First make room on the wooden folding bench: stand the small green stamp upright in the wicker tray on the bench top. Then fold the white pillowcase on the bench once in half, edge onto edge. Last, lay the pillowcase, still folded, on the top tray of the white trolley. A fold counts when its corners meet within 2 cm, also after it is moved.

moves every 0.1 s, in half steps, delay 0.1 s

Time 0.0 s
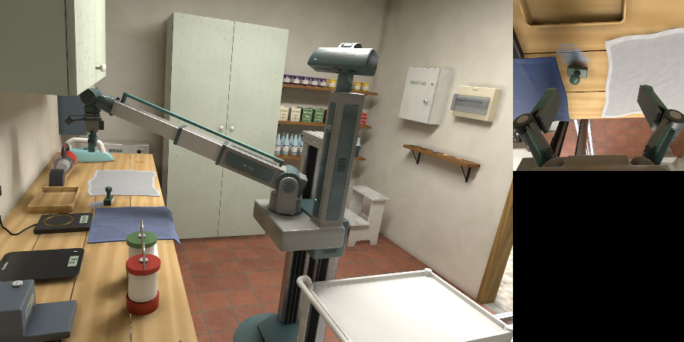C515 R329596635500600500468500595096e353547634

hold
R508502507
R523504519
R548508537
R572512556
R593516572
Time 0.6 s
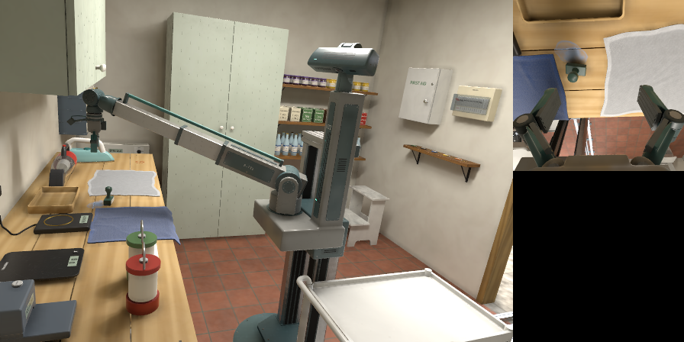C515 R333597639500600500468500595096e358548638

R605518586
R614520591
R618522595
R620522595
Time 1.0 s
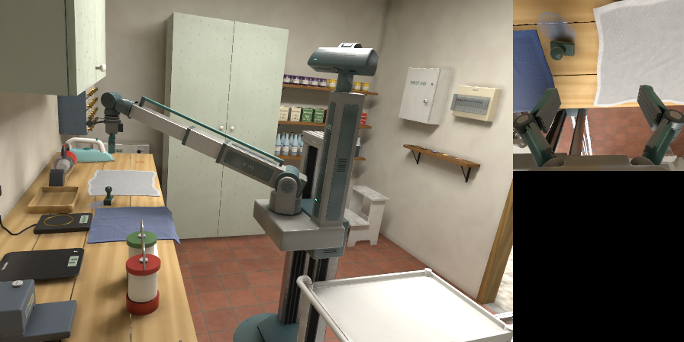C515 R347599650500600500468500595096e371550647

R620522595
R620522595
R620520595
R612520589
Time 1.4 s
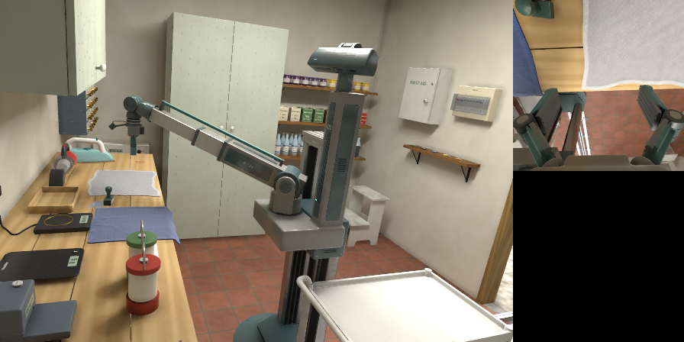C515 R366603665500600500468500595096e389554660

R601518580
R580514565
R559510548
R538506530
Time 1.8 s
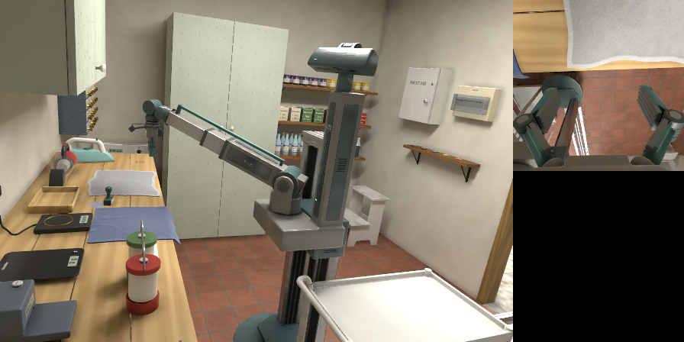C515 R384606680500600500468500595096e407557673

hold
hold
R502500502
R500500502
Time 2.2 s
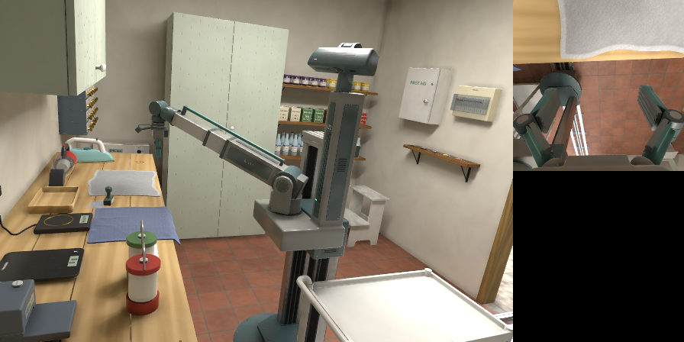C515 R387607682500600500468500595096e410558674

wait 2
R495502488
R486506471500500500495
R472510444
R459514418500500500491
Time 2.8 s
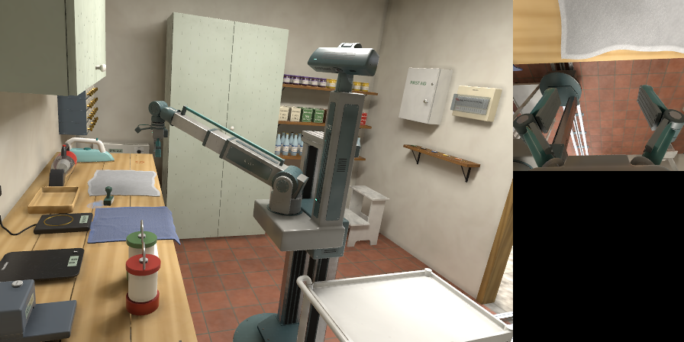C515 R387607681500600500468500595096e409558673

R448518399
R441520387500500500493
R439522382
R438522380498500500496
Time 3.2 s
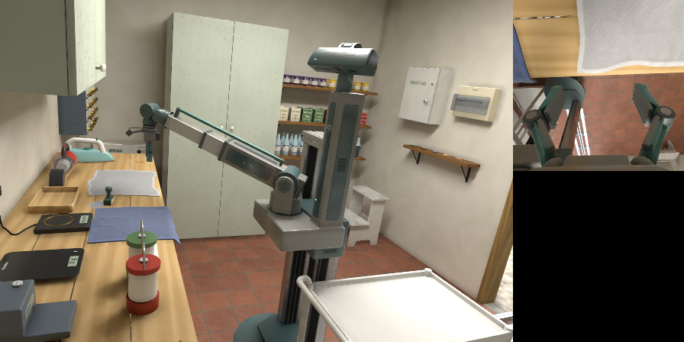C515 R379609667500600500468500595084e402560661

R440520379
R440520379498500500497
R438522380
R436528380500500500496
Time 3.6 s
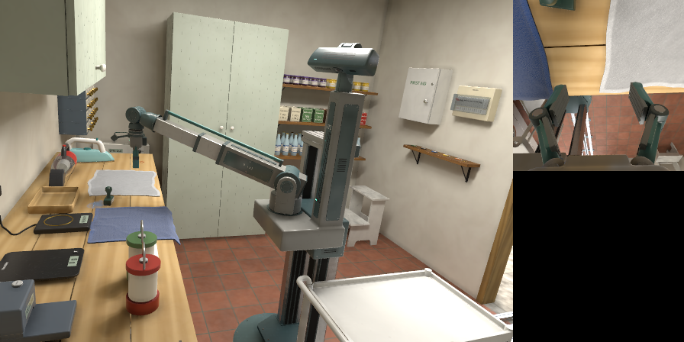C515 R370613648500600500468500595076e393563645

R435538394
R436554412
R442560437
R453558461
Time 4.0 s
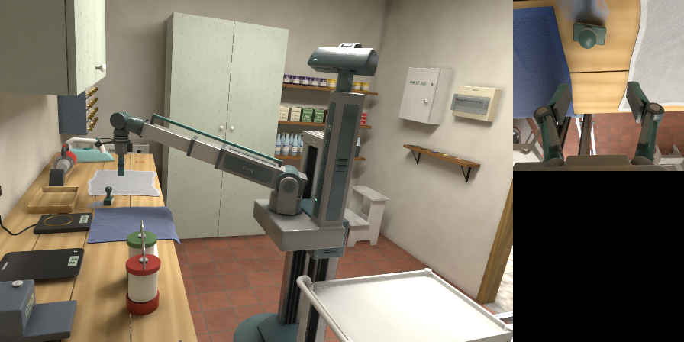C515 R358620629501600500468500595072e381570627

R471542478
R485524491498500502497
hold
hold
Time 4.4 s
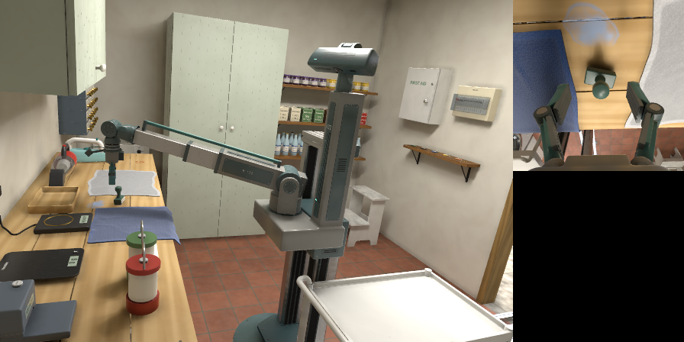C515 R354626625501600500468500595072e378574625

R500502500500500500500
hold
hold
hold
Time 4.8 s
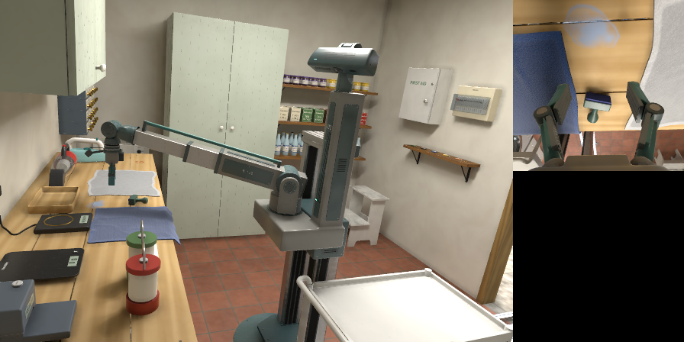C515 R354626625500600500468500595071e378574625

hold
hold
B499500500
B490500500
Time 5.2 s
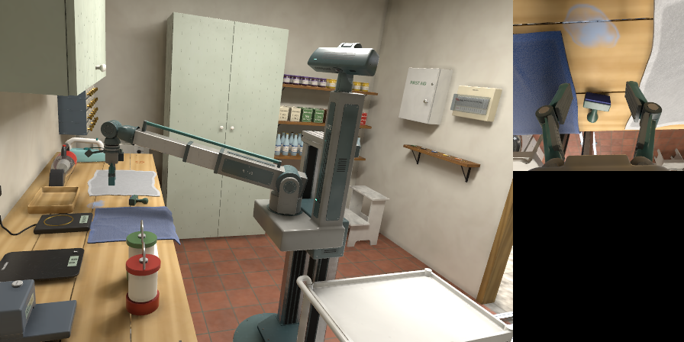C515 R354626625500600500468500595069e378574625

B479500500
B474500500
B482500500
hold
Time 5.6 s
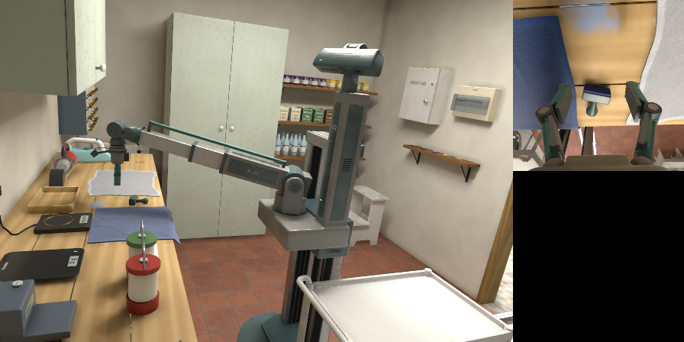C515 R361626628500600500468500595069e385574628

R494504498
hold
hold
hold
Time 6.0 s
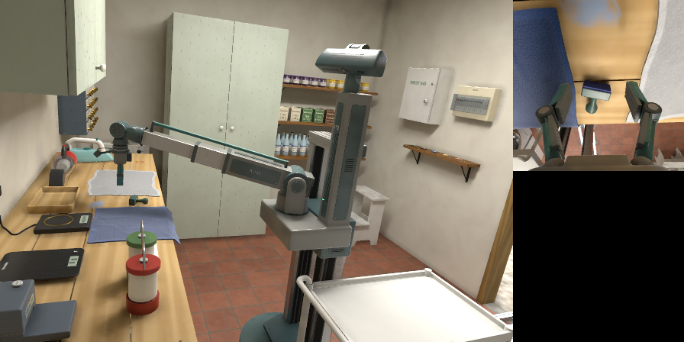C515 R362626628500600500468500595069e386574628

hold
hold
R502500500500500502500
R516502501499504512500
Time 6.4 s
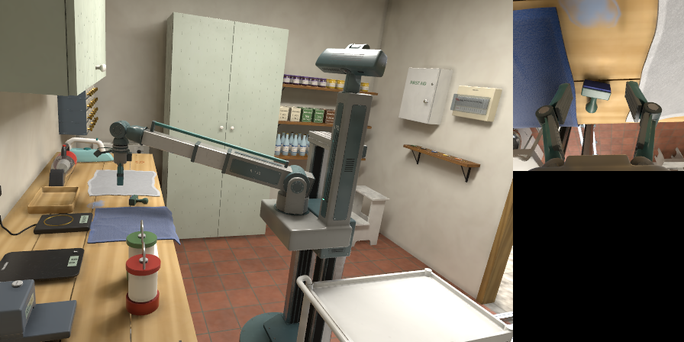C515 R362626628500600500468500595069e386574628

R532506502495510524496
R548508505492514535500
R554508505492516541493
R556508505493518543500
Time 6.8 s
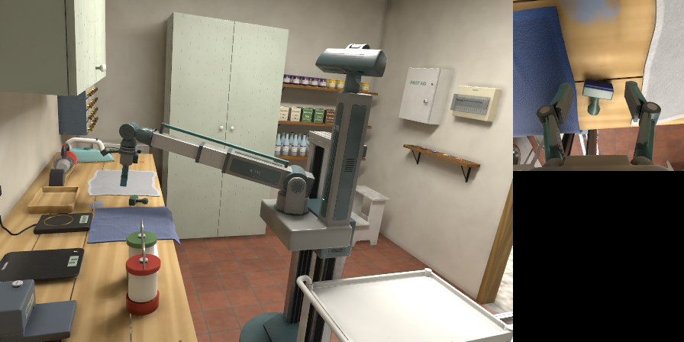C515 R366627629487599498473499596064e395575629

R556510505493518543497
R556510505491518543500
R557512507491518543500
R555516507492516541497
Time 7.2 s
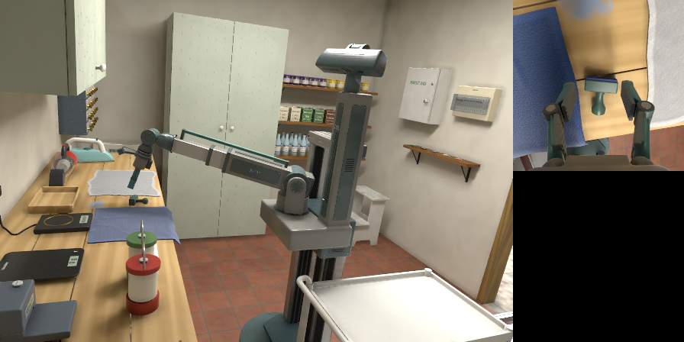C515 R375629629465593496483498598059e417580631

R552520505494516536500
R548524505494514534500
R546528505494512530500
R540526504496510526500
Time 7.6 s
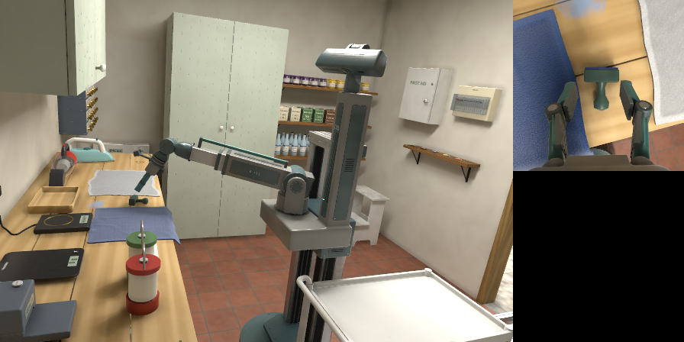C515 R383632630446584496491499600056e437587631

R528518502
R514508501498504508497
R504502500500500502497
R500500500500500500500
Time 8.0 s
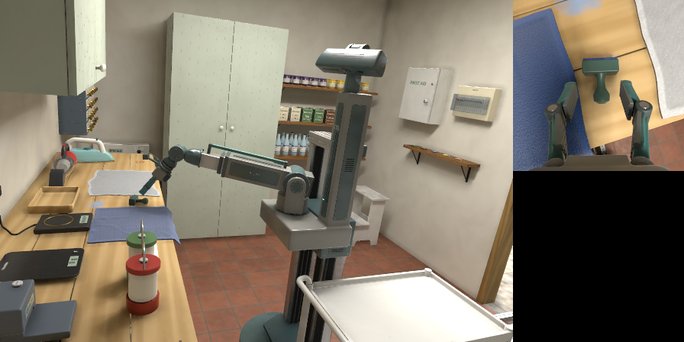C515 R388635631438579497495500600056e447593631

R500500500500500500497
hold
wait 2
R500520502
R500538504500500500493
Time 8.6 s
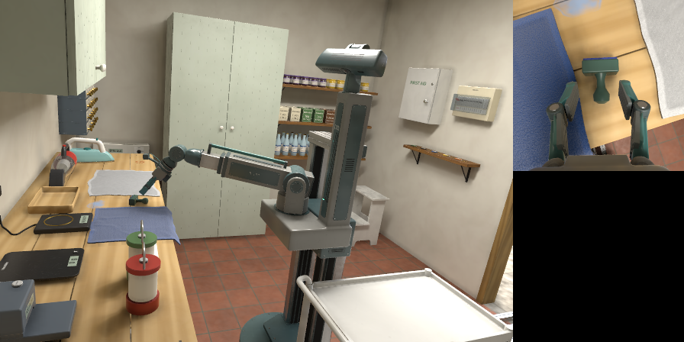C515 R388635631438579497495500600053e448593631

R502554506
R502558504500500500494
R502554504
R500548502
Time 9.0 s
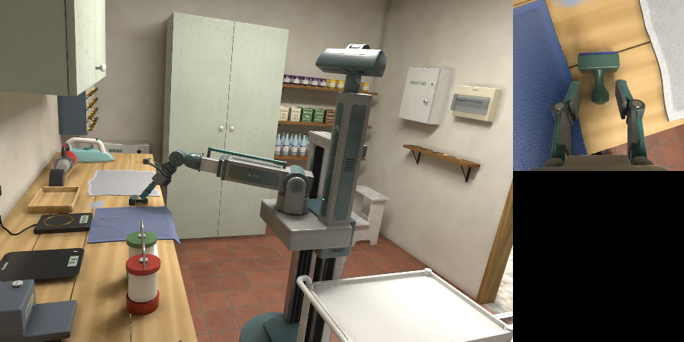C515 R388642631438579497495500600042e448599632

R500532500
hold
hold
R500502500500500500473
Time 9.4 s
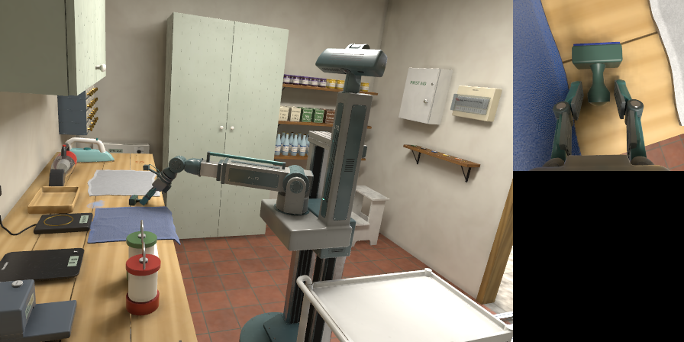C515 R388648631438579497495500600042e448604632

hold
hold
hold
hold
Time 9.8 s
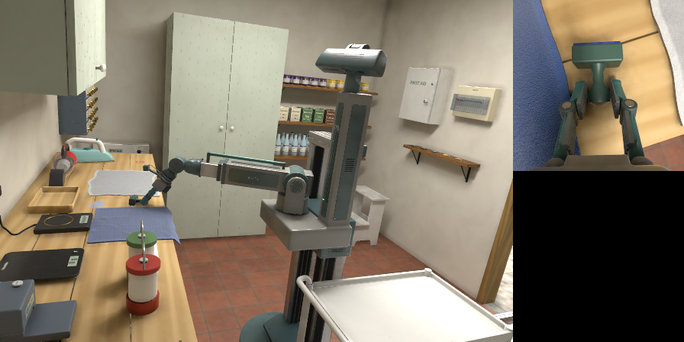C515 R388648631438579497495500600029e448604632

hold
hold
hold
R498478500506494494500
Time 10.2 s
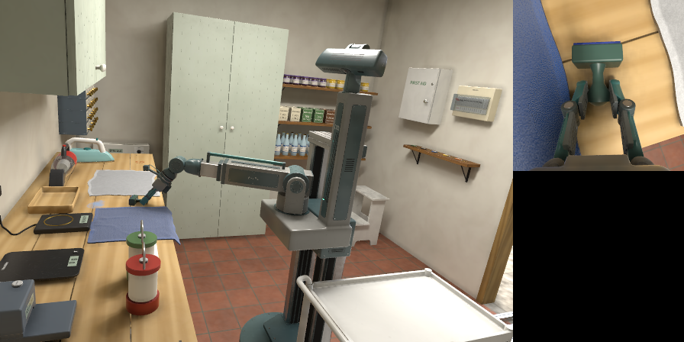C515 R388648631438579497495500600027e448604632

R494454498511488489500
R482432495519482483500
R471422492523478481500
R461428490525476478500
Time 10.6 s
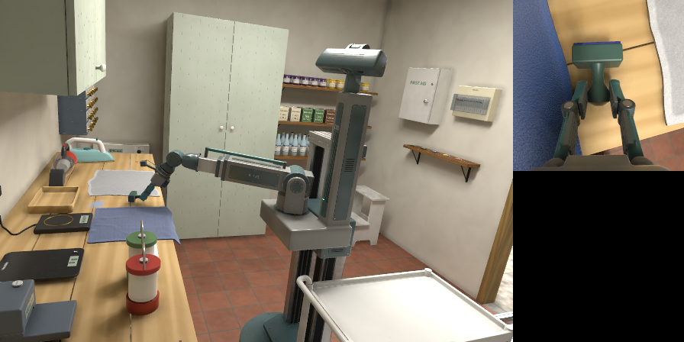C515 R387641631443582498488494599027e445598631

R455440491527476476500
R449454489527474476500
R443464485529474476500
R437472486529474476500
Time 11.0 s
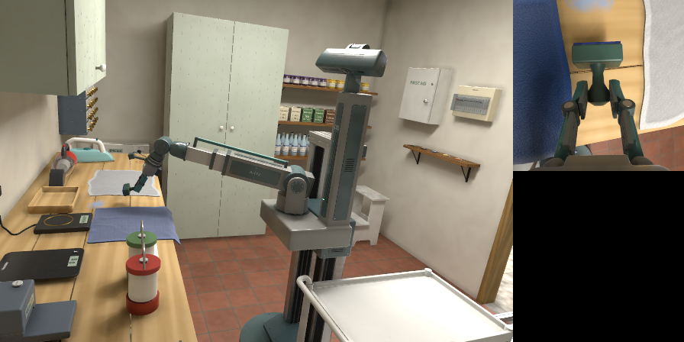C515 R380632629454589504473482595027e432586628

R431476484528474474500
R429480484526474474500
R427480484526474474500
R427480484527474476500
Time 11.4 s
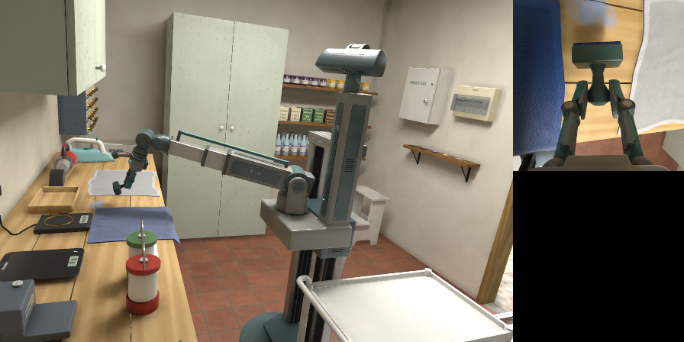C515 R367627627467594513455472585027e411579620

R427480482529474476500
R427480484529474476500
R427480484529474476500
R427482484529472476500
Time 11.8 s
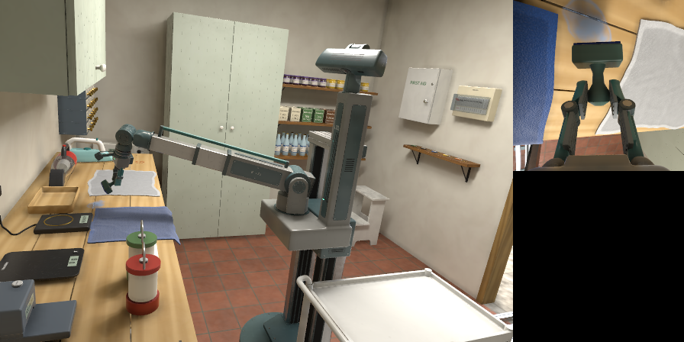C515 R357625624476594522441467574027e398576615

R427482482529472476500
R427484482526474474500
R427486482526474474500
R425490485528474474500
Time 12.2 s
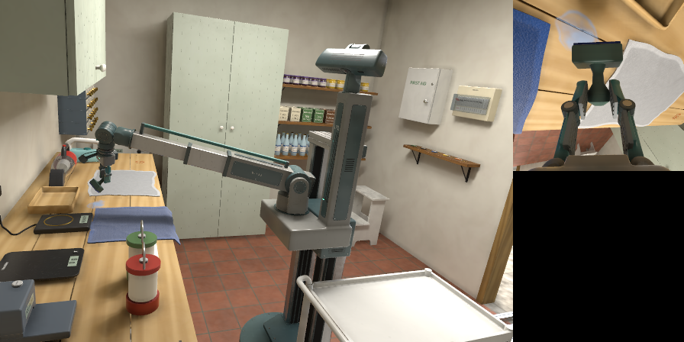C515 R346622622485593534427466559027e381574607

R423492485529474476500
R423494483529474476500
R423496481529474476500
R423498481529472476500
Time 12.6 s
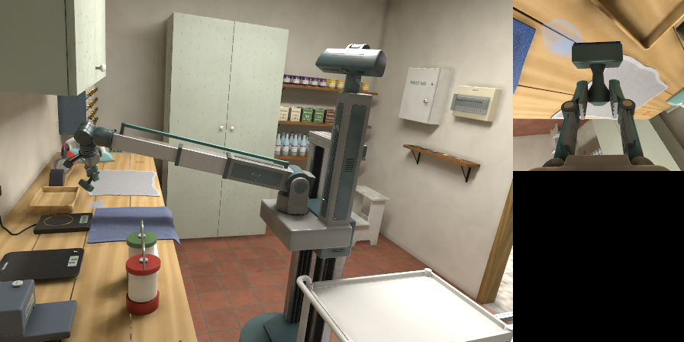C515 R334621619491588546415469543027e365574598

R421500481529472476500
R421502481526472474500
R421502481526474474500
R421502483529474476500
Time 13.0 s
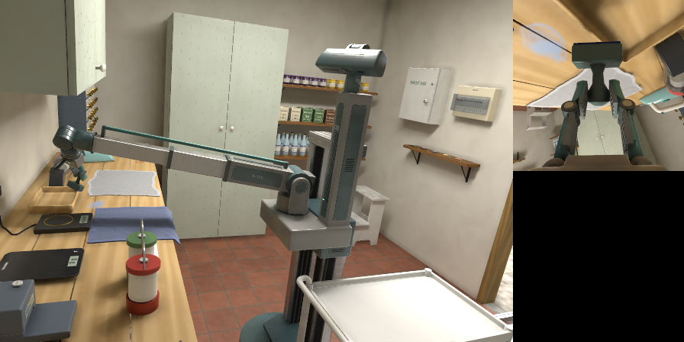C515 R321621616495581558406476525027e350578589

R421502483529474476500
R425506483529474476500
R429512482529474476500
R439528486525476478500
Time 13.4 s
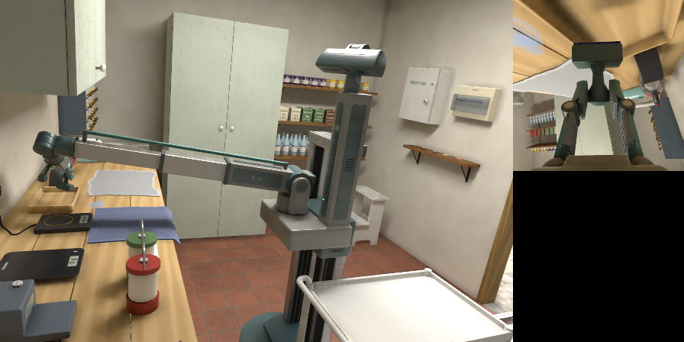C515 R309621613496572570401487508027e337582580

R451542489523478481500
R467554492517482485500
R482552495513486487500
R494538498
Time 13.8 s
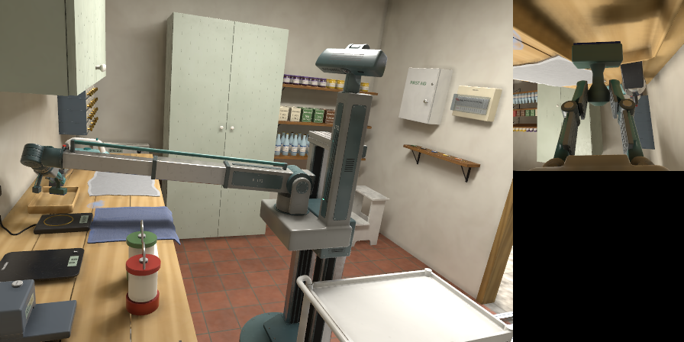C515 R301628612495563577400497496027e329592574

hold
R500508500
hold
hold
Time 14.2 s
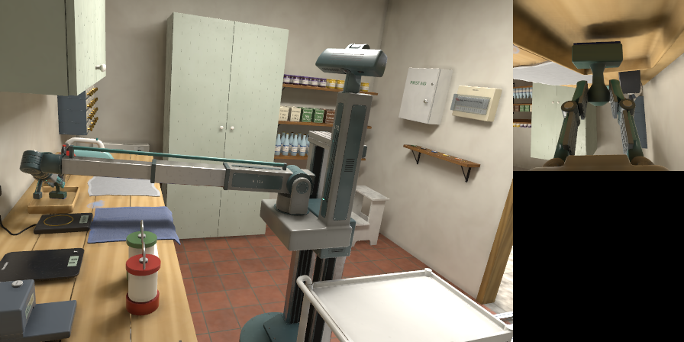C515 R301632612494562579400500493027e328597573

R500502500
R500504500
R500508500
R500512500
R500512500
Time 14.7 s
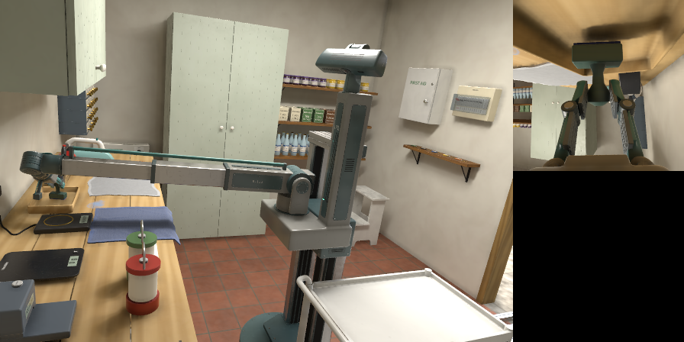C515 R301632612494562578400500493027e328598573

R500514500
R500512500
R500514500
R500512500
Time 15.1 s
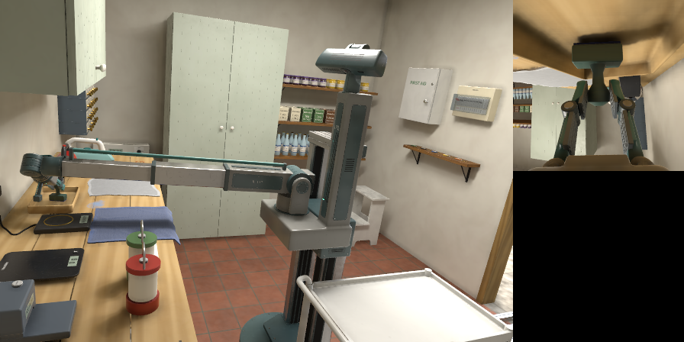C515 R301635612494562579400500493027e328600573

R500512500
R500512500
R500500500
hold
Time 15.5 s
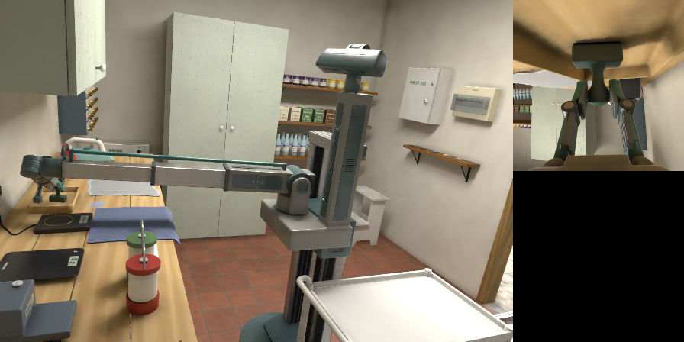C515 R301636612494562579400500493027e328601573

hold
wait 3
R500500500500500500528
hold
hold
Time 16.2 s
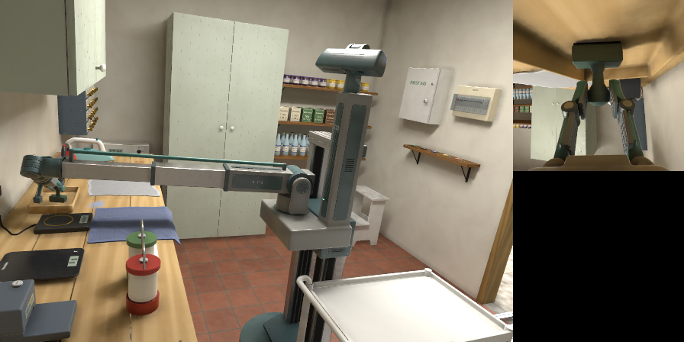C515 R301636612494562579400500493027e328601573

hold
hold
hold
hold
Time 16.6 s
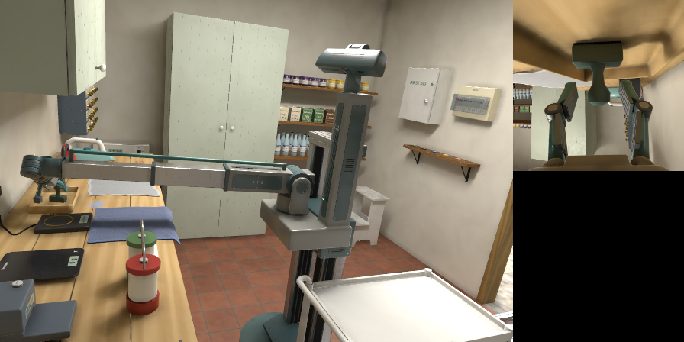C515 R301636612494562579400500493056e328601573

hold
R501482486
R502464472
R510450465498504502500
R518446473494508502500
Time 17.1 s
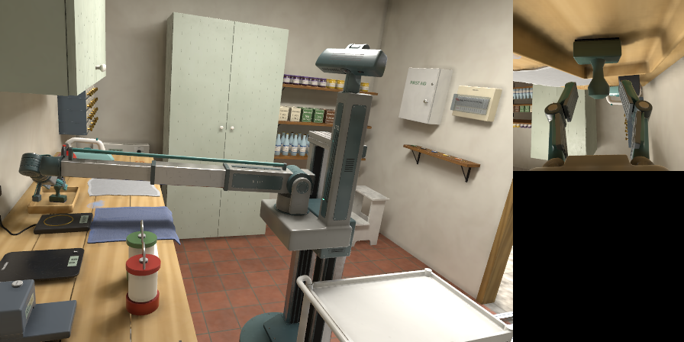C515 R301631608495562578400500493056e328597570

R525456488486516507500
R530466504481524509497
R535480516475530514500
R538486526473532514495
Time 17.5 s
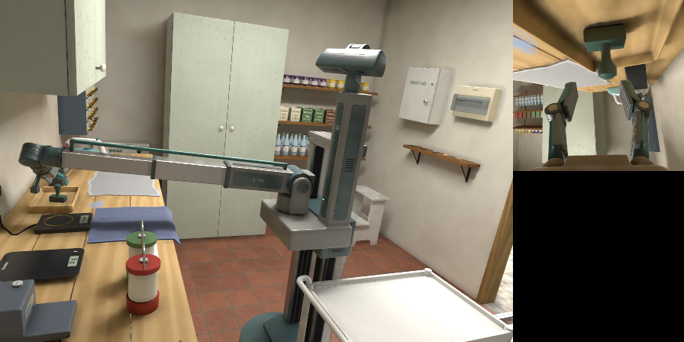C515 R305626607499567574400496502056e330590570

R540490532471534514500
R540492534471534514500
R538494536473534514500
R536494538473534514496
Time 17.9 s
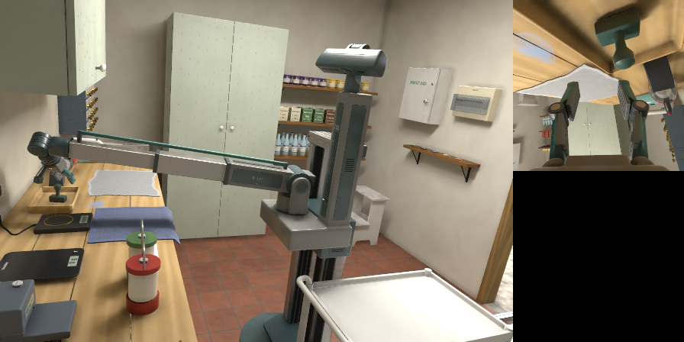C515 R311624612506578562403490522051e332583580

R534496538473534514500
R530498538473534514500
R527504540471532514500
R521506541471532514494
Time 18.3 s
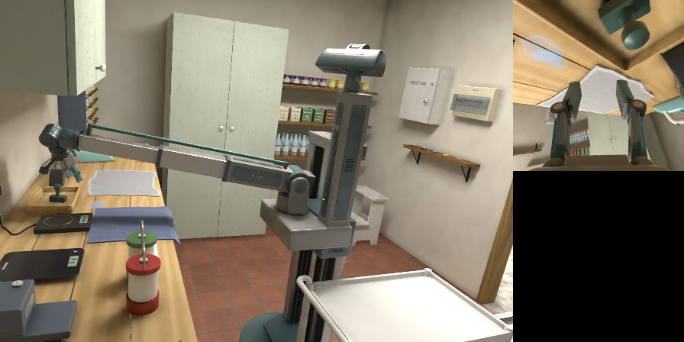C515 R316624618510587549410487541047e335578593

R517510547471532514500
R513514549473534514496
R507520554473534514500
R501524554473534516497
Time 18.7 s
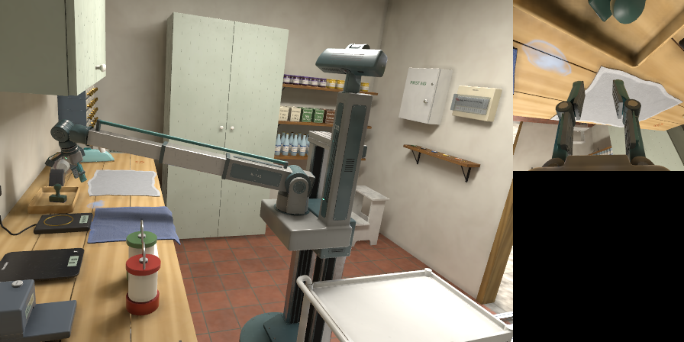C515 R319625625510594533419488558037e338576607

R495528556473534516500
R493532557471534516497
R491536553471532514500
R491540549473532514495
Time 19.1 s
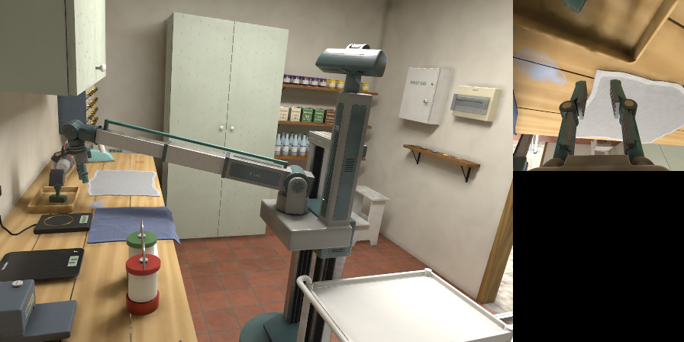C515 R318631635506599514434493575031e340578627

R492550539477528511500
R494560532483522509497
R495564522486516507500
R497558512490510505500
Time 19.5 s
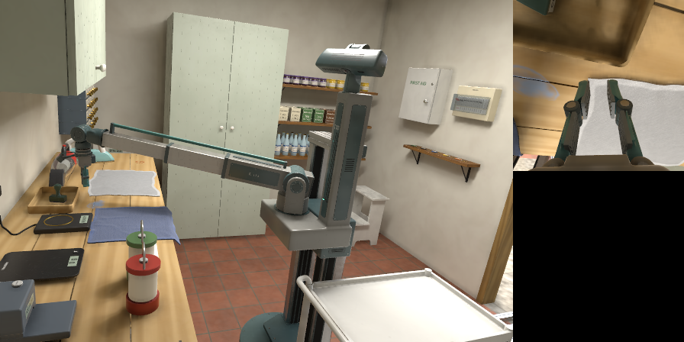C515 R317638641502600503445498583023e341583636

R498540504
R500522502498502502500
hold
hold
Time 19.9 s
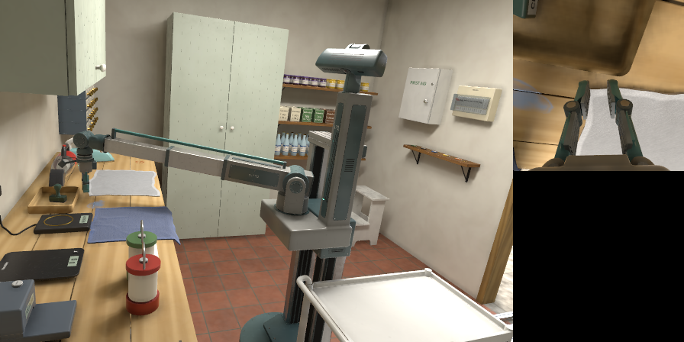C515 R317644642500600500447500585023e342589640

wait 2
R502502500
R506502502
R510504505500502500500
R512504507
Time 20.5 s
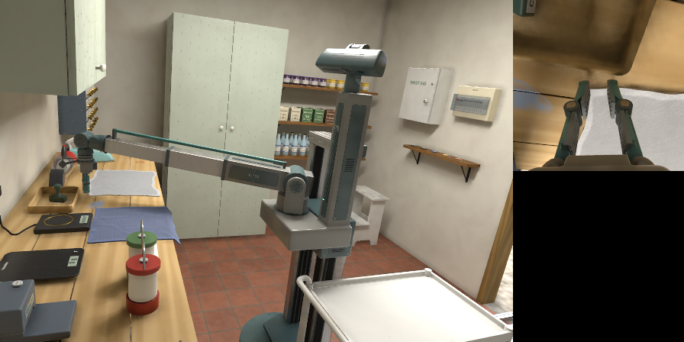C515 R318645642500600500447500585023e342590640

R512506507
R512508507
R508508505
R506510504
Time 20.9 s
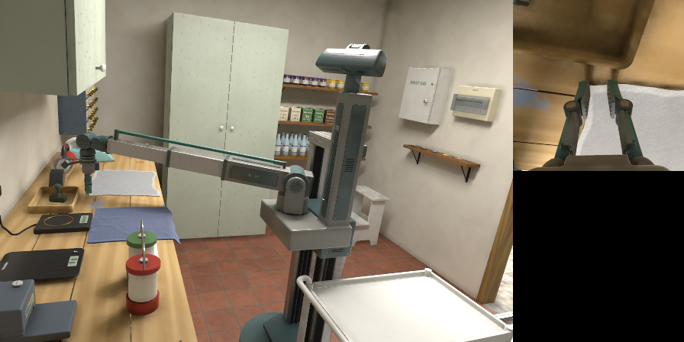C515 R320646643500600500448500586023e344591641

R502512502
R500512500
R500512500
R500512500
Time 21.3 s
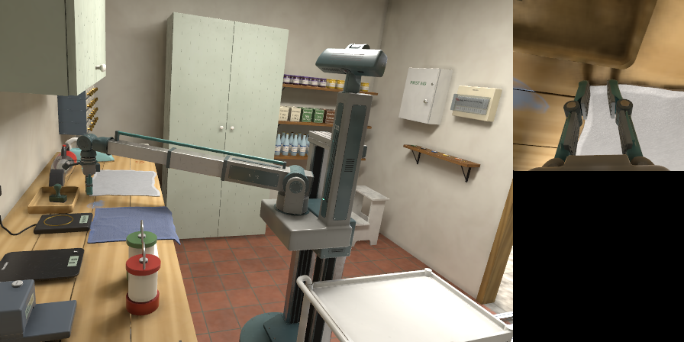C515 R320647643500600500448500586023e345592642

R500514500
R500514500
R500514500
R500500500
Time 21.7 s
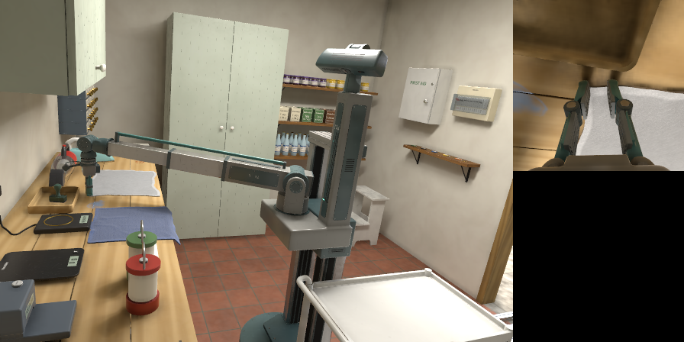C515 R320649643500600500448500586023e345593641

hold
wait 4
R500504500
R500506500500500500490
R498506502500500500490
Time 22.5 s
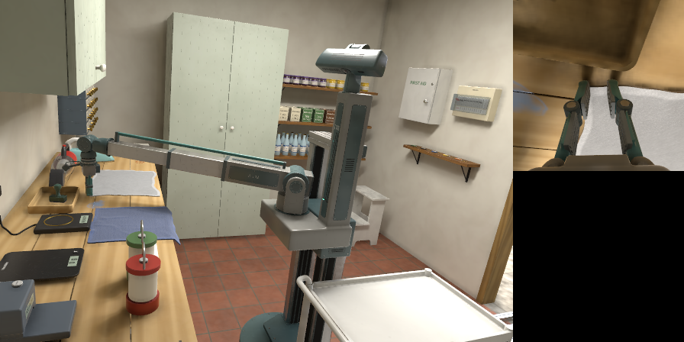C515 R320648643500600500448500586023e345593641

R496506506500500500490
R495506508500500500490
R493506510500500500493
R493506512500500500494
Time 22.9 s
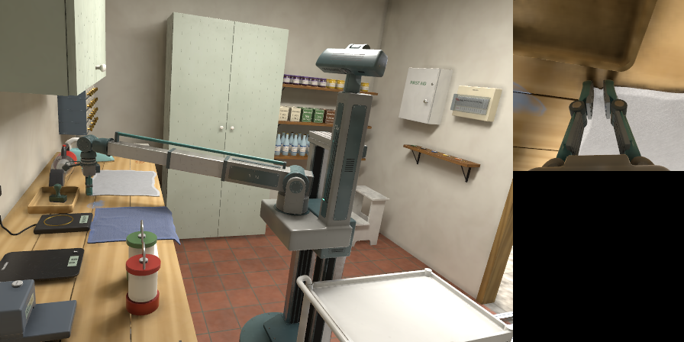C515 R319649644500600500448500586006e344593642

R493506510
R495506508
hold
hold
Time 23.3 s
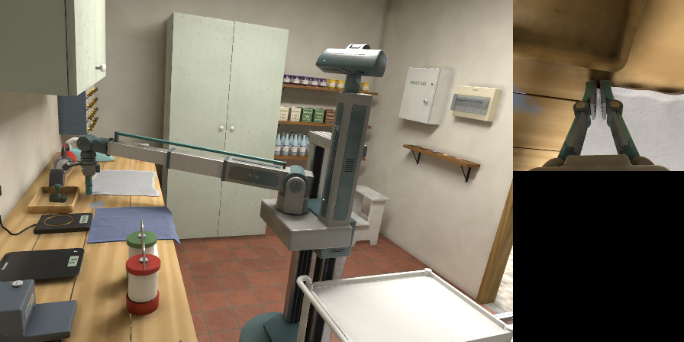C515 R319649645500600500448500586005e344593643

hold
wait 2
R510488503498500506500
R525468509495500512500
R545442513491502521500
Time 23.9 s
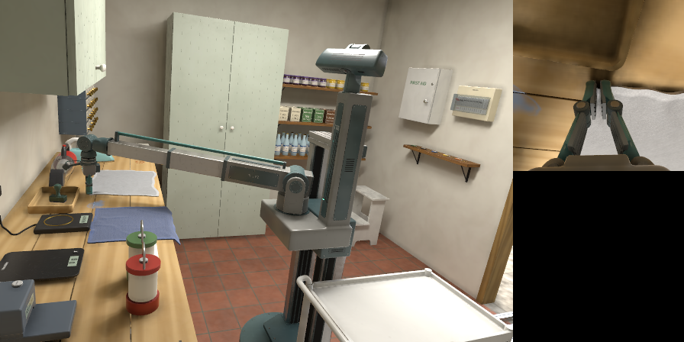C515 R319648646499600500448500586004e344593644

R563424516490502527495
R579420517490502531500
R589426521490502531500
R598436522488502531500
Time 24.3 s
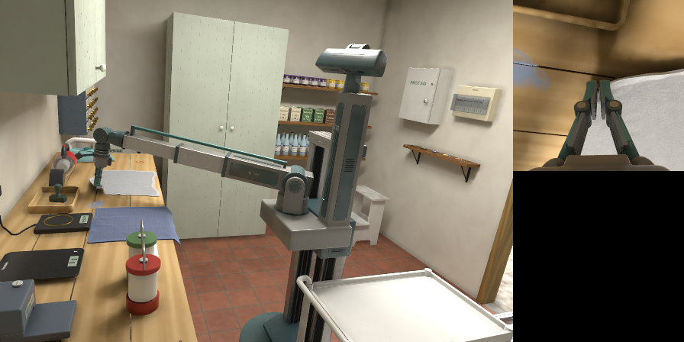C515 R329637648485599495449497586003e359585648

R606446522488502531500
R610460521488502529500
R614470521490502529500
R616484521490502529500
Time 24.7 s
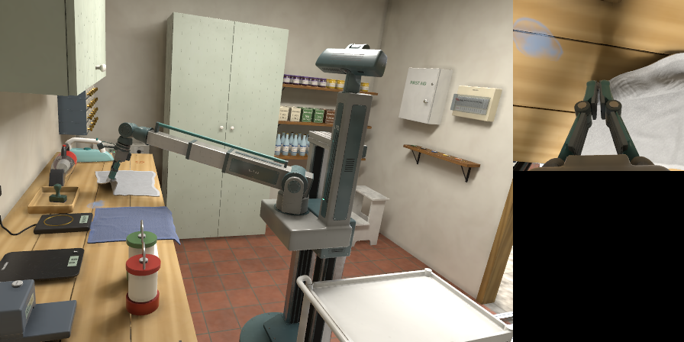C515 R346629652469594488451494587003e385579654

R618492521490502529500
R619504519490502529500
R617514519490502529500
R615530517488502529500
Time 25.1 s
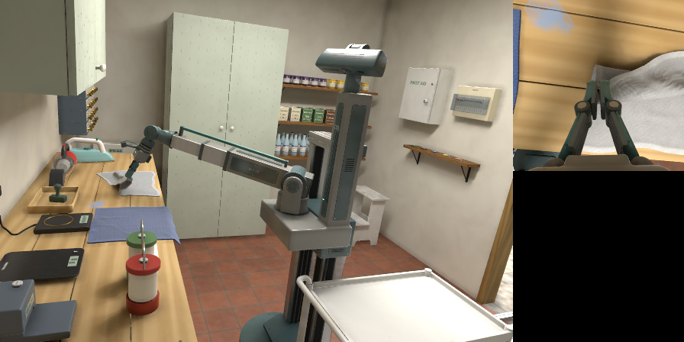C515 R364628655454587483453492588003e411581659

R609540517488502529500
R601550516488502529500
R589556517490502529500
R577558515490502527500
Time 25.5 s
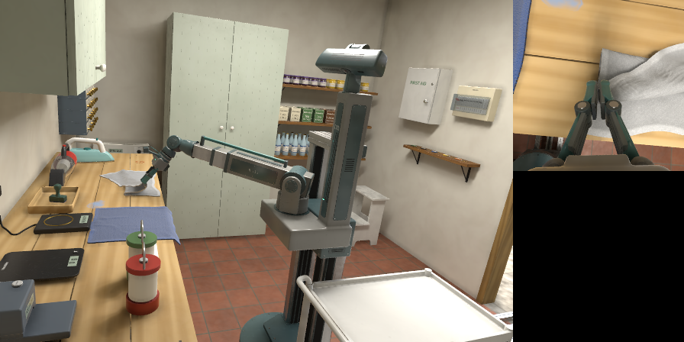C515 R381634658441577478455491589003e436591662

R565556514490502525500
R553552513491502521500
R543544511493502518500
R529528508
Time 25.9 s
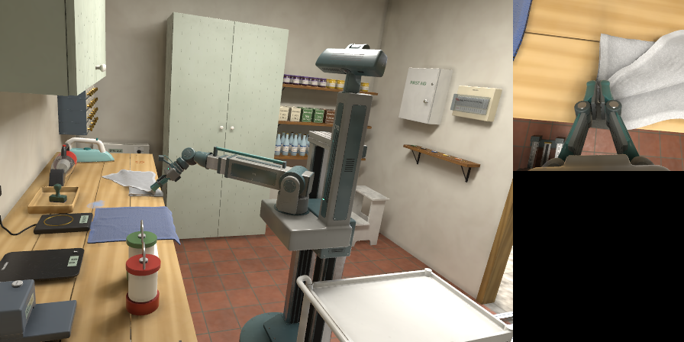C515 R391643660431567475457490590003e453604665

hold
R506506502
hold
hold
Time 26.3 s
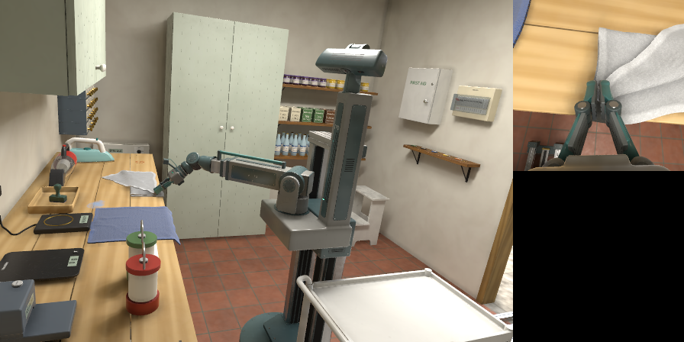C515 R394645661428564474458489590003e458608666

hold
R502506494
R503510490500500500513
R505510486
R505508484500500500524
R505504482
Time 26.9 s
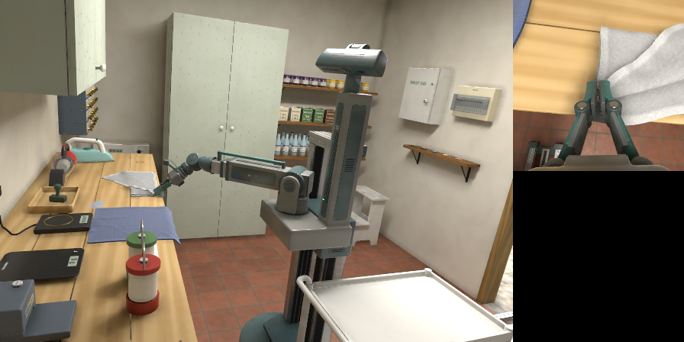C515 R395646659428564474458489590009e459609665

R505504484
R503502488
R504500494
R514486501
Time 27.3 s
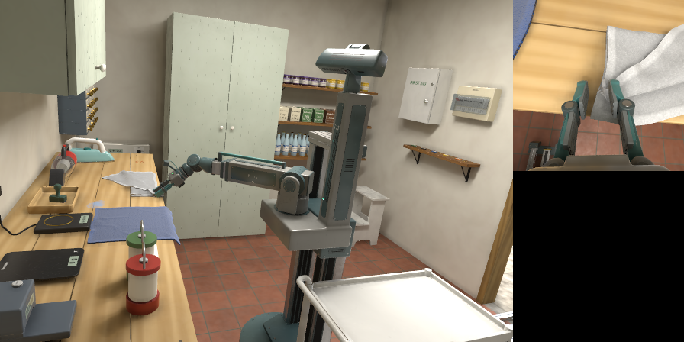C515 R395647657428564474458489590027e460609663

R527468508
R535448516500500498500
R533432520502498496500
R521416523509492485500
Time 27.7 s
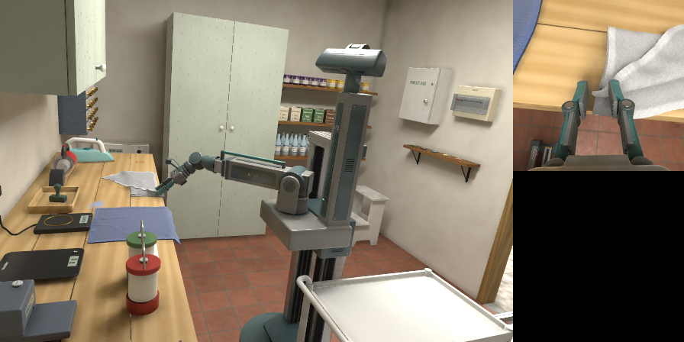C515 R399643658428564474458489590027e463606663

R505408524515486477500
R476414530520482471500
R446432535522480469500
R415458543522478467500
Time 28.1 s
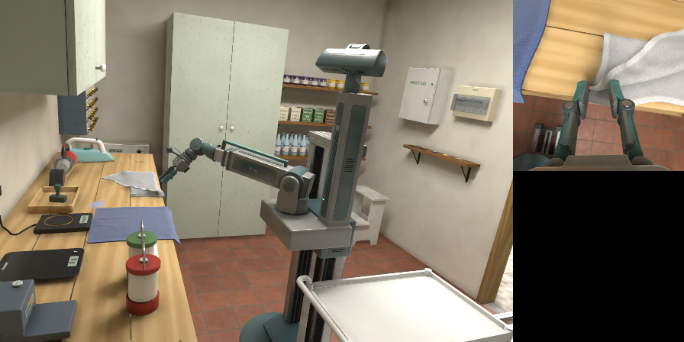C515 R400629662436573475452488587027e459592667

R391482547522478467500
R375496552522478467500
R369504554522480467500
R367508554520480469500
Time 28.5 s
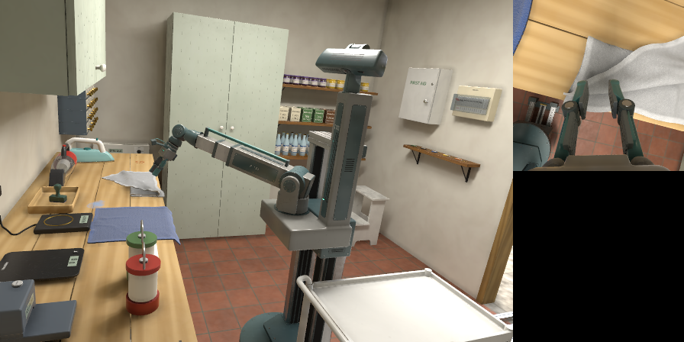C515 R385624669454586478439488579027e435581673

R367512554520482471500
R369514556516484475500
R369516556515486479500
R369518558513488481500
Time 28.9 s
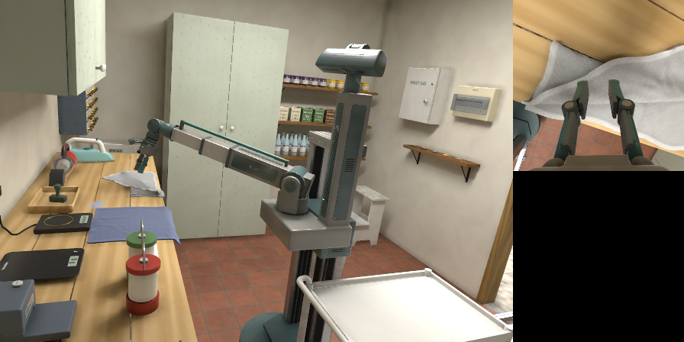C515 R362626679472595484429491570027e397577680

R369520558513490483497
R369522558511490483500
R369522558511490483500
R369522560511490483500
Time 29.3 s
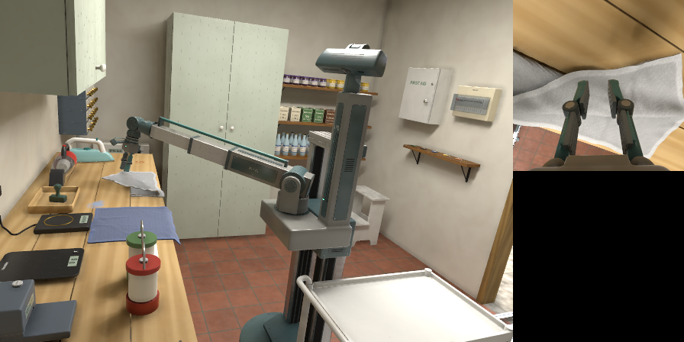C515 R344629687481598489425493565024e378577685

R371522560513488483500
R373524560513488483500
R379530556513488483500
R401546544511492485500
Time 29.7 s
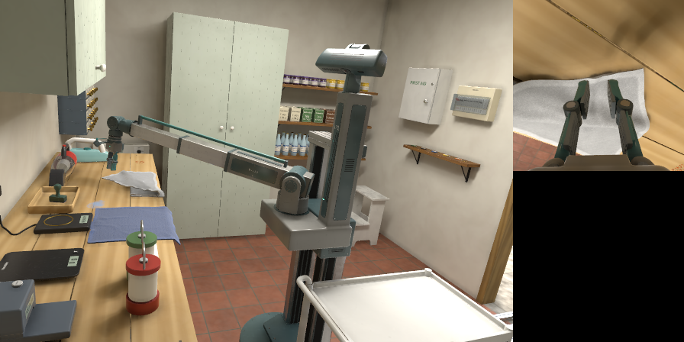C515 R321633697493600495420497559024e345580693

R428560533507494490500
R459564519505496492500
R481558509504496496500
R494542502
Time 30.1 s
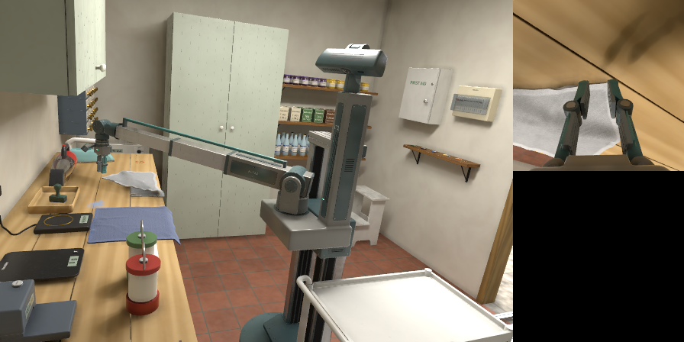C515 R309642702499600499417500556024e333588696

R498524500
hold
hold
hold
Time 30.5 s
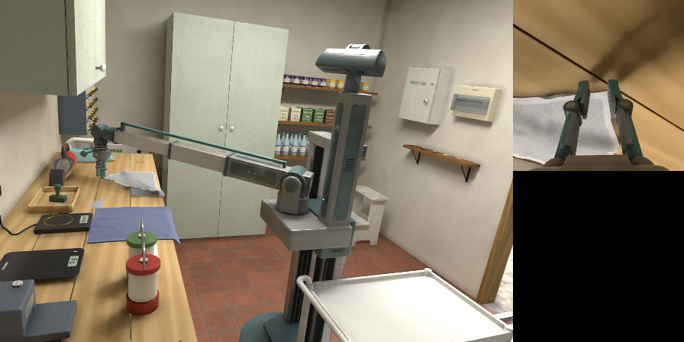C515 R309646702500600500417500556024e333591695

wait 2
R504500502500498500500
R508502505
R512502507500496500500
R512504507
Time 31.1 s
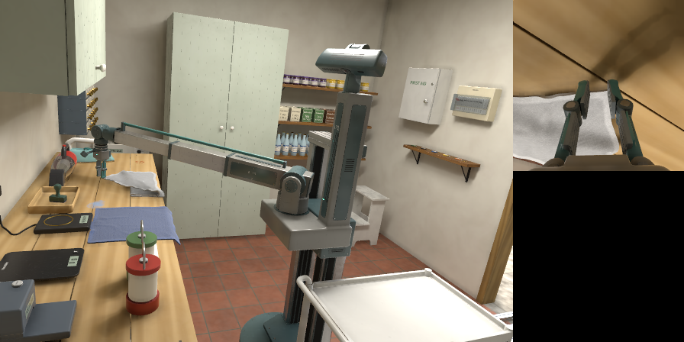C515 R309646703500600500416500555024e333591696

R512506507500496500500
R512506507500496500500
R512508507500496500500
R510508505
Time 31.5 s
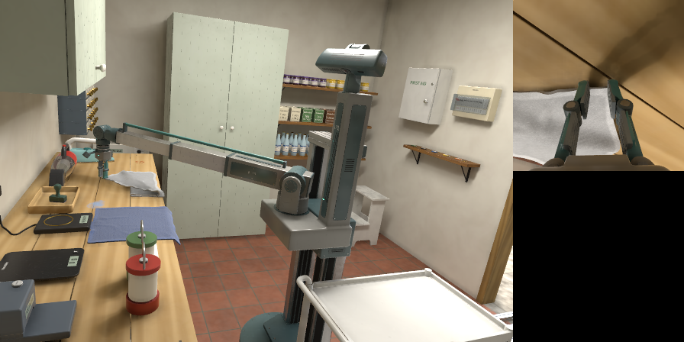C515 R311647704500600500415500553024e335591697

R506510504
R502512502
R500512502
R500514500
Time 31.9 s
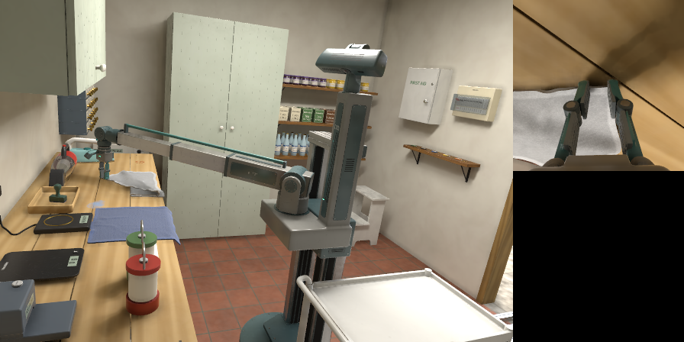C515 R312648705500600500415500552024e336593697

R500514500
R500500500
hold
hold
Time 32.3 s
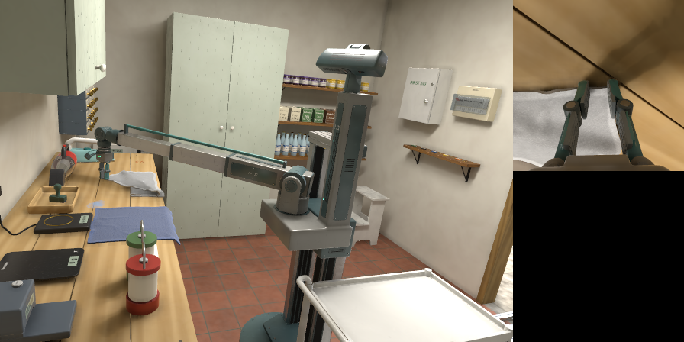C515 R312648704500600500415500552024e336593697

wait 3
R504502498500500500490
R506502498500500500490
R510502495500500500490
R510502493
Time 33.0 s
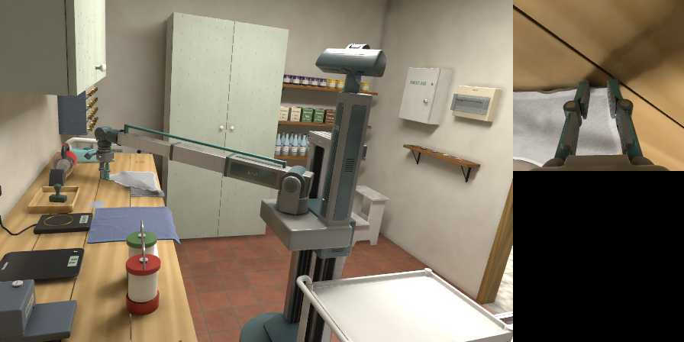C515 R313648704500600500415500552023e337593697

R510502493500500500493
R510502493500500500493
R508502496500500500493
hold
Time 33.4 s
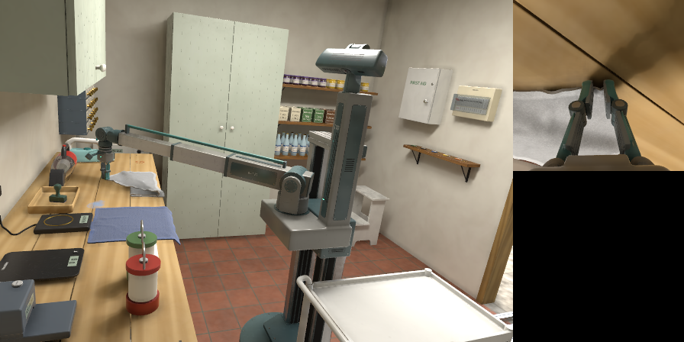C515 R314648703500600500415500552014e338593696

hold
hold
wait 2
R514486507497506508500
R529470514491512517500
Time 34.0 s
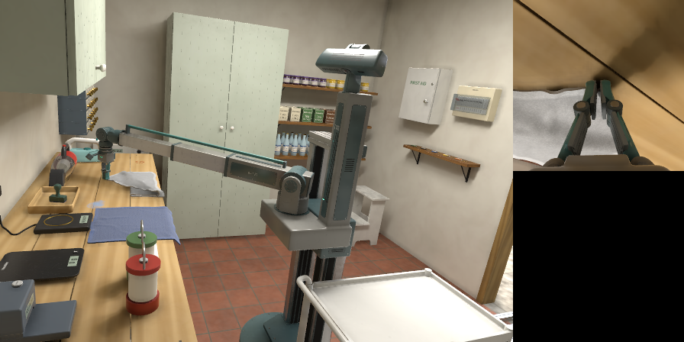C515 R315648703499600500415499553005e340593696

R552452525488518525500
R566442536484522531495
R579442545480524535500
R588450557478526535500
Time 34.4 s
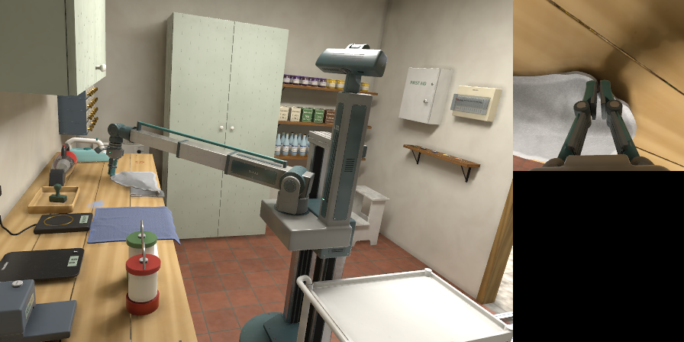C515 R323641707486599494421493561004e351588701

R592462566476526536500
R591474575476526536500
R587488579476524536500
R583500581474524534500
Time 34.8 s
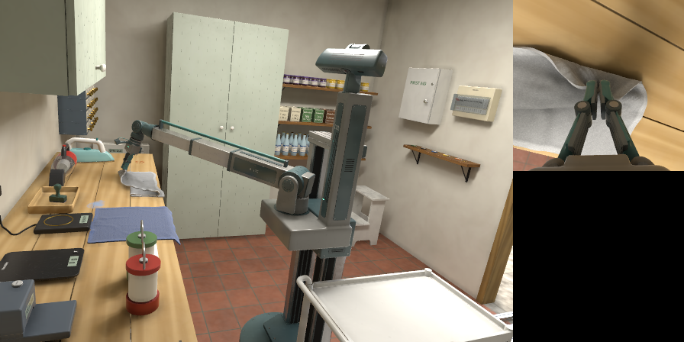C515 R337636718466593485432487572003e376585713

R575512584472524534500
R569522584472524532500
R561532580472522532500
R555536577472522532500
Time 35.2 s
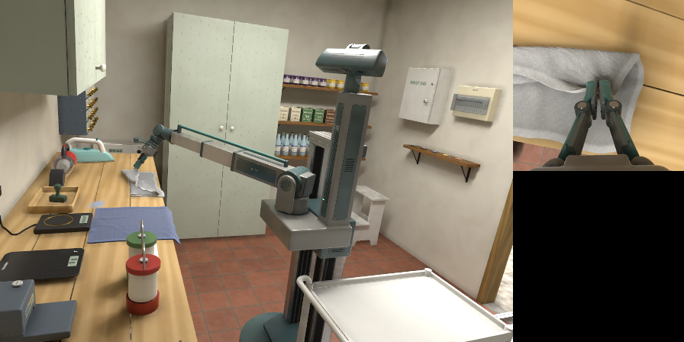C515 R349638731447582477444487582003e397591728

R547538573472518528500
R542538568474516526500
R538532560479512519500
R533524550487508513500
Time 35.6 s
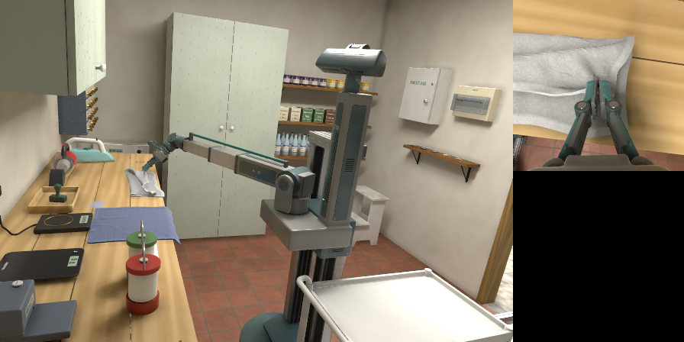C515 R356643742433569471454493589003e412603741

R524514535
hold
hold
hold
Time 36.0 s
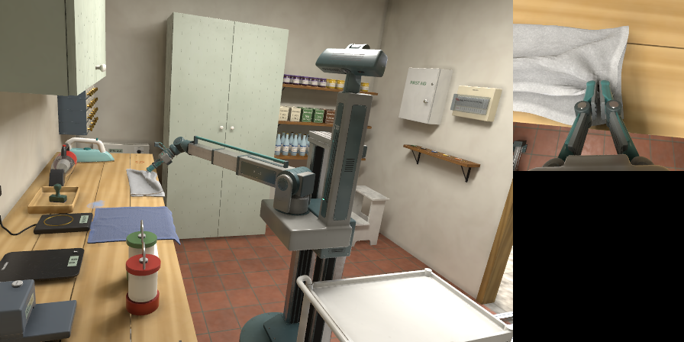C515 R360646747430564470457494590003e419609747

hold
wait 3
R498504502500500500513
R496504506
R495504510498500500521
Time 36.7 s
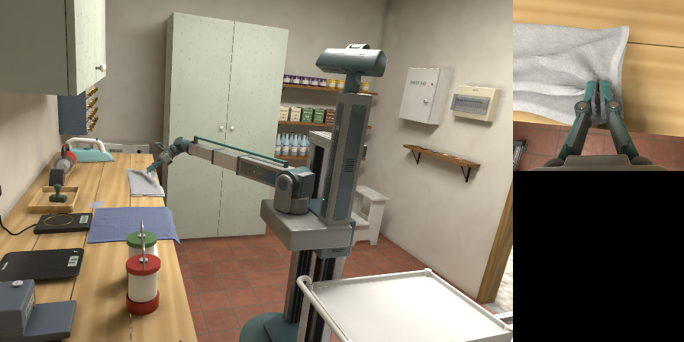C515 R360646747430565470457494590006e419609748

R493502514
R493500514
hold
R500496506
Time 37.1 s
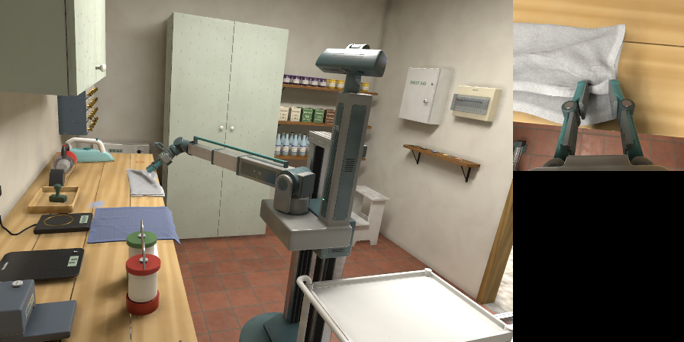C515 R359646749430564470457495590027e418609750

R514482507
R529466512502500500503
R539446514502502496500
R543432509503502492514
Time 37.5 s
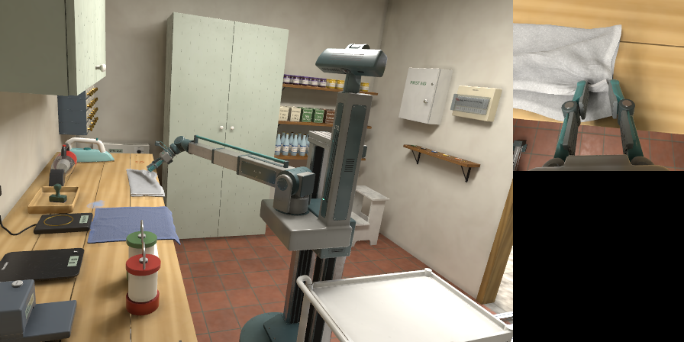C515 R360644751430564470457495590027e419607751

R536420500507502482500
R529412488512502469517
R524414472514504461500
R523422456515504457516
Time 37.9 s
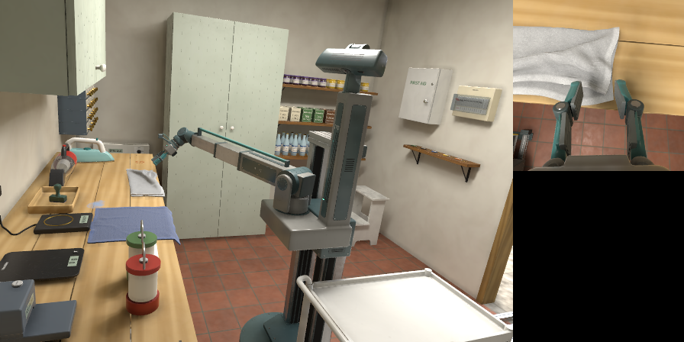C515 R367632751435571473457495590046e422594750

R530438438515504455500
R537454424517504455515
R544466409517504455500
R548476403517504455515
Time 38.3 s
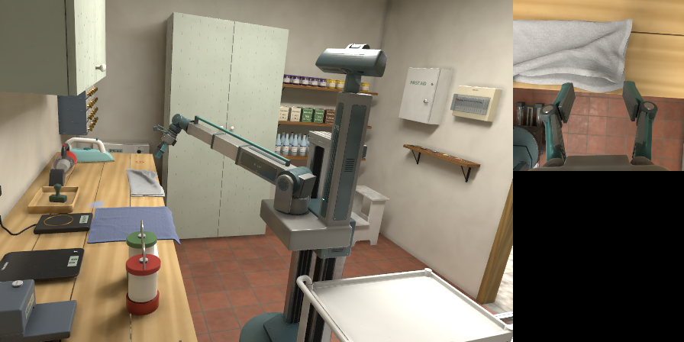C515 R371622743453586481459498591067e417577738

R550478399517504455500
R550480397515504455514
R550480397515504455500
R548482401515504457509
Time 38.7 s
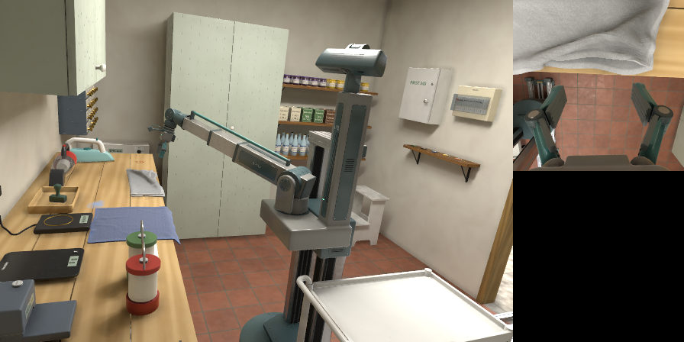C515 R379618727475596491460499592087e413568719

R541482415514504463500
R534486432510502471500
R521492459507502482500
hold
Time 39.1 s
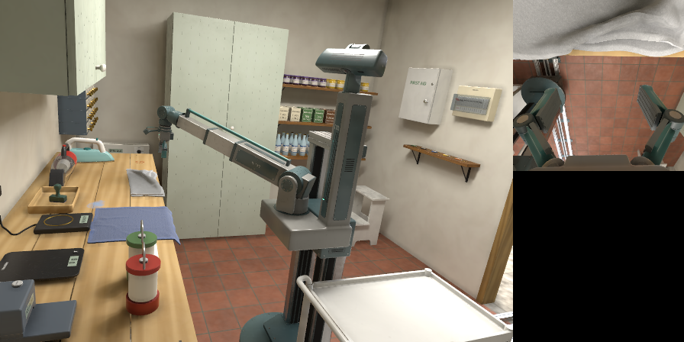C515 R386615713496600499462500593096e410564703

hold
hold
hold
R503508482500500500495
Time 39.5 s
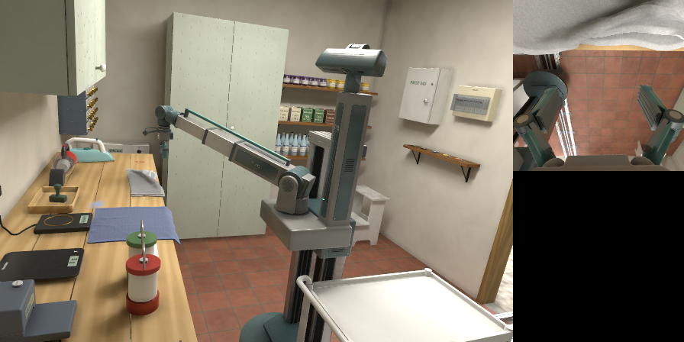C515 R387614710500600500463500593096e409564700

R506518460500500500485
R510532431
R514542409500498500481
R518550395
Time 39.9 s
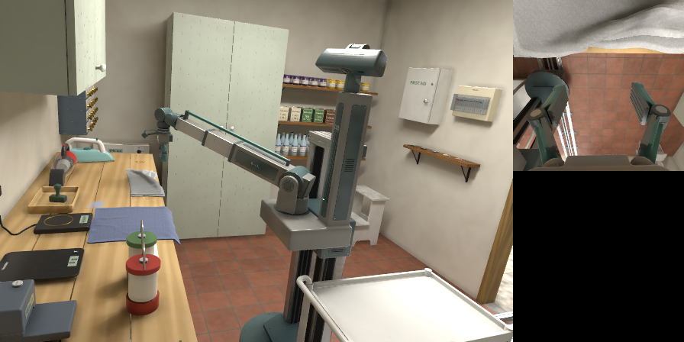C515 R388617704500600500463500593079e410566695

R519552387498498500483
R521554382498498500500
R521556382498498500485
R517560391500498500500
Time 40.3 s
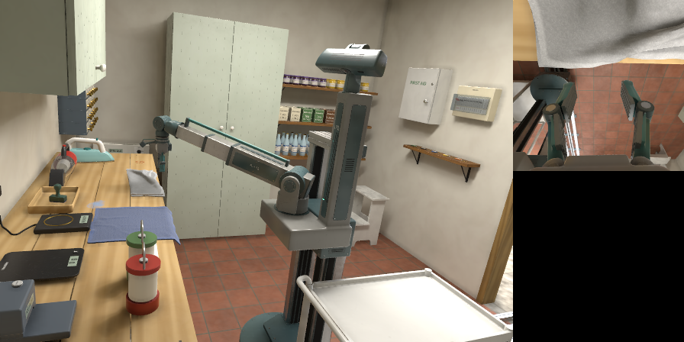C515 R391626686500600500462500592057e413573680

R514562405500498500488
R509564423
R504566440500500500494
R501562458
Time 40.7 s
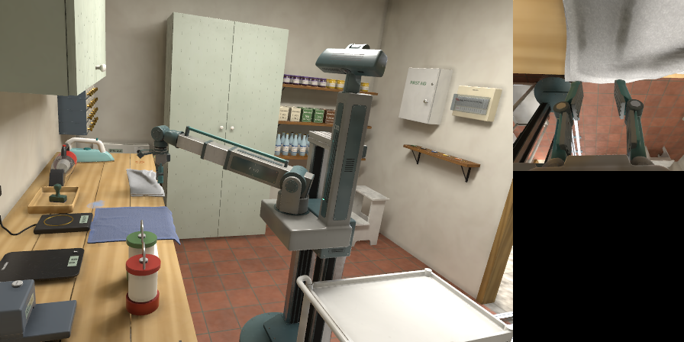C515 R393637670500600500461500592038e417584664

R498554470
R499536484
hold
hold
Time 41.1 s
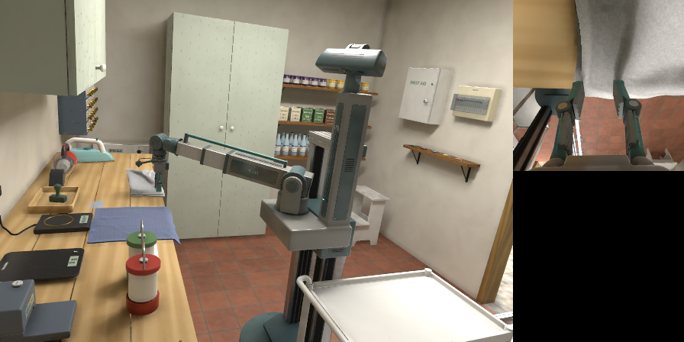C515 R393644666500600500461500592038e417590660

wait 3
R500502500
R500504500
R502508500
R502510500
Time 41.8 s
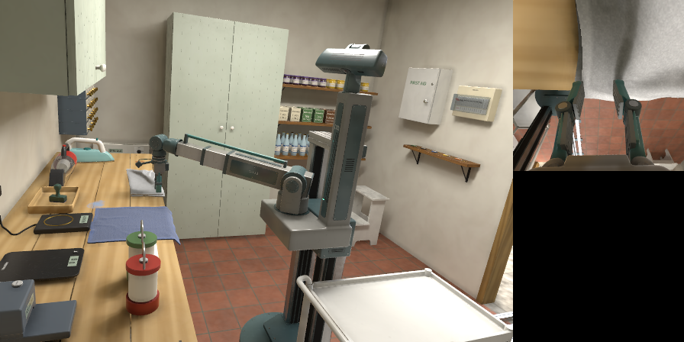C515 R393644666500600500461500592038e417590660

R502512500
R502512500
R500512500
R500512500
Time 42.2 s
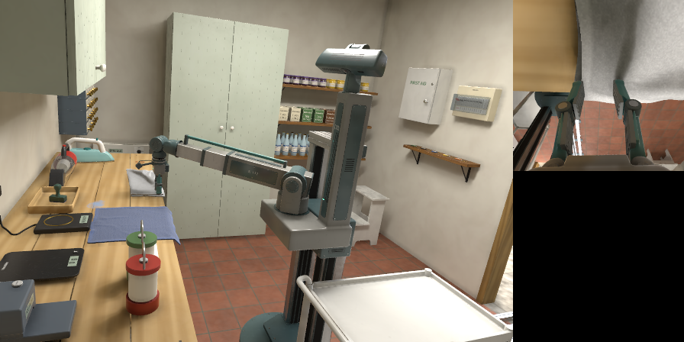C515 R394646666500600500461500592038e418592660

R500512500
R500512500
R500512500
R500510500500498500490
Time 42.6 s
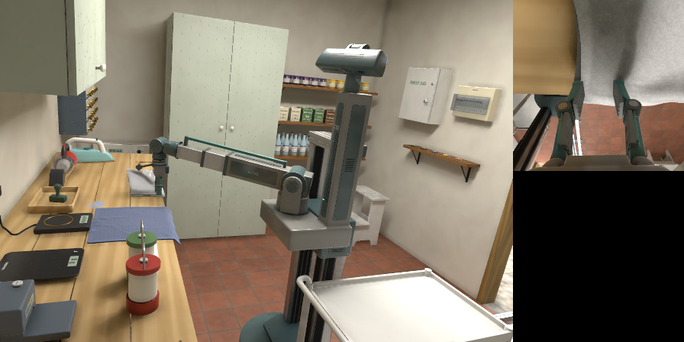C515 R394648666500600500461500592038e418593660

R500500500500500500490
R500498500500500500490
R500500500500500500490
hold
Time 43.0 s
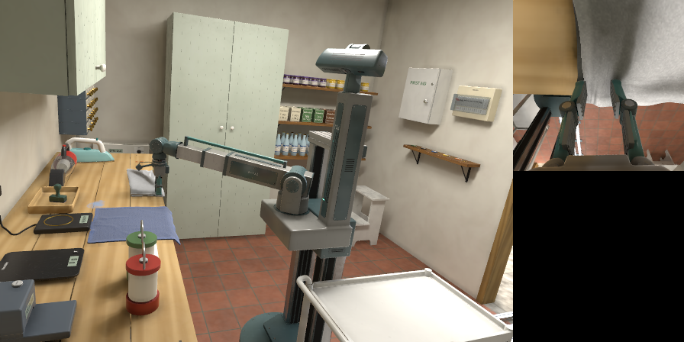C515 R394648666500600500461500592028e418593660

R500502500500500500497
hold
R500502498500500500490
R503502492500500500490
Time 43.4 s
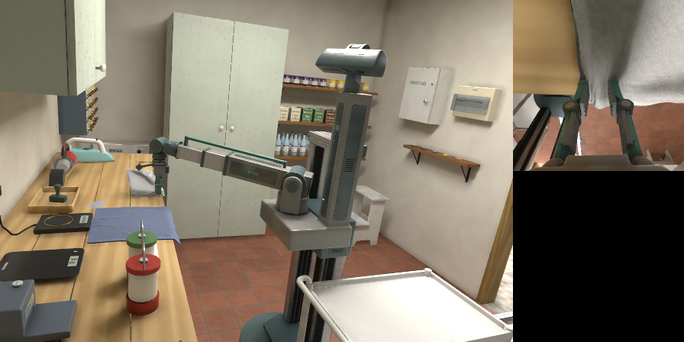C515 R394648666500600500461500592023e418593660

R505502486500500500490
R507504482500500500492
R507504484500500500494
R505504490500500500495
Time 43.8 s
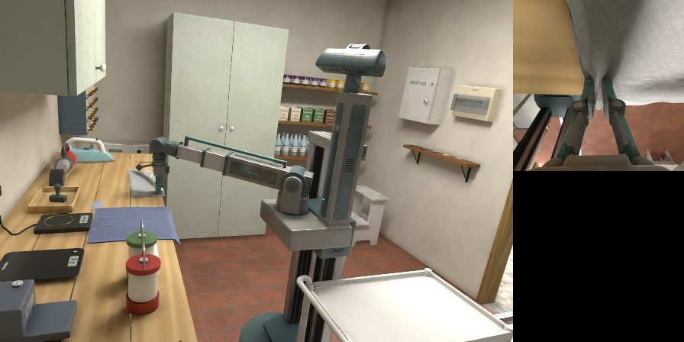C515 R394648665500600501461499592009e418593659

R504504494
hold
hold
hold
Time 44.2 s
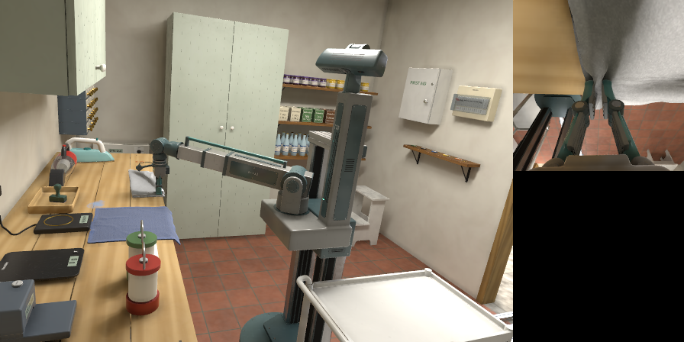C515 R395648664500600501461499592007e419593658

hold
R500496500e498496502
R500480500e498480502
R500462500e498460502
R500442500e498442502
R500430500e498432500
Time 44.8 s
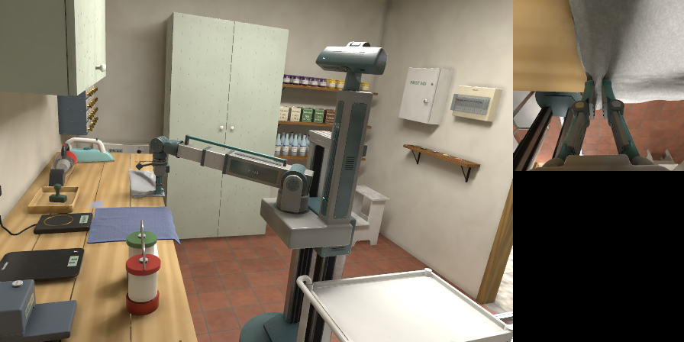C515 R395645663500600501461499592007e419591658

R500426500e498428500
R500432500e498432500
R500440500e500440500
R500454500e498454502
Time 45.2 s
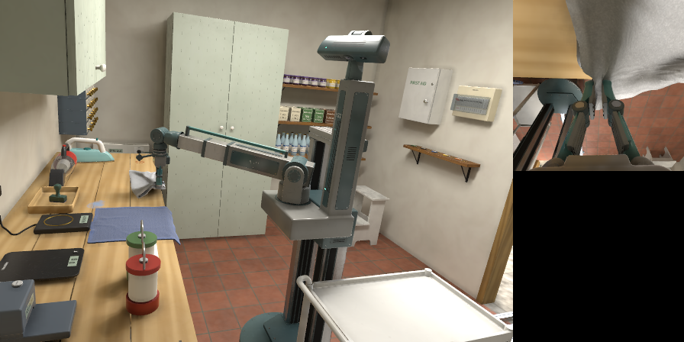C515 R395634663500600501461499592007e419580658

hold
hold
hold
hold
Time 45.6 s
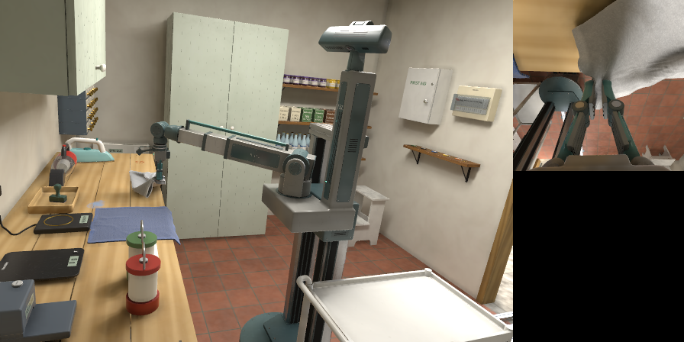C515 R395628663500600501461500592007e419574658

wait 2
R500478504
R498454508
R495420512
R493396516
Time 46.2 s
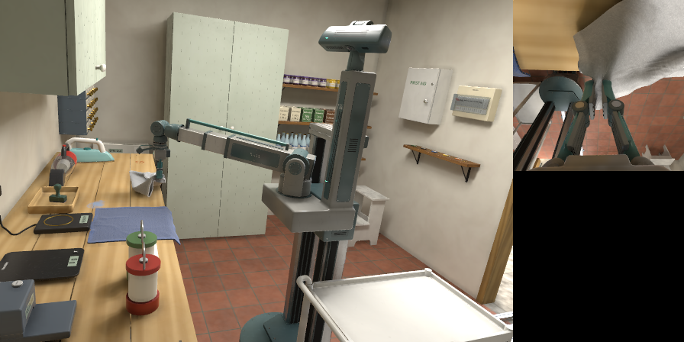C515 R395626664500600501461499592007e419572658

R491378521
R491368523
R491364523
R491362523
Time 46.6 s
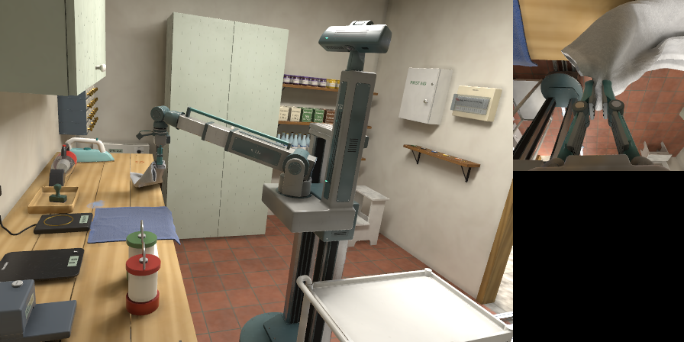C515 R393608667500600501461499592007e417556661

R498362526
R506362528
R520366531502502504500
R534372534502504508500
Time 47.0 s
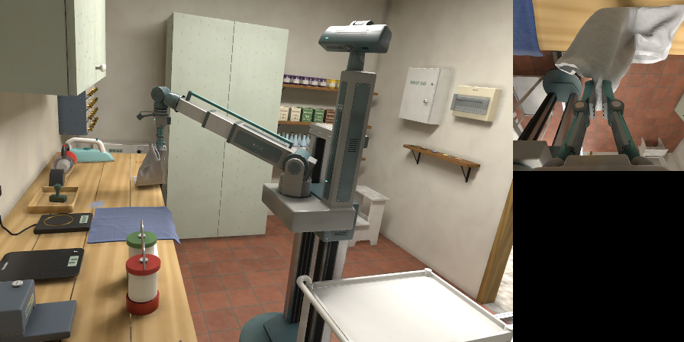C515 R393586671500600501461499592007e416537664

R552386535505514514500
R566398538503528516500
R583412539503538518500
R595424540503542518500
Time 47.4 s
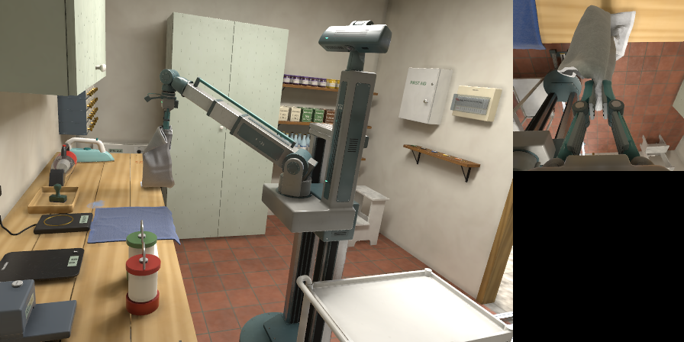C515 R401565677493600503469495595007e428518669

R607434541503544520500
R615442541503544520500
R621446543503544520500
R621450543505542518500
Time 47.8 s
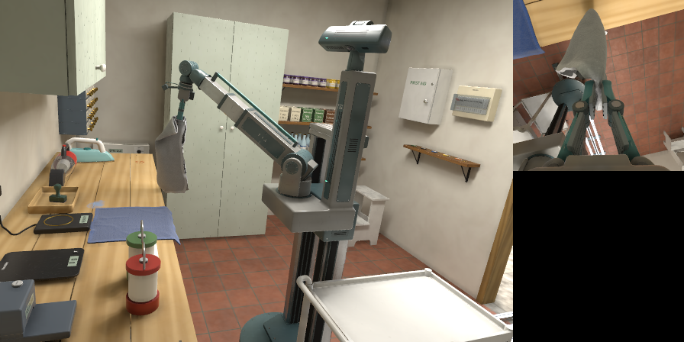C515 R415555683484599506490492599007e444513671

R617452541505540518500
R609456537505536518500
R588464531503530514500
R565474522503522510500
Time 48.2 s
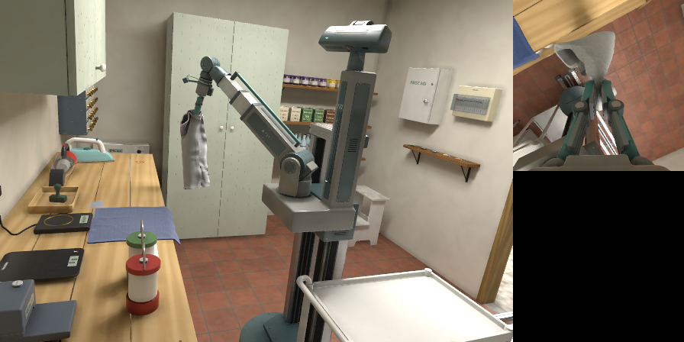C515 R434548689476596513512490599007e465508673

R537486514502514506500
hold
R506498502
R502500500500502500500
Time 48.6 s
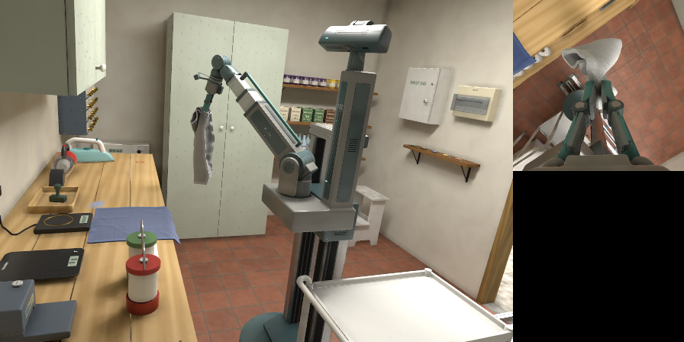C515 R442544692473595516522490597007e474507674

hold
hold
hold
hold
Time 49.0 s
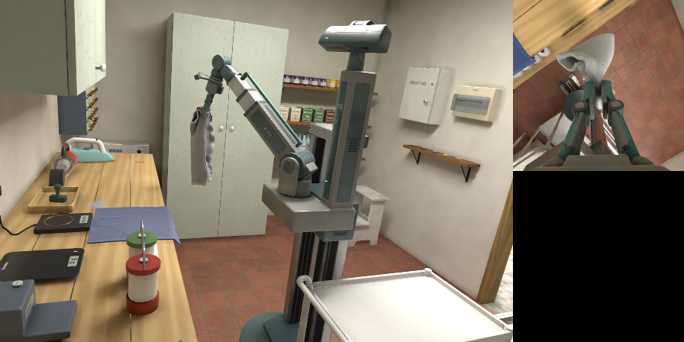C515 R442544692473595516523490597007e474507674

hold
hold
hold
hold
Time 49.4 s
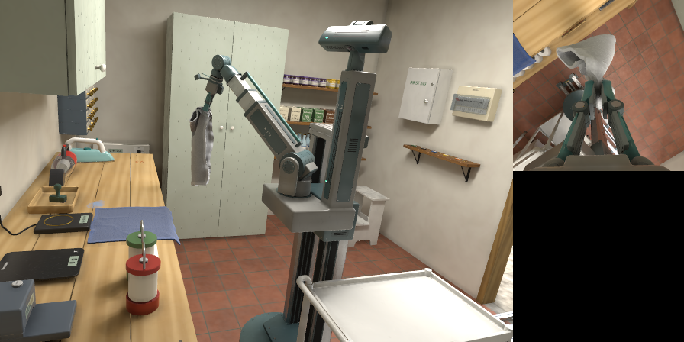C515 R442544692473595516523490597007e474507674

B500500503
B500500507
B500500513
B500500518
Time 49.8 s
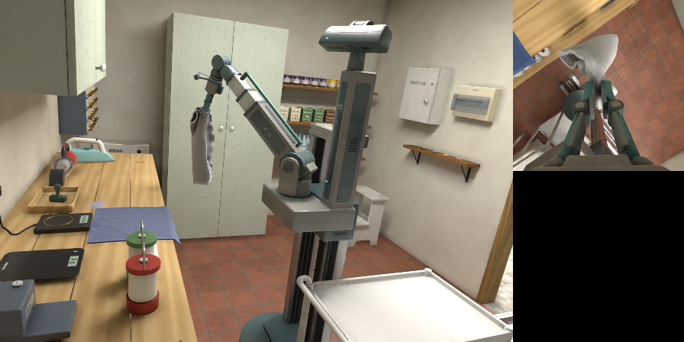C515 R442544691473595516521490597007e473507672

B500500524
B500500529
B500500534
B500500538
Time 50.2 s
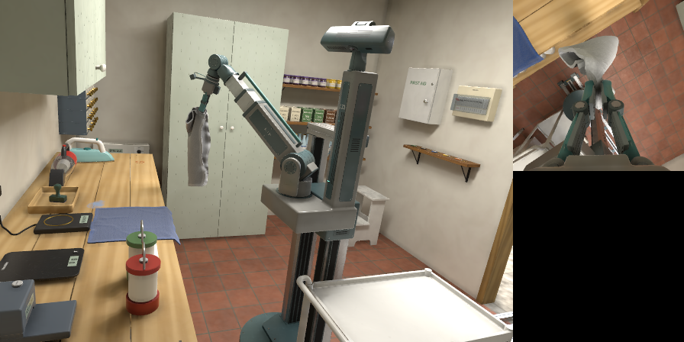C515 R438544683472595514515490598007e471507666

B500500543
B500500548
B500500553
B500500557
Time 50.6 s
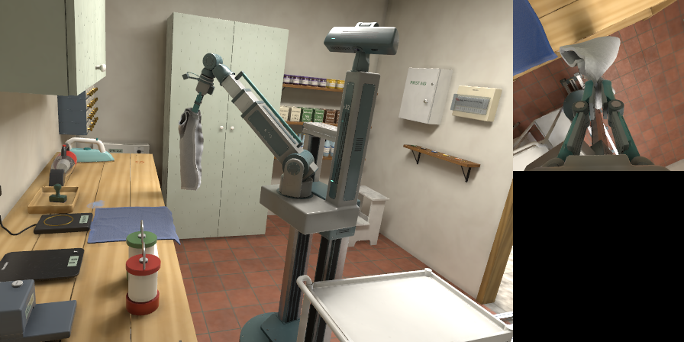C515 R433544666470595511503490599007e467507654

B500500561
B500500565
B500500568
R500498500498498500500 B500500571
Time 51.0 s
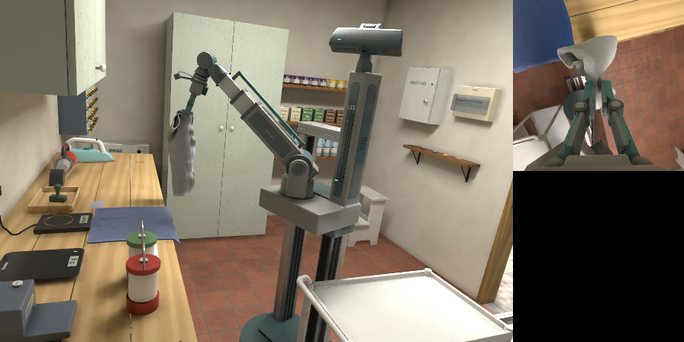C515 R428544642469595505485490598007e465507636

B500500574
B500500577
B500500580
B500500582
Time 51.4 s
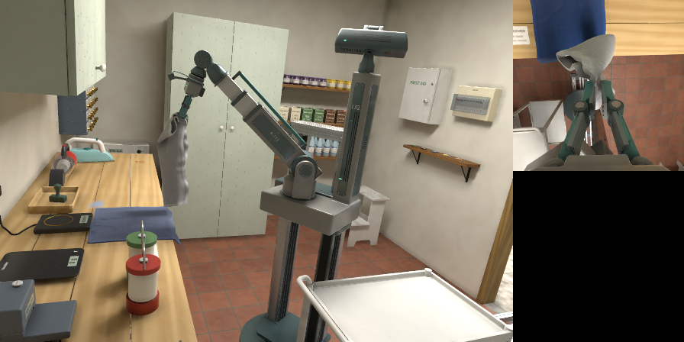C515 R429544612468595498464490593007e466507614

B500500583
B500500585
B500500586
B500500587
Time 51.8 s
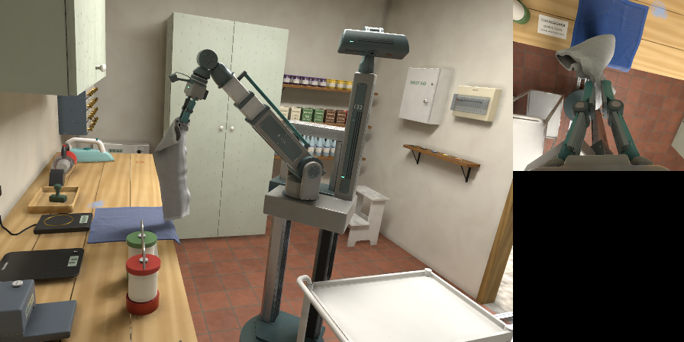C515 R438544579470595490442490581007e473507590

B500500587
B500500588
B500500588
B500500587
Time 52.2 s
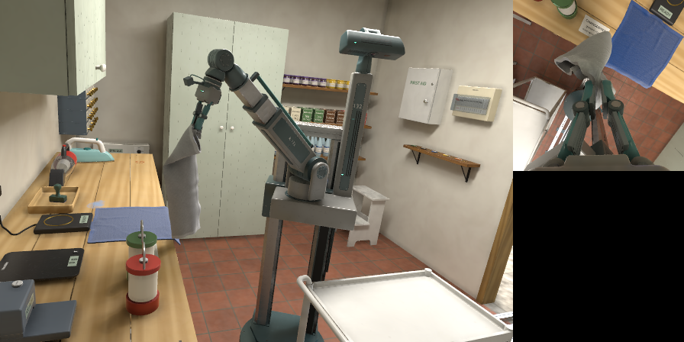C515 R456544547474595483423490563007e487507568

B500500586
B500500584
B500500583
B500500581
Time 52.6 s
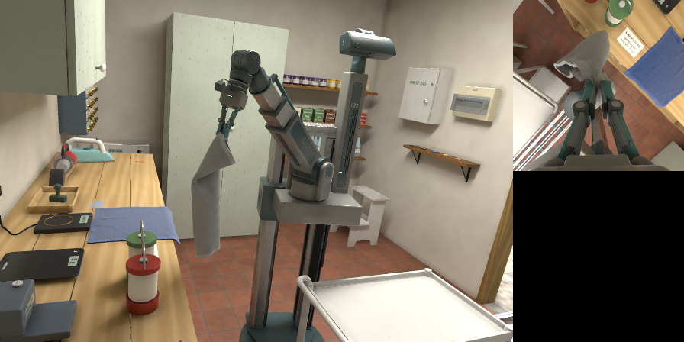C515 R481544522479595476409490541006e506507550

B500500580
B500500577
B500500574
B500500571
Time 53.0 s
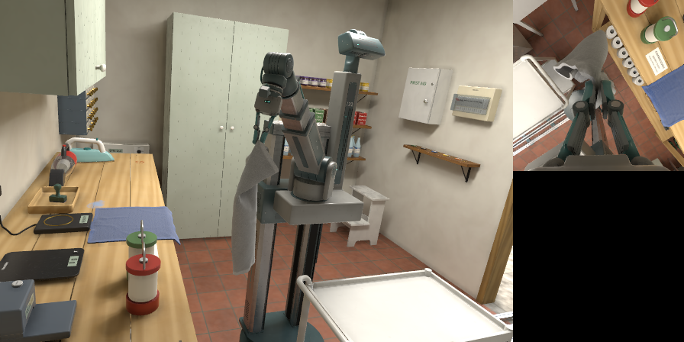C515 R510544506485595472402490518006e527507538

B500500568
B500500564
B500500560
B500500557
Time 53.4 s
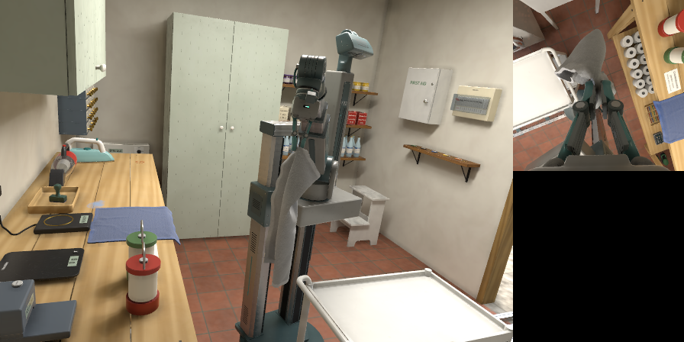C515 R536544497491595470400490498006e546507532

B500500553
B500500548
B500500543
B500500538
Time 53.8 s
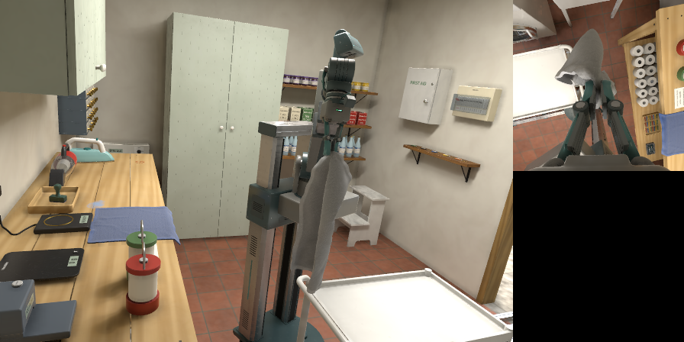C515 R558544494496595469402490482006e562507531

B500500533
B500500528
B500500523
B500500518
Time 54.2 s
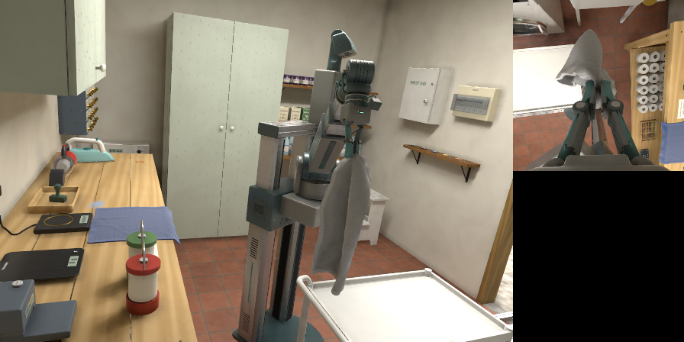C515 R572544494500595468404490472006e573507531

B500500513
B500500507
hold
hold
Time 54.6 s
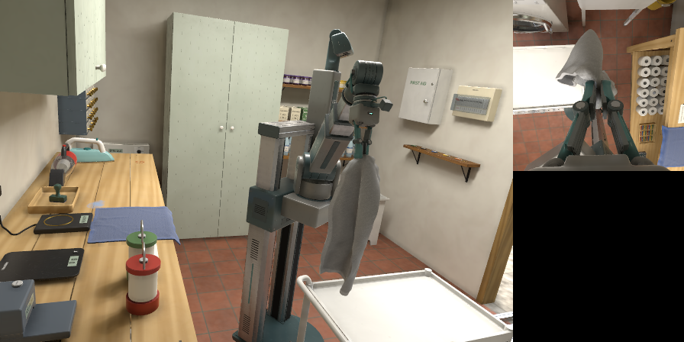C515 R578544494501595468406490468006e577507531

hold
hold
hold
hold
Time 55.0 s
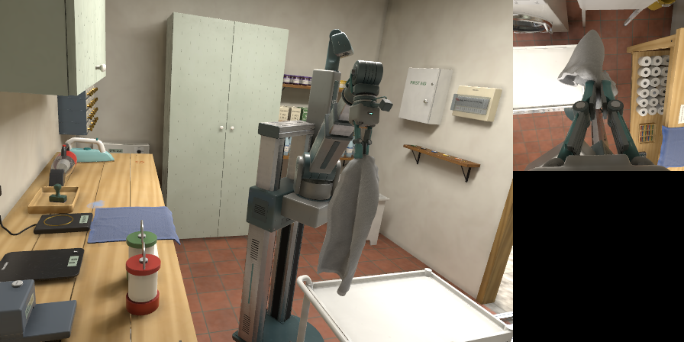C515 R578544494501595468406491468006e577507531

hold
hold
hold
hold
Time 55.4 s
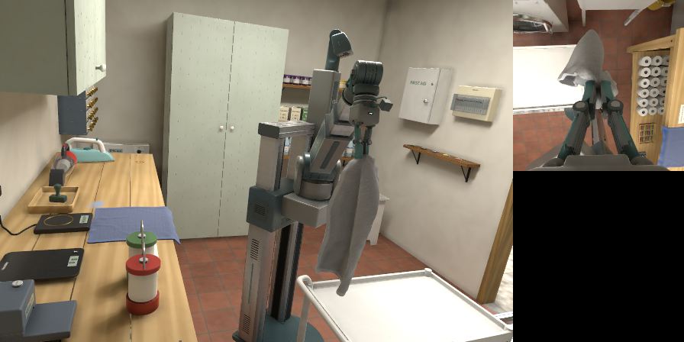C515 R578544494501595468406491468006e577507531

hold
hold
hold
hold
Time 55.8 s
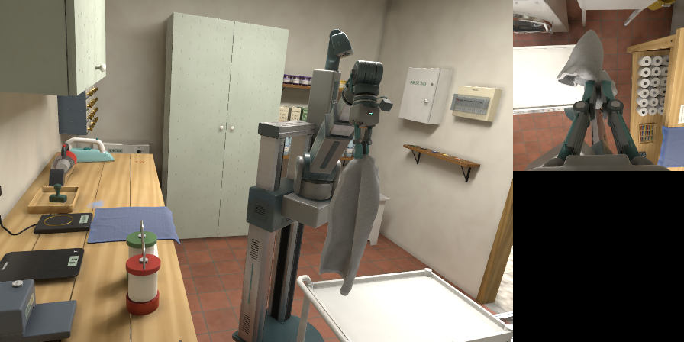C515 R578544494501595468406491468006e577507531

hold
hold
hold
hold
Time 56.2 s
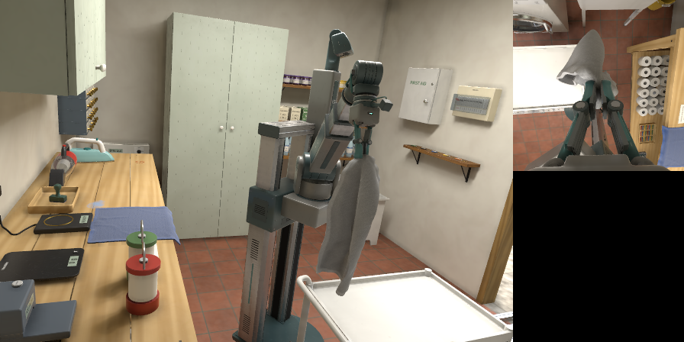C515 R578544494501595468406491468006e577507531

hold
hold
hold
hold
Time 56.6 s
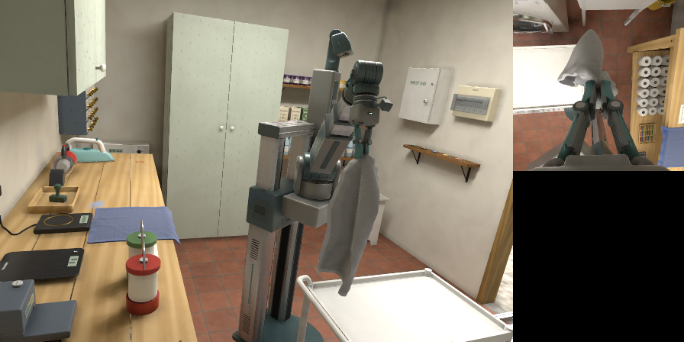C515 R578544494501595468406491468006e577507531

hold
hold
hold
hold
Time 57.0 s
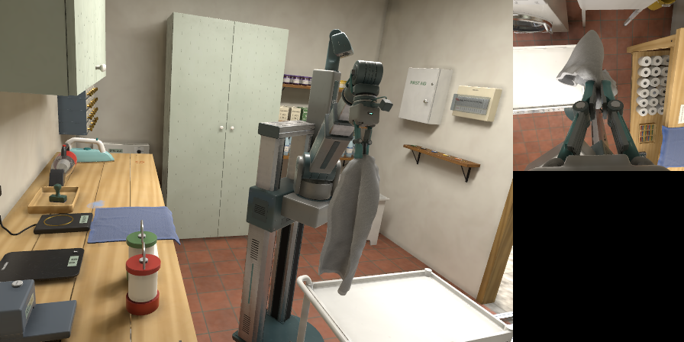C515 R578544494501595468406491468006e577507531

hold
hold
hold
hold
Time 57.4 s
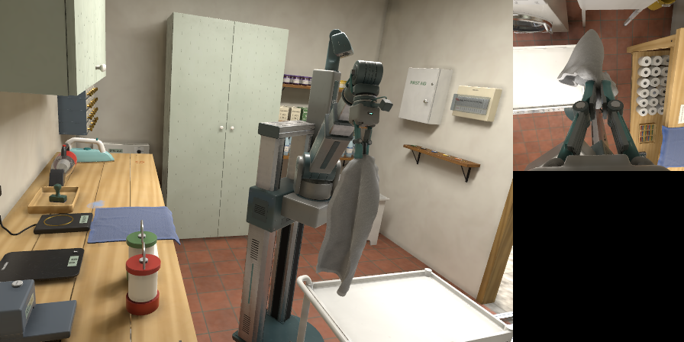C515 R578544494501595468406491468006e577507531

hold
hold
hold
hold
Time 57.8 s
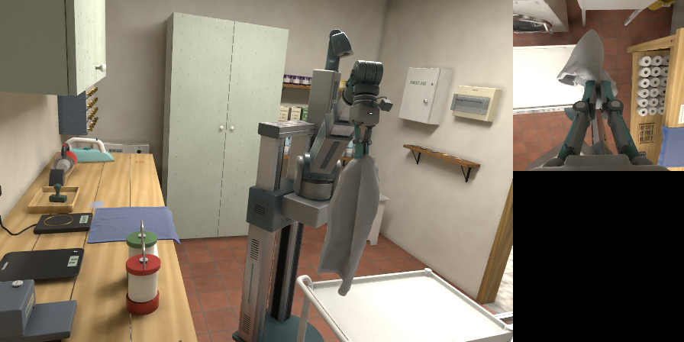C515 R578544494501595468406491468006e577507531

R513516509500500504500
R527536518500500508500
R550564533505502514500
R565586542507504518500
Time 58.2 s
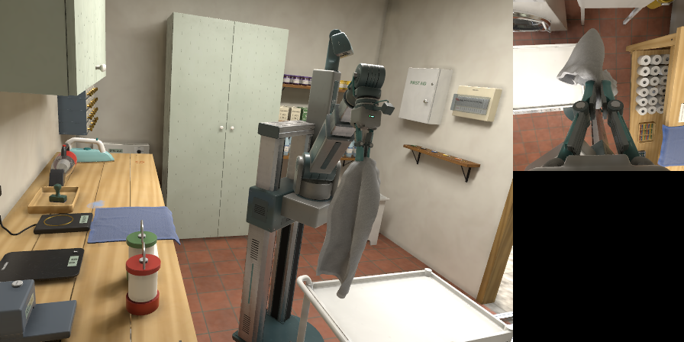C515 R580547496499595469406488469006e579509532

R575600549509504519500
R581606553509504521500
R584608557509504521500
R584608557509506521500
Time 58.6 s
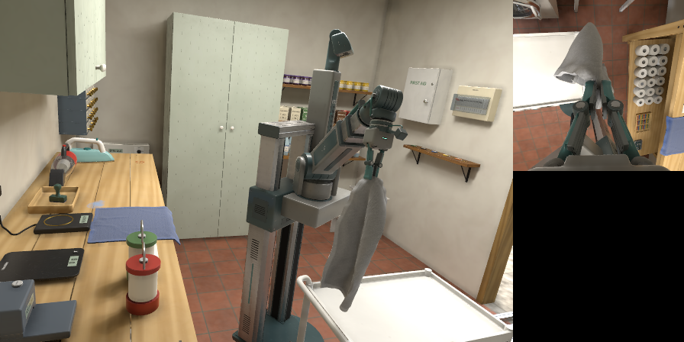C515 R592563503488596474407480470006e592521537

R584610557509506521500
R584608555507506522500
R585610553507504522500
R585608551507504520500
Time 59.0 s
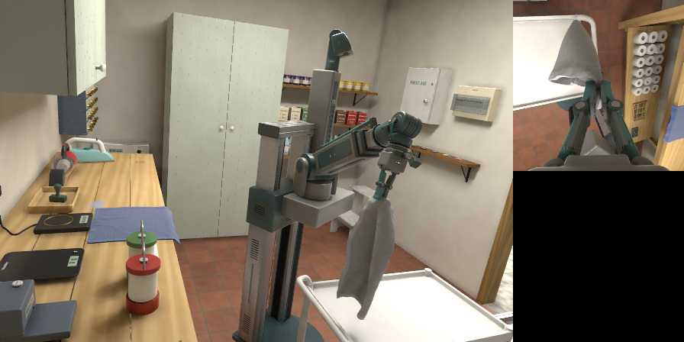C515 R605581512475595479409470472006e608537544

R587608551509504517500
R589608549511504517500
R591608544511502515500
R595608540509500513500
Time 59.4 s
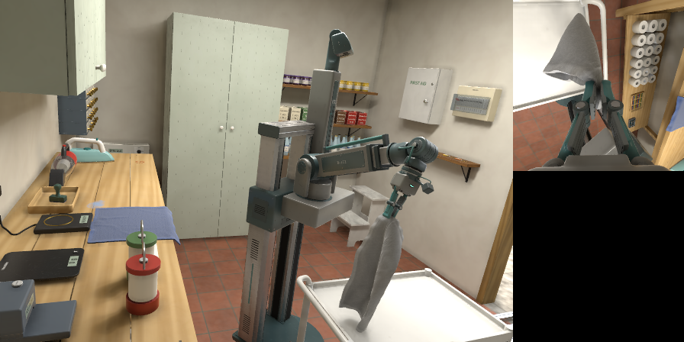C515 R619598520465592484412462473006e624552548

R597608538506500508500
R597606538504500502500
R599606540504500496500
R599604542
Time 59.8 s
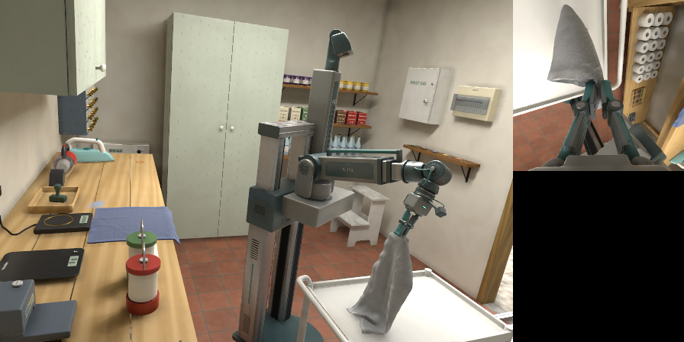C515 R634615526460591487414458471006e639567551

R599604542502500492500
R599604542502500492500
R599604544503500492500
R599604544503500492500
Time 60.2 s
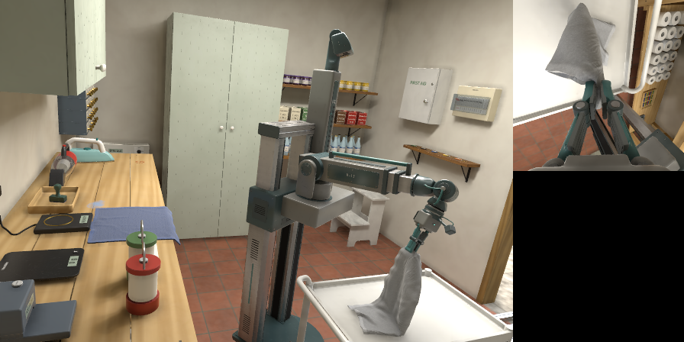C515 R650632533463592487412461471006e650579556

R601602544503500492500
R601600546503500492500
R603594548505500488500
R601588550507500482500
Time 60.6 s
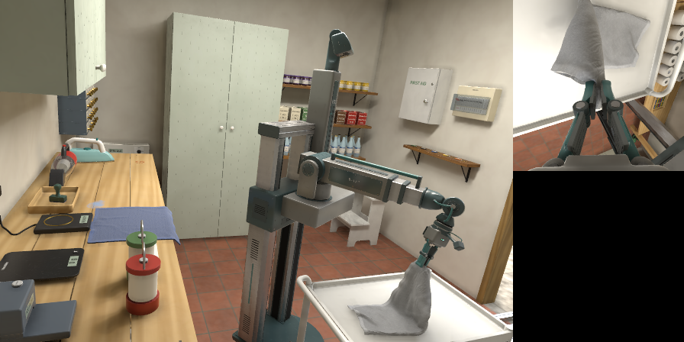C515 R666648540467594489411465471006e663592560

R601582550509500477500
R603580552509500475500
R603578552509500475500
R604578554508500473500
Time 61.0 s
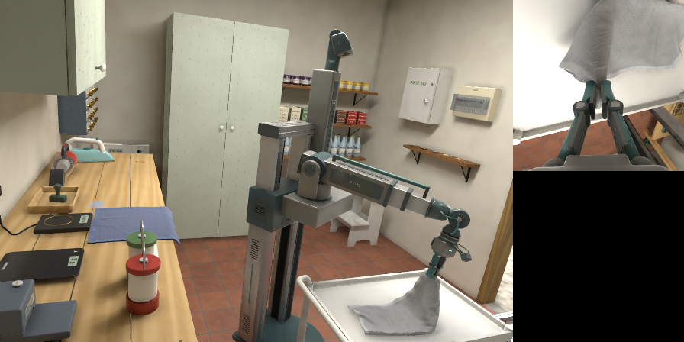C515 R684663549479597493407478469006e675604565

R604576554508500473500
R601576552508500473500
R587580543509500477500
R568584534507500480500
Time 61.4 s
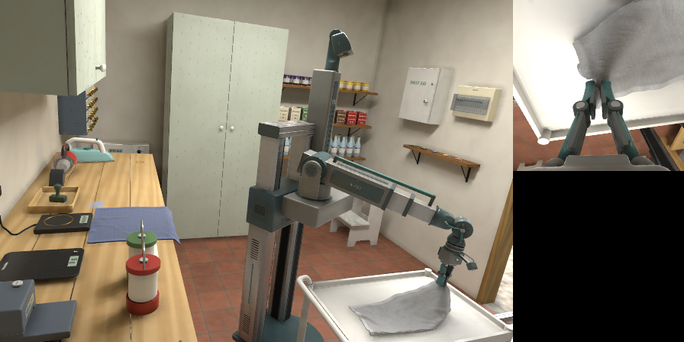C515 R698674556490599497406490469006e681611569

R543578521505500484500
R523566513503500488500
R508544505503500492500
R502524502
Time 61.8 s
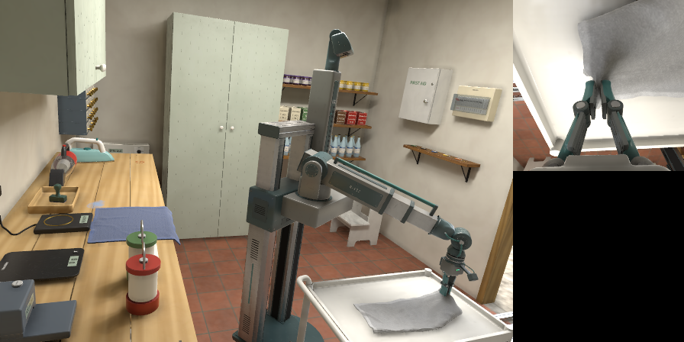C515 R705686560499600499405498469005e685621570

hold
hold
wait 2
R500502500
R498506500
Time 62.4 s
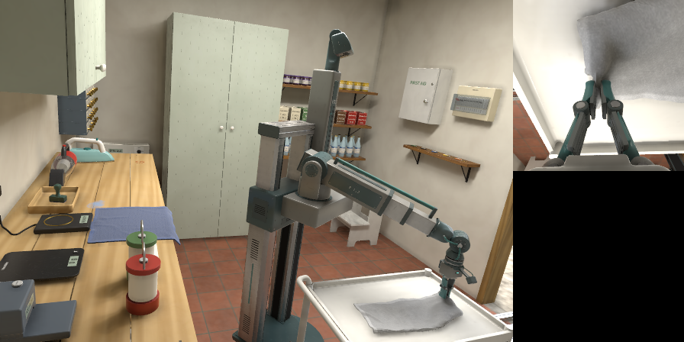C515 R706688560500600500405500469005e684624570

R498508498
R498510498
R498512498
R498512500
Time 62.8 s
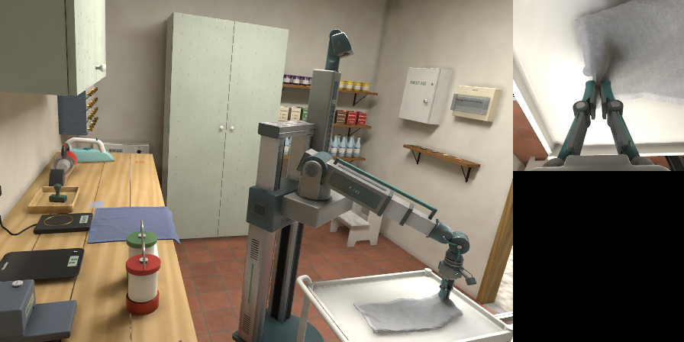C515 R705689560500600500405500469005e684625570

R498512500
R498512500
R498514498
R498514498
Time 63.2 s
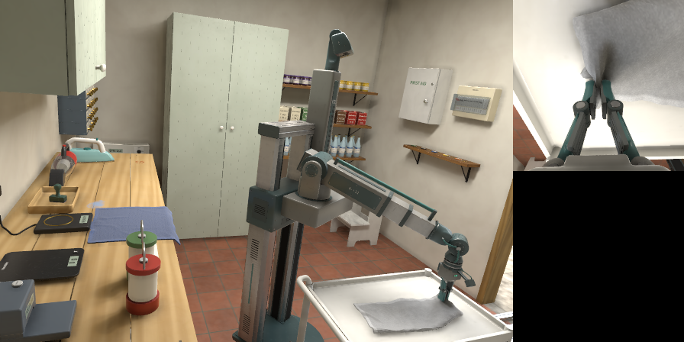C515 R705691560500600500405500469005e684626570

R498514498
R498512500
R498512500
R498512500
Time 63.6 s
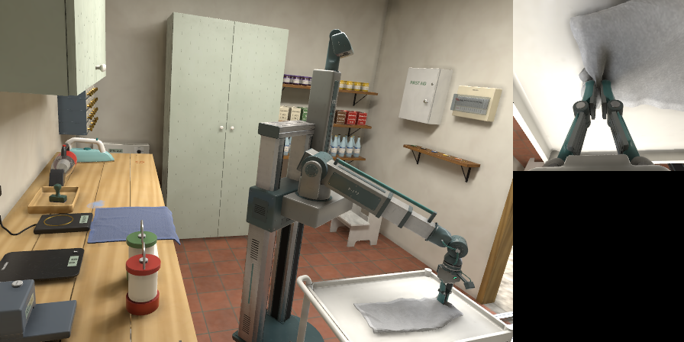C515 R705693559500600500405500469005e683628570

R498514500
R500500500
hold
hold
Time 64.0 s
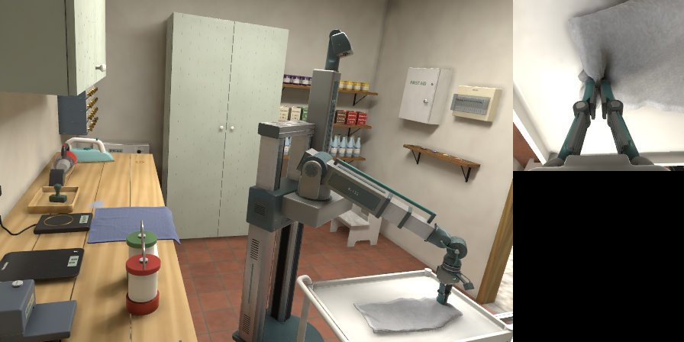C515 R704694559500600500405500469005e683629570

hold
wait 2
R506500502500500500510
R510498503500500500520
R516498505
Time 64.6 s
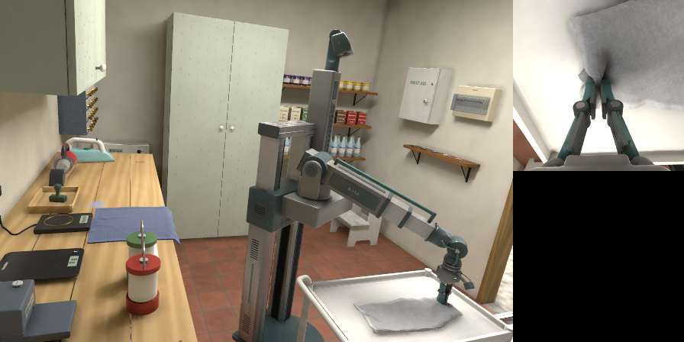C515 R705694560500600500405500469010e683629570

R518498507500500500525
R518500507
R518500507
hold
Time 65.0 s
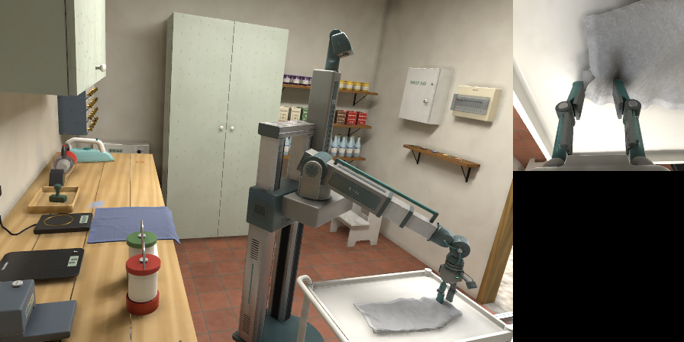C515 R708693561500600500405500469038e686629571

hold
hold
hold
R500480500500500500503
R498456500500502500512
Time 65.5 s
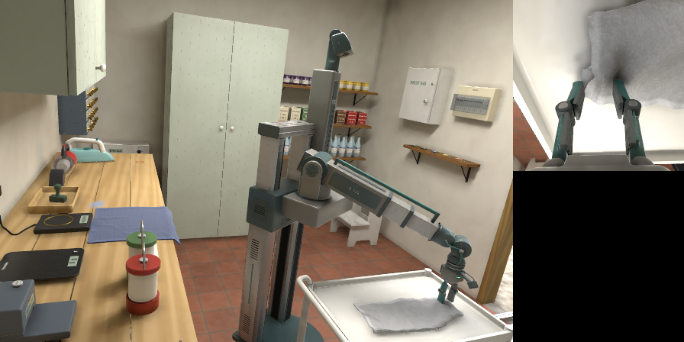C515 R709693561500600500405500469038e687629571

R486426501500504500500
R470406502500506500519
R444398503500512500500
R422400507500518500524
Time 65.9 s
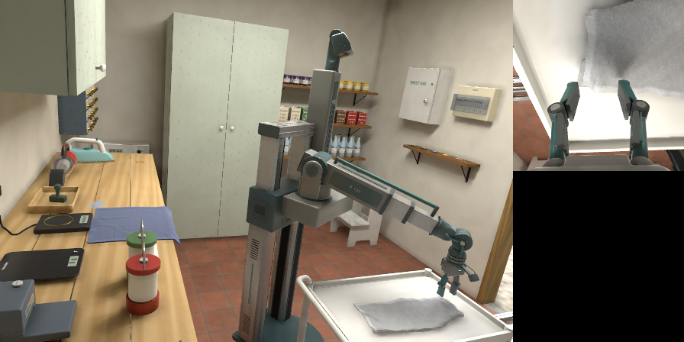C515 R706682561500600500404500471060e683617572

R406406508500522500500
R400412508500524500522
R402418506500524500500
R408424508500522500511
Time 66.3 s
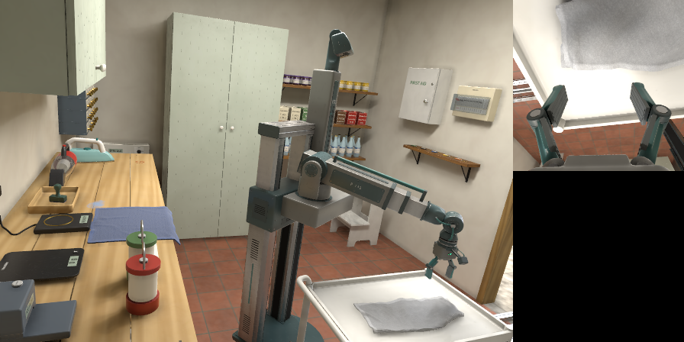C515 R694669562500600500402500480085e672607573

R424438505500518500500
R444454503500514500500
R466474502
hold
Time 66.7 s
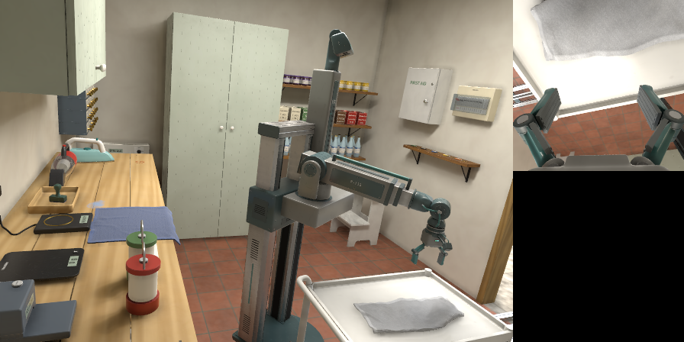C515 R680657563501600500400501492096e658597575

hold
hold
hold
R489504487502498500500
R474506472506496502500
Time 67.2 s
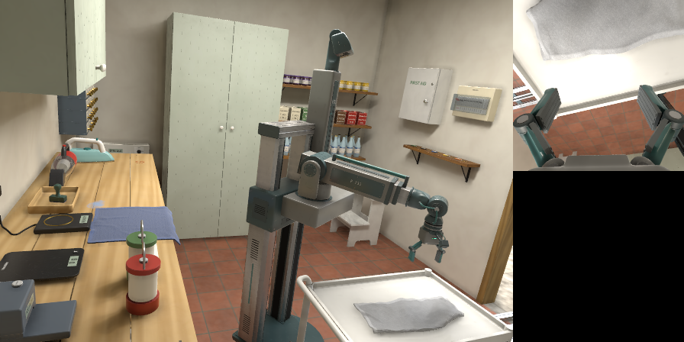C515 R679656563500600500400500493096e657597575

R451512451510494501500
R432516436512494501500
R413518425514492501500
R401520422516492503500
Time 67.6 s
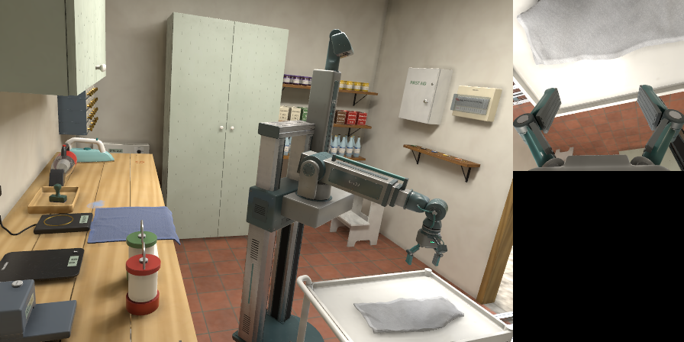C515 R673658557500600504400500490096e653598568

R389520423516490503500
R383522429516490503500
R378520433516490503500
R372520440516492505500
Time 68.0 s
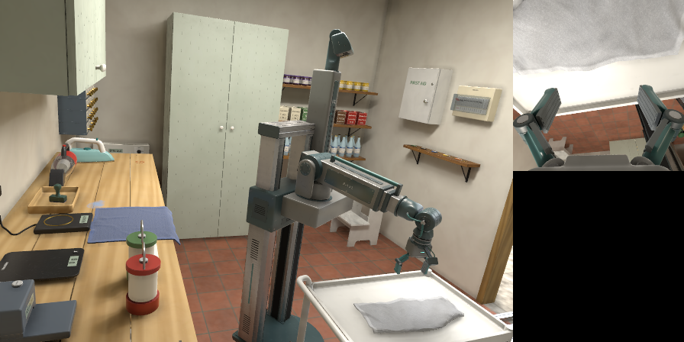C515 R657661545498599513401500485096e640601555

R370520446516492505500
R369522450516490505500
R379520451516490503500
R393518449514492503500
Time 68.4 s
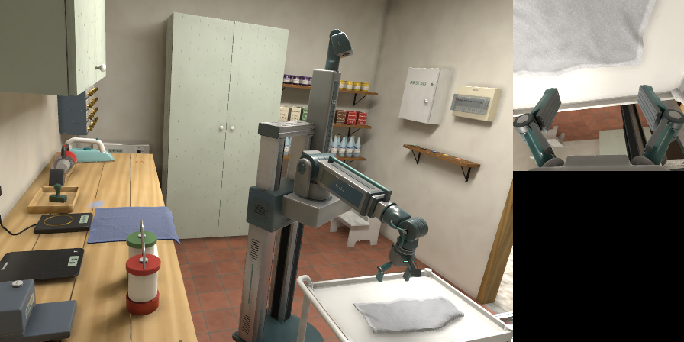C515 R636664535496597523402500481096e625604543

R415514455512494503500
R440512466508494503500
R465506480
hold
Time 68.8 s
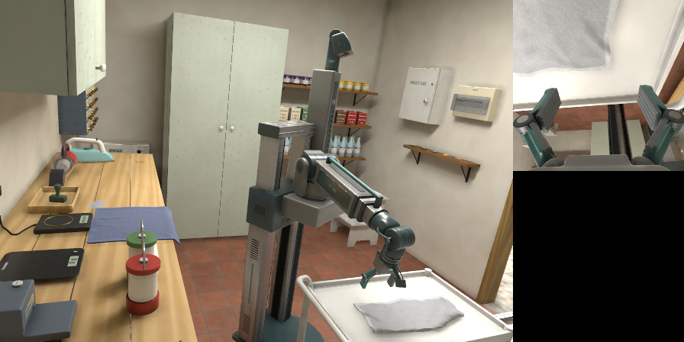C515 R622667528494595530403501477096e615608534

hold
hold
hold
hold
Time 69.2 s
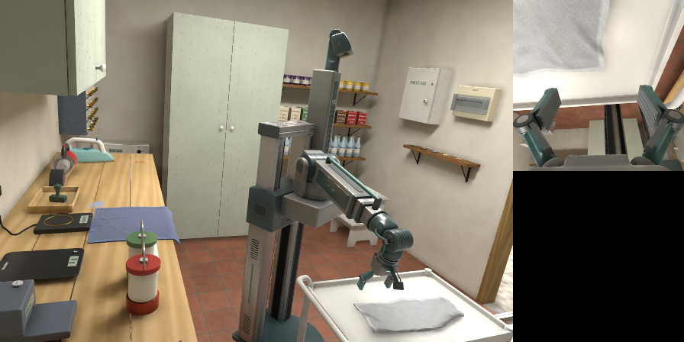C515 R619667527493595530403501476096e614608532

hold
hold
hold
hold
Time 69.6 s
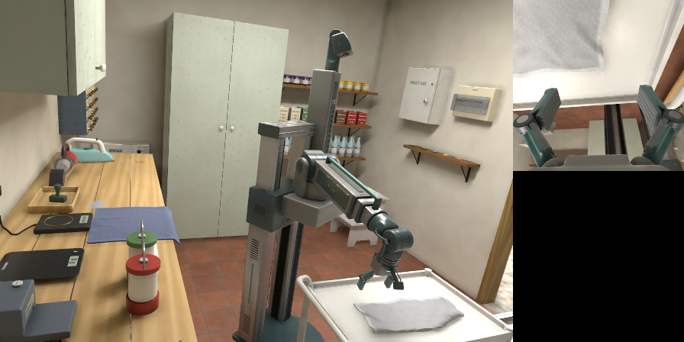C515 R619667527493595530403500476096e614608532

hold
hold
hold
hold
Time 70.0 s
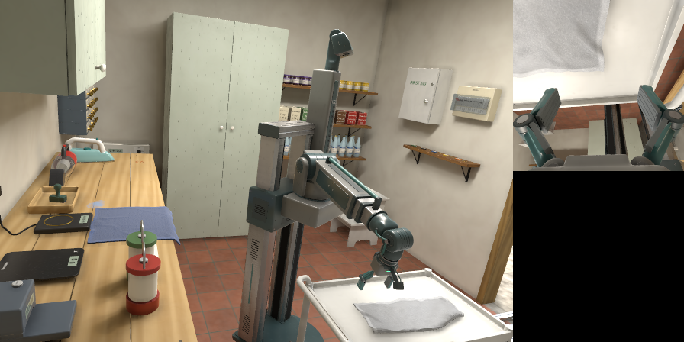C515 R619667527493595530403500476096e614608532

done
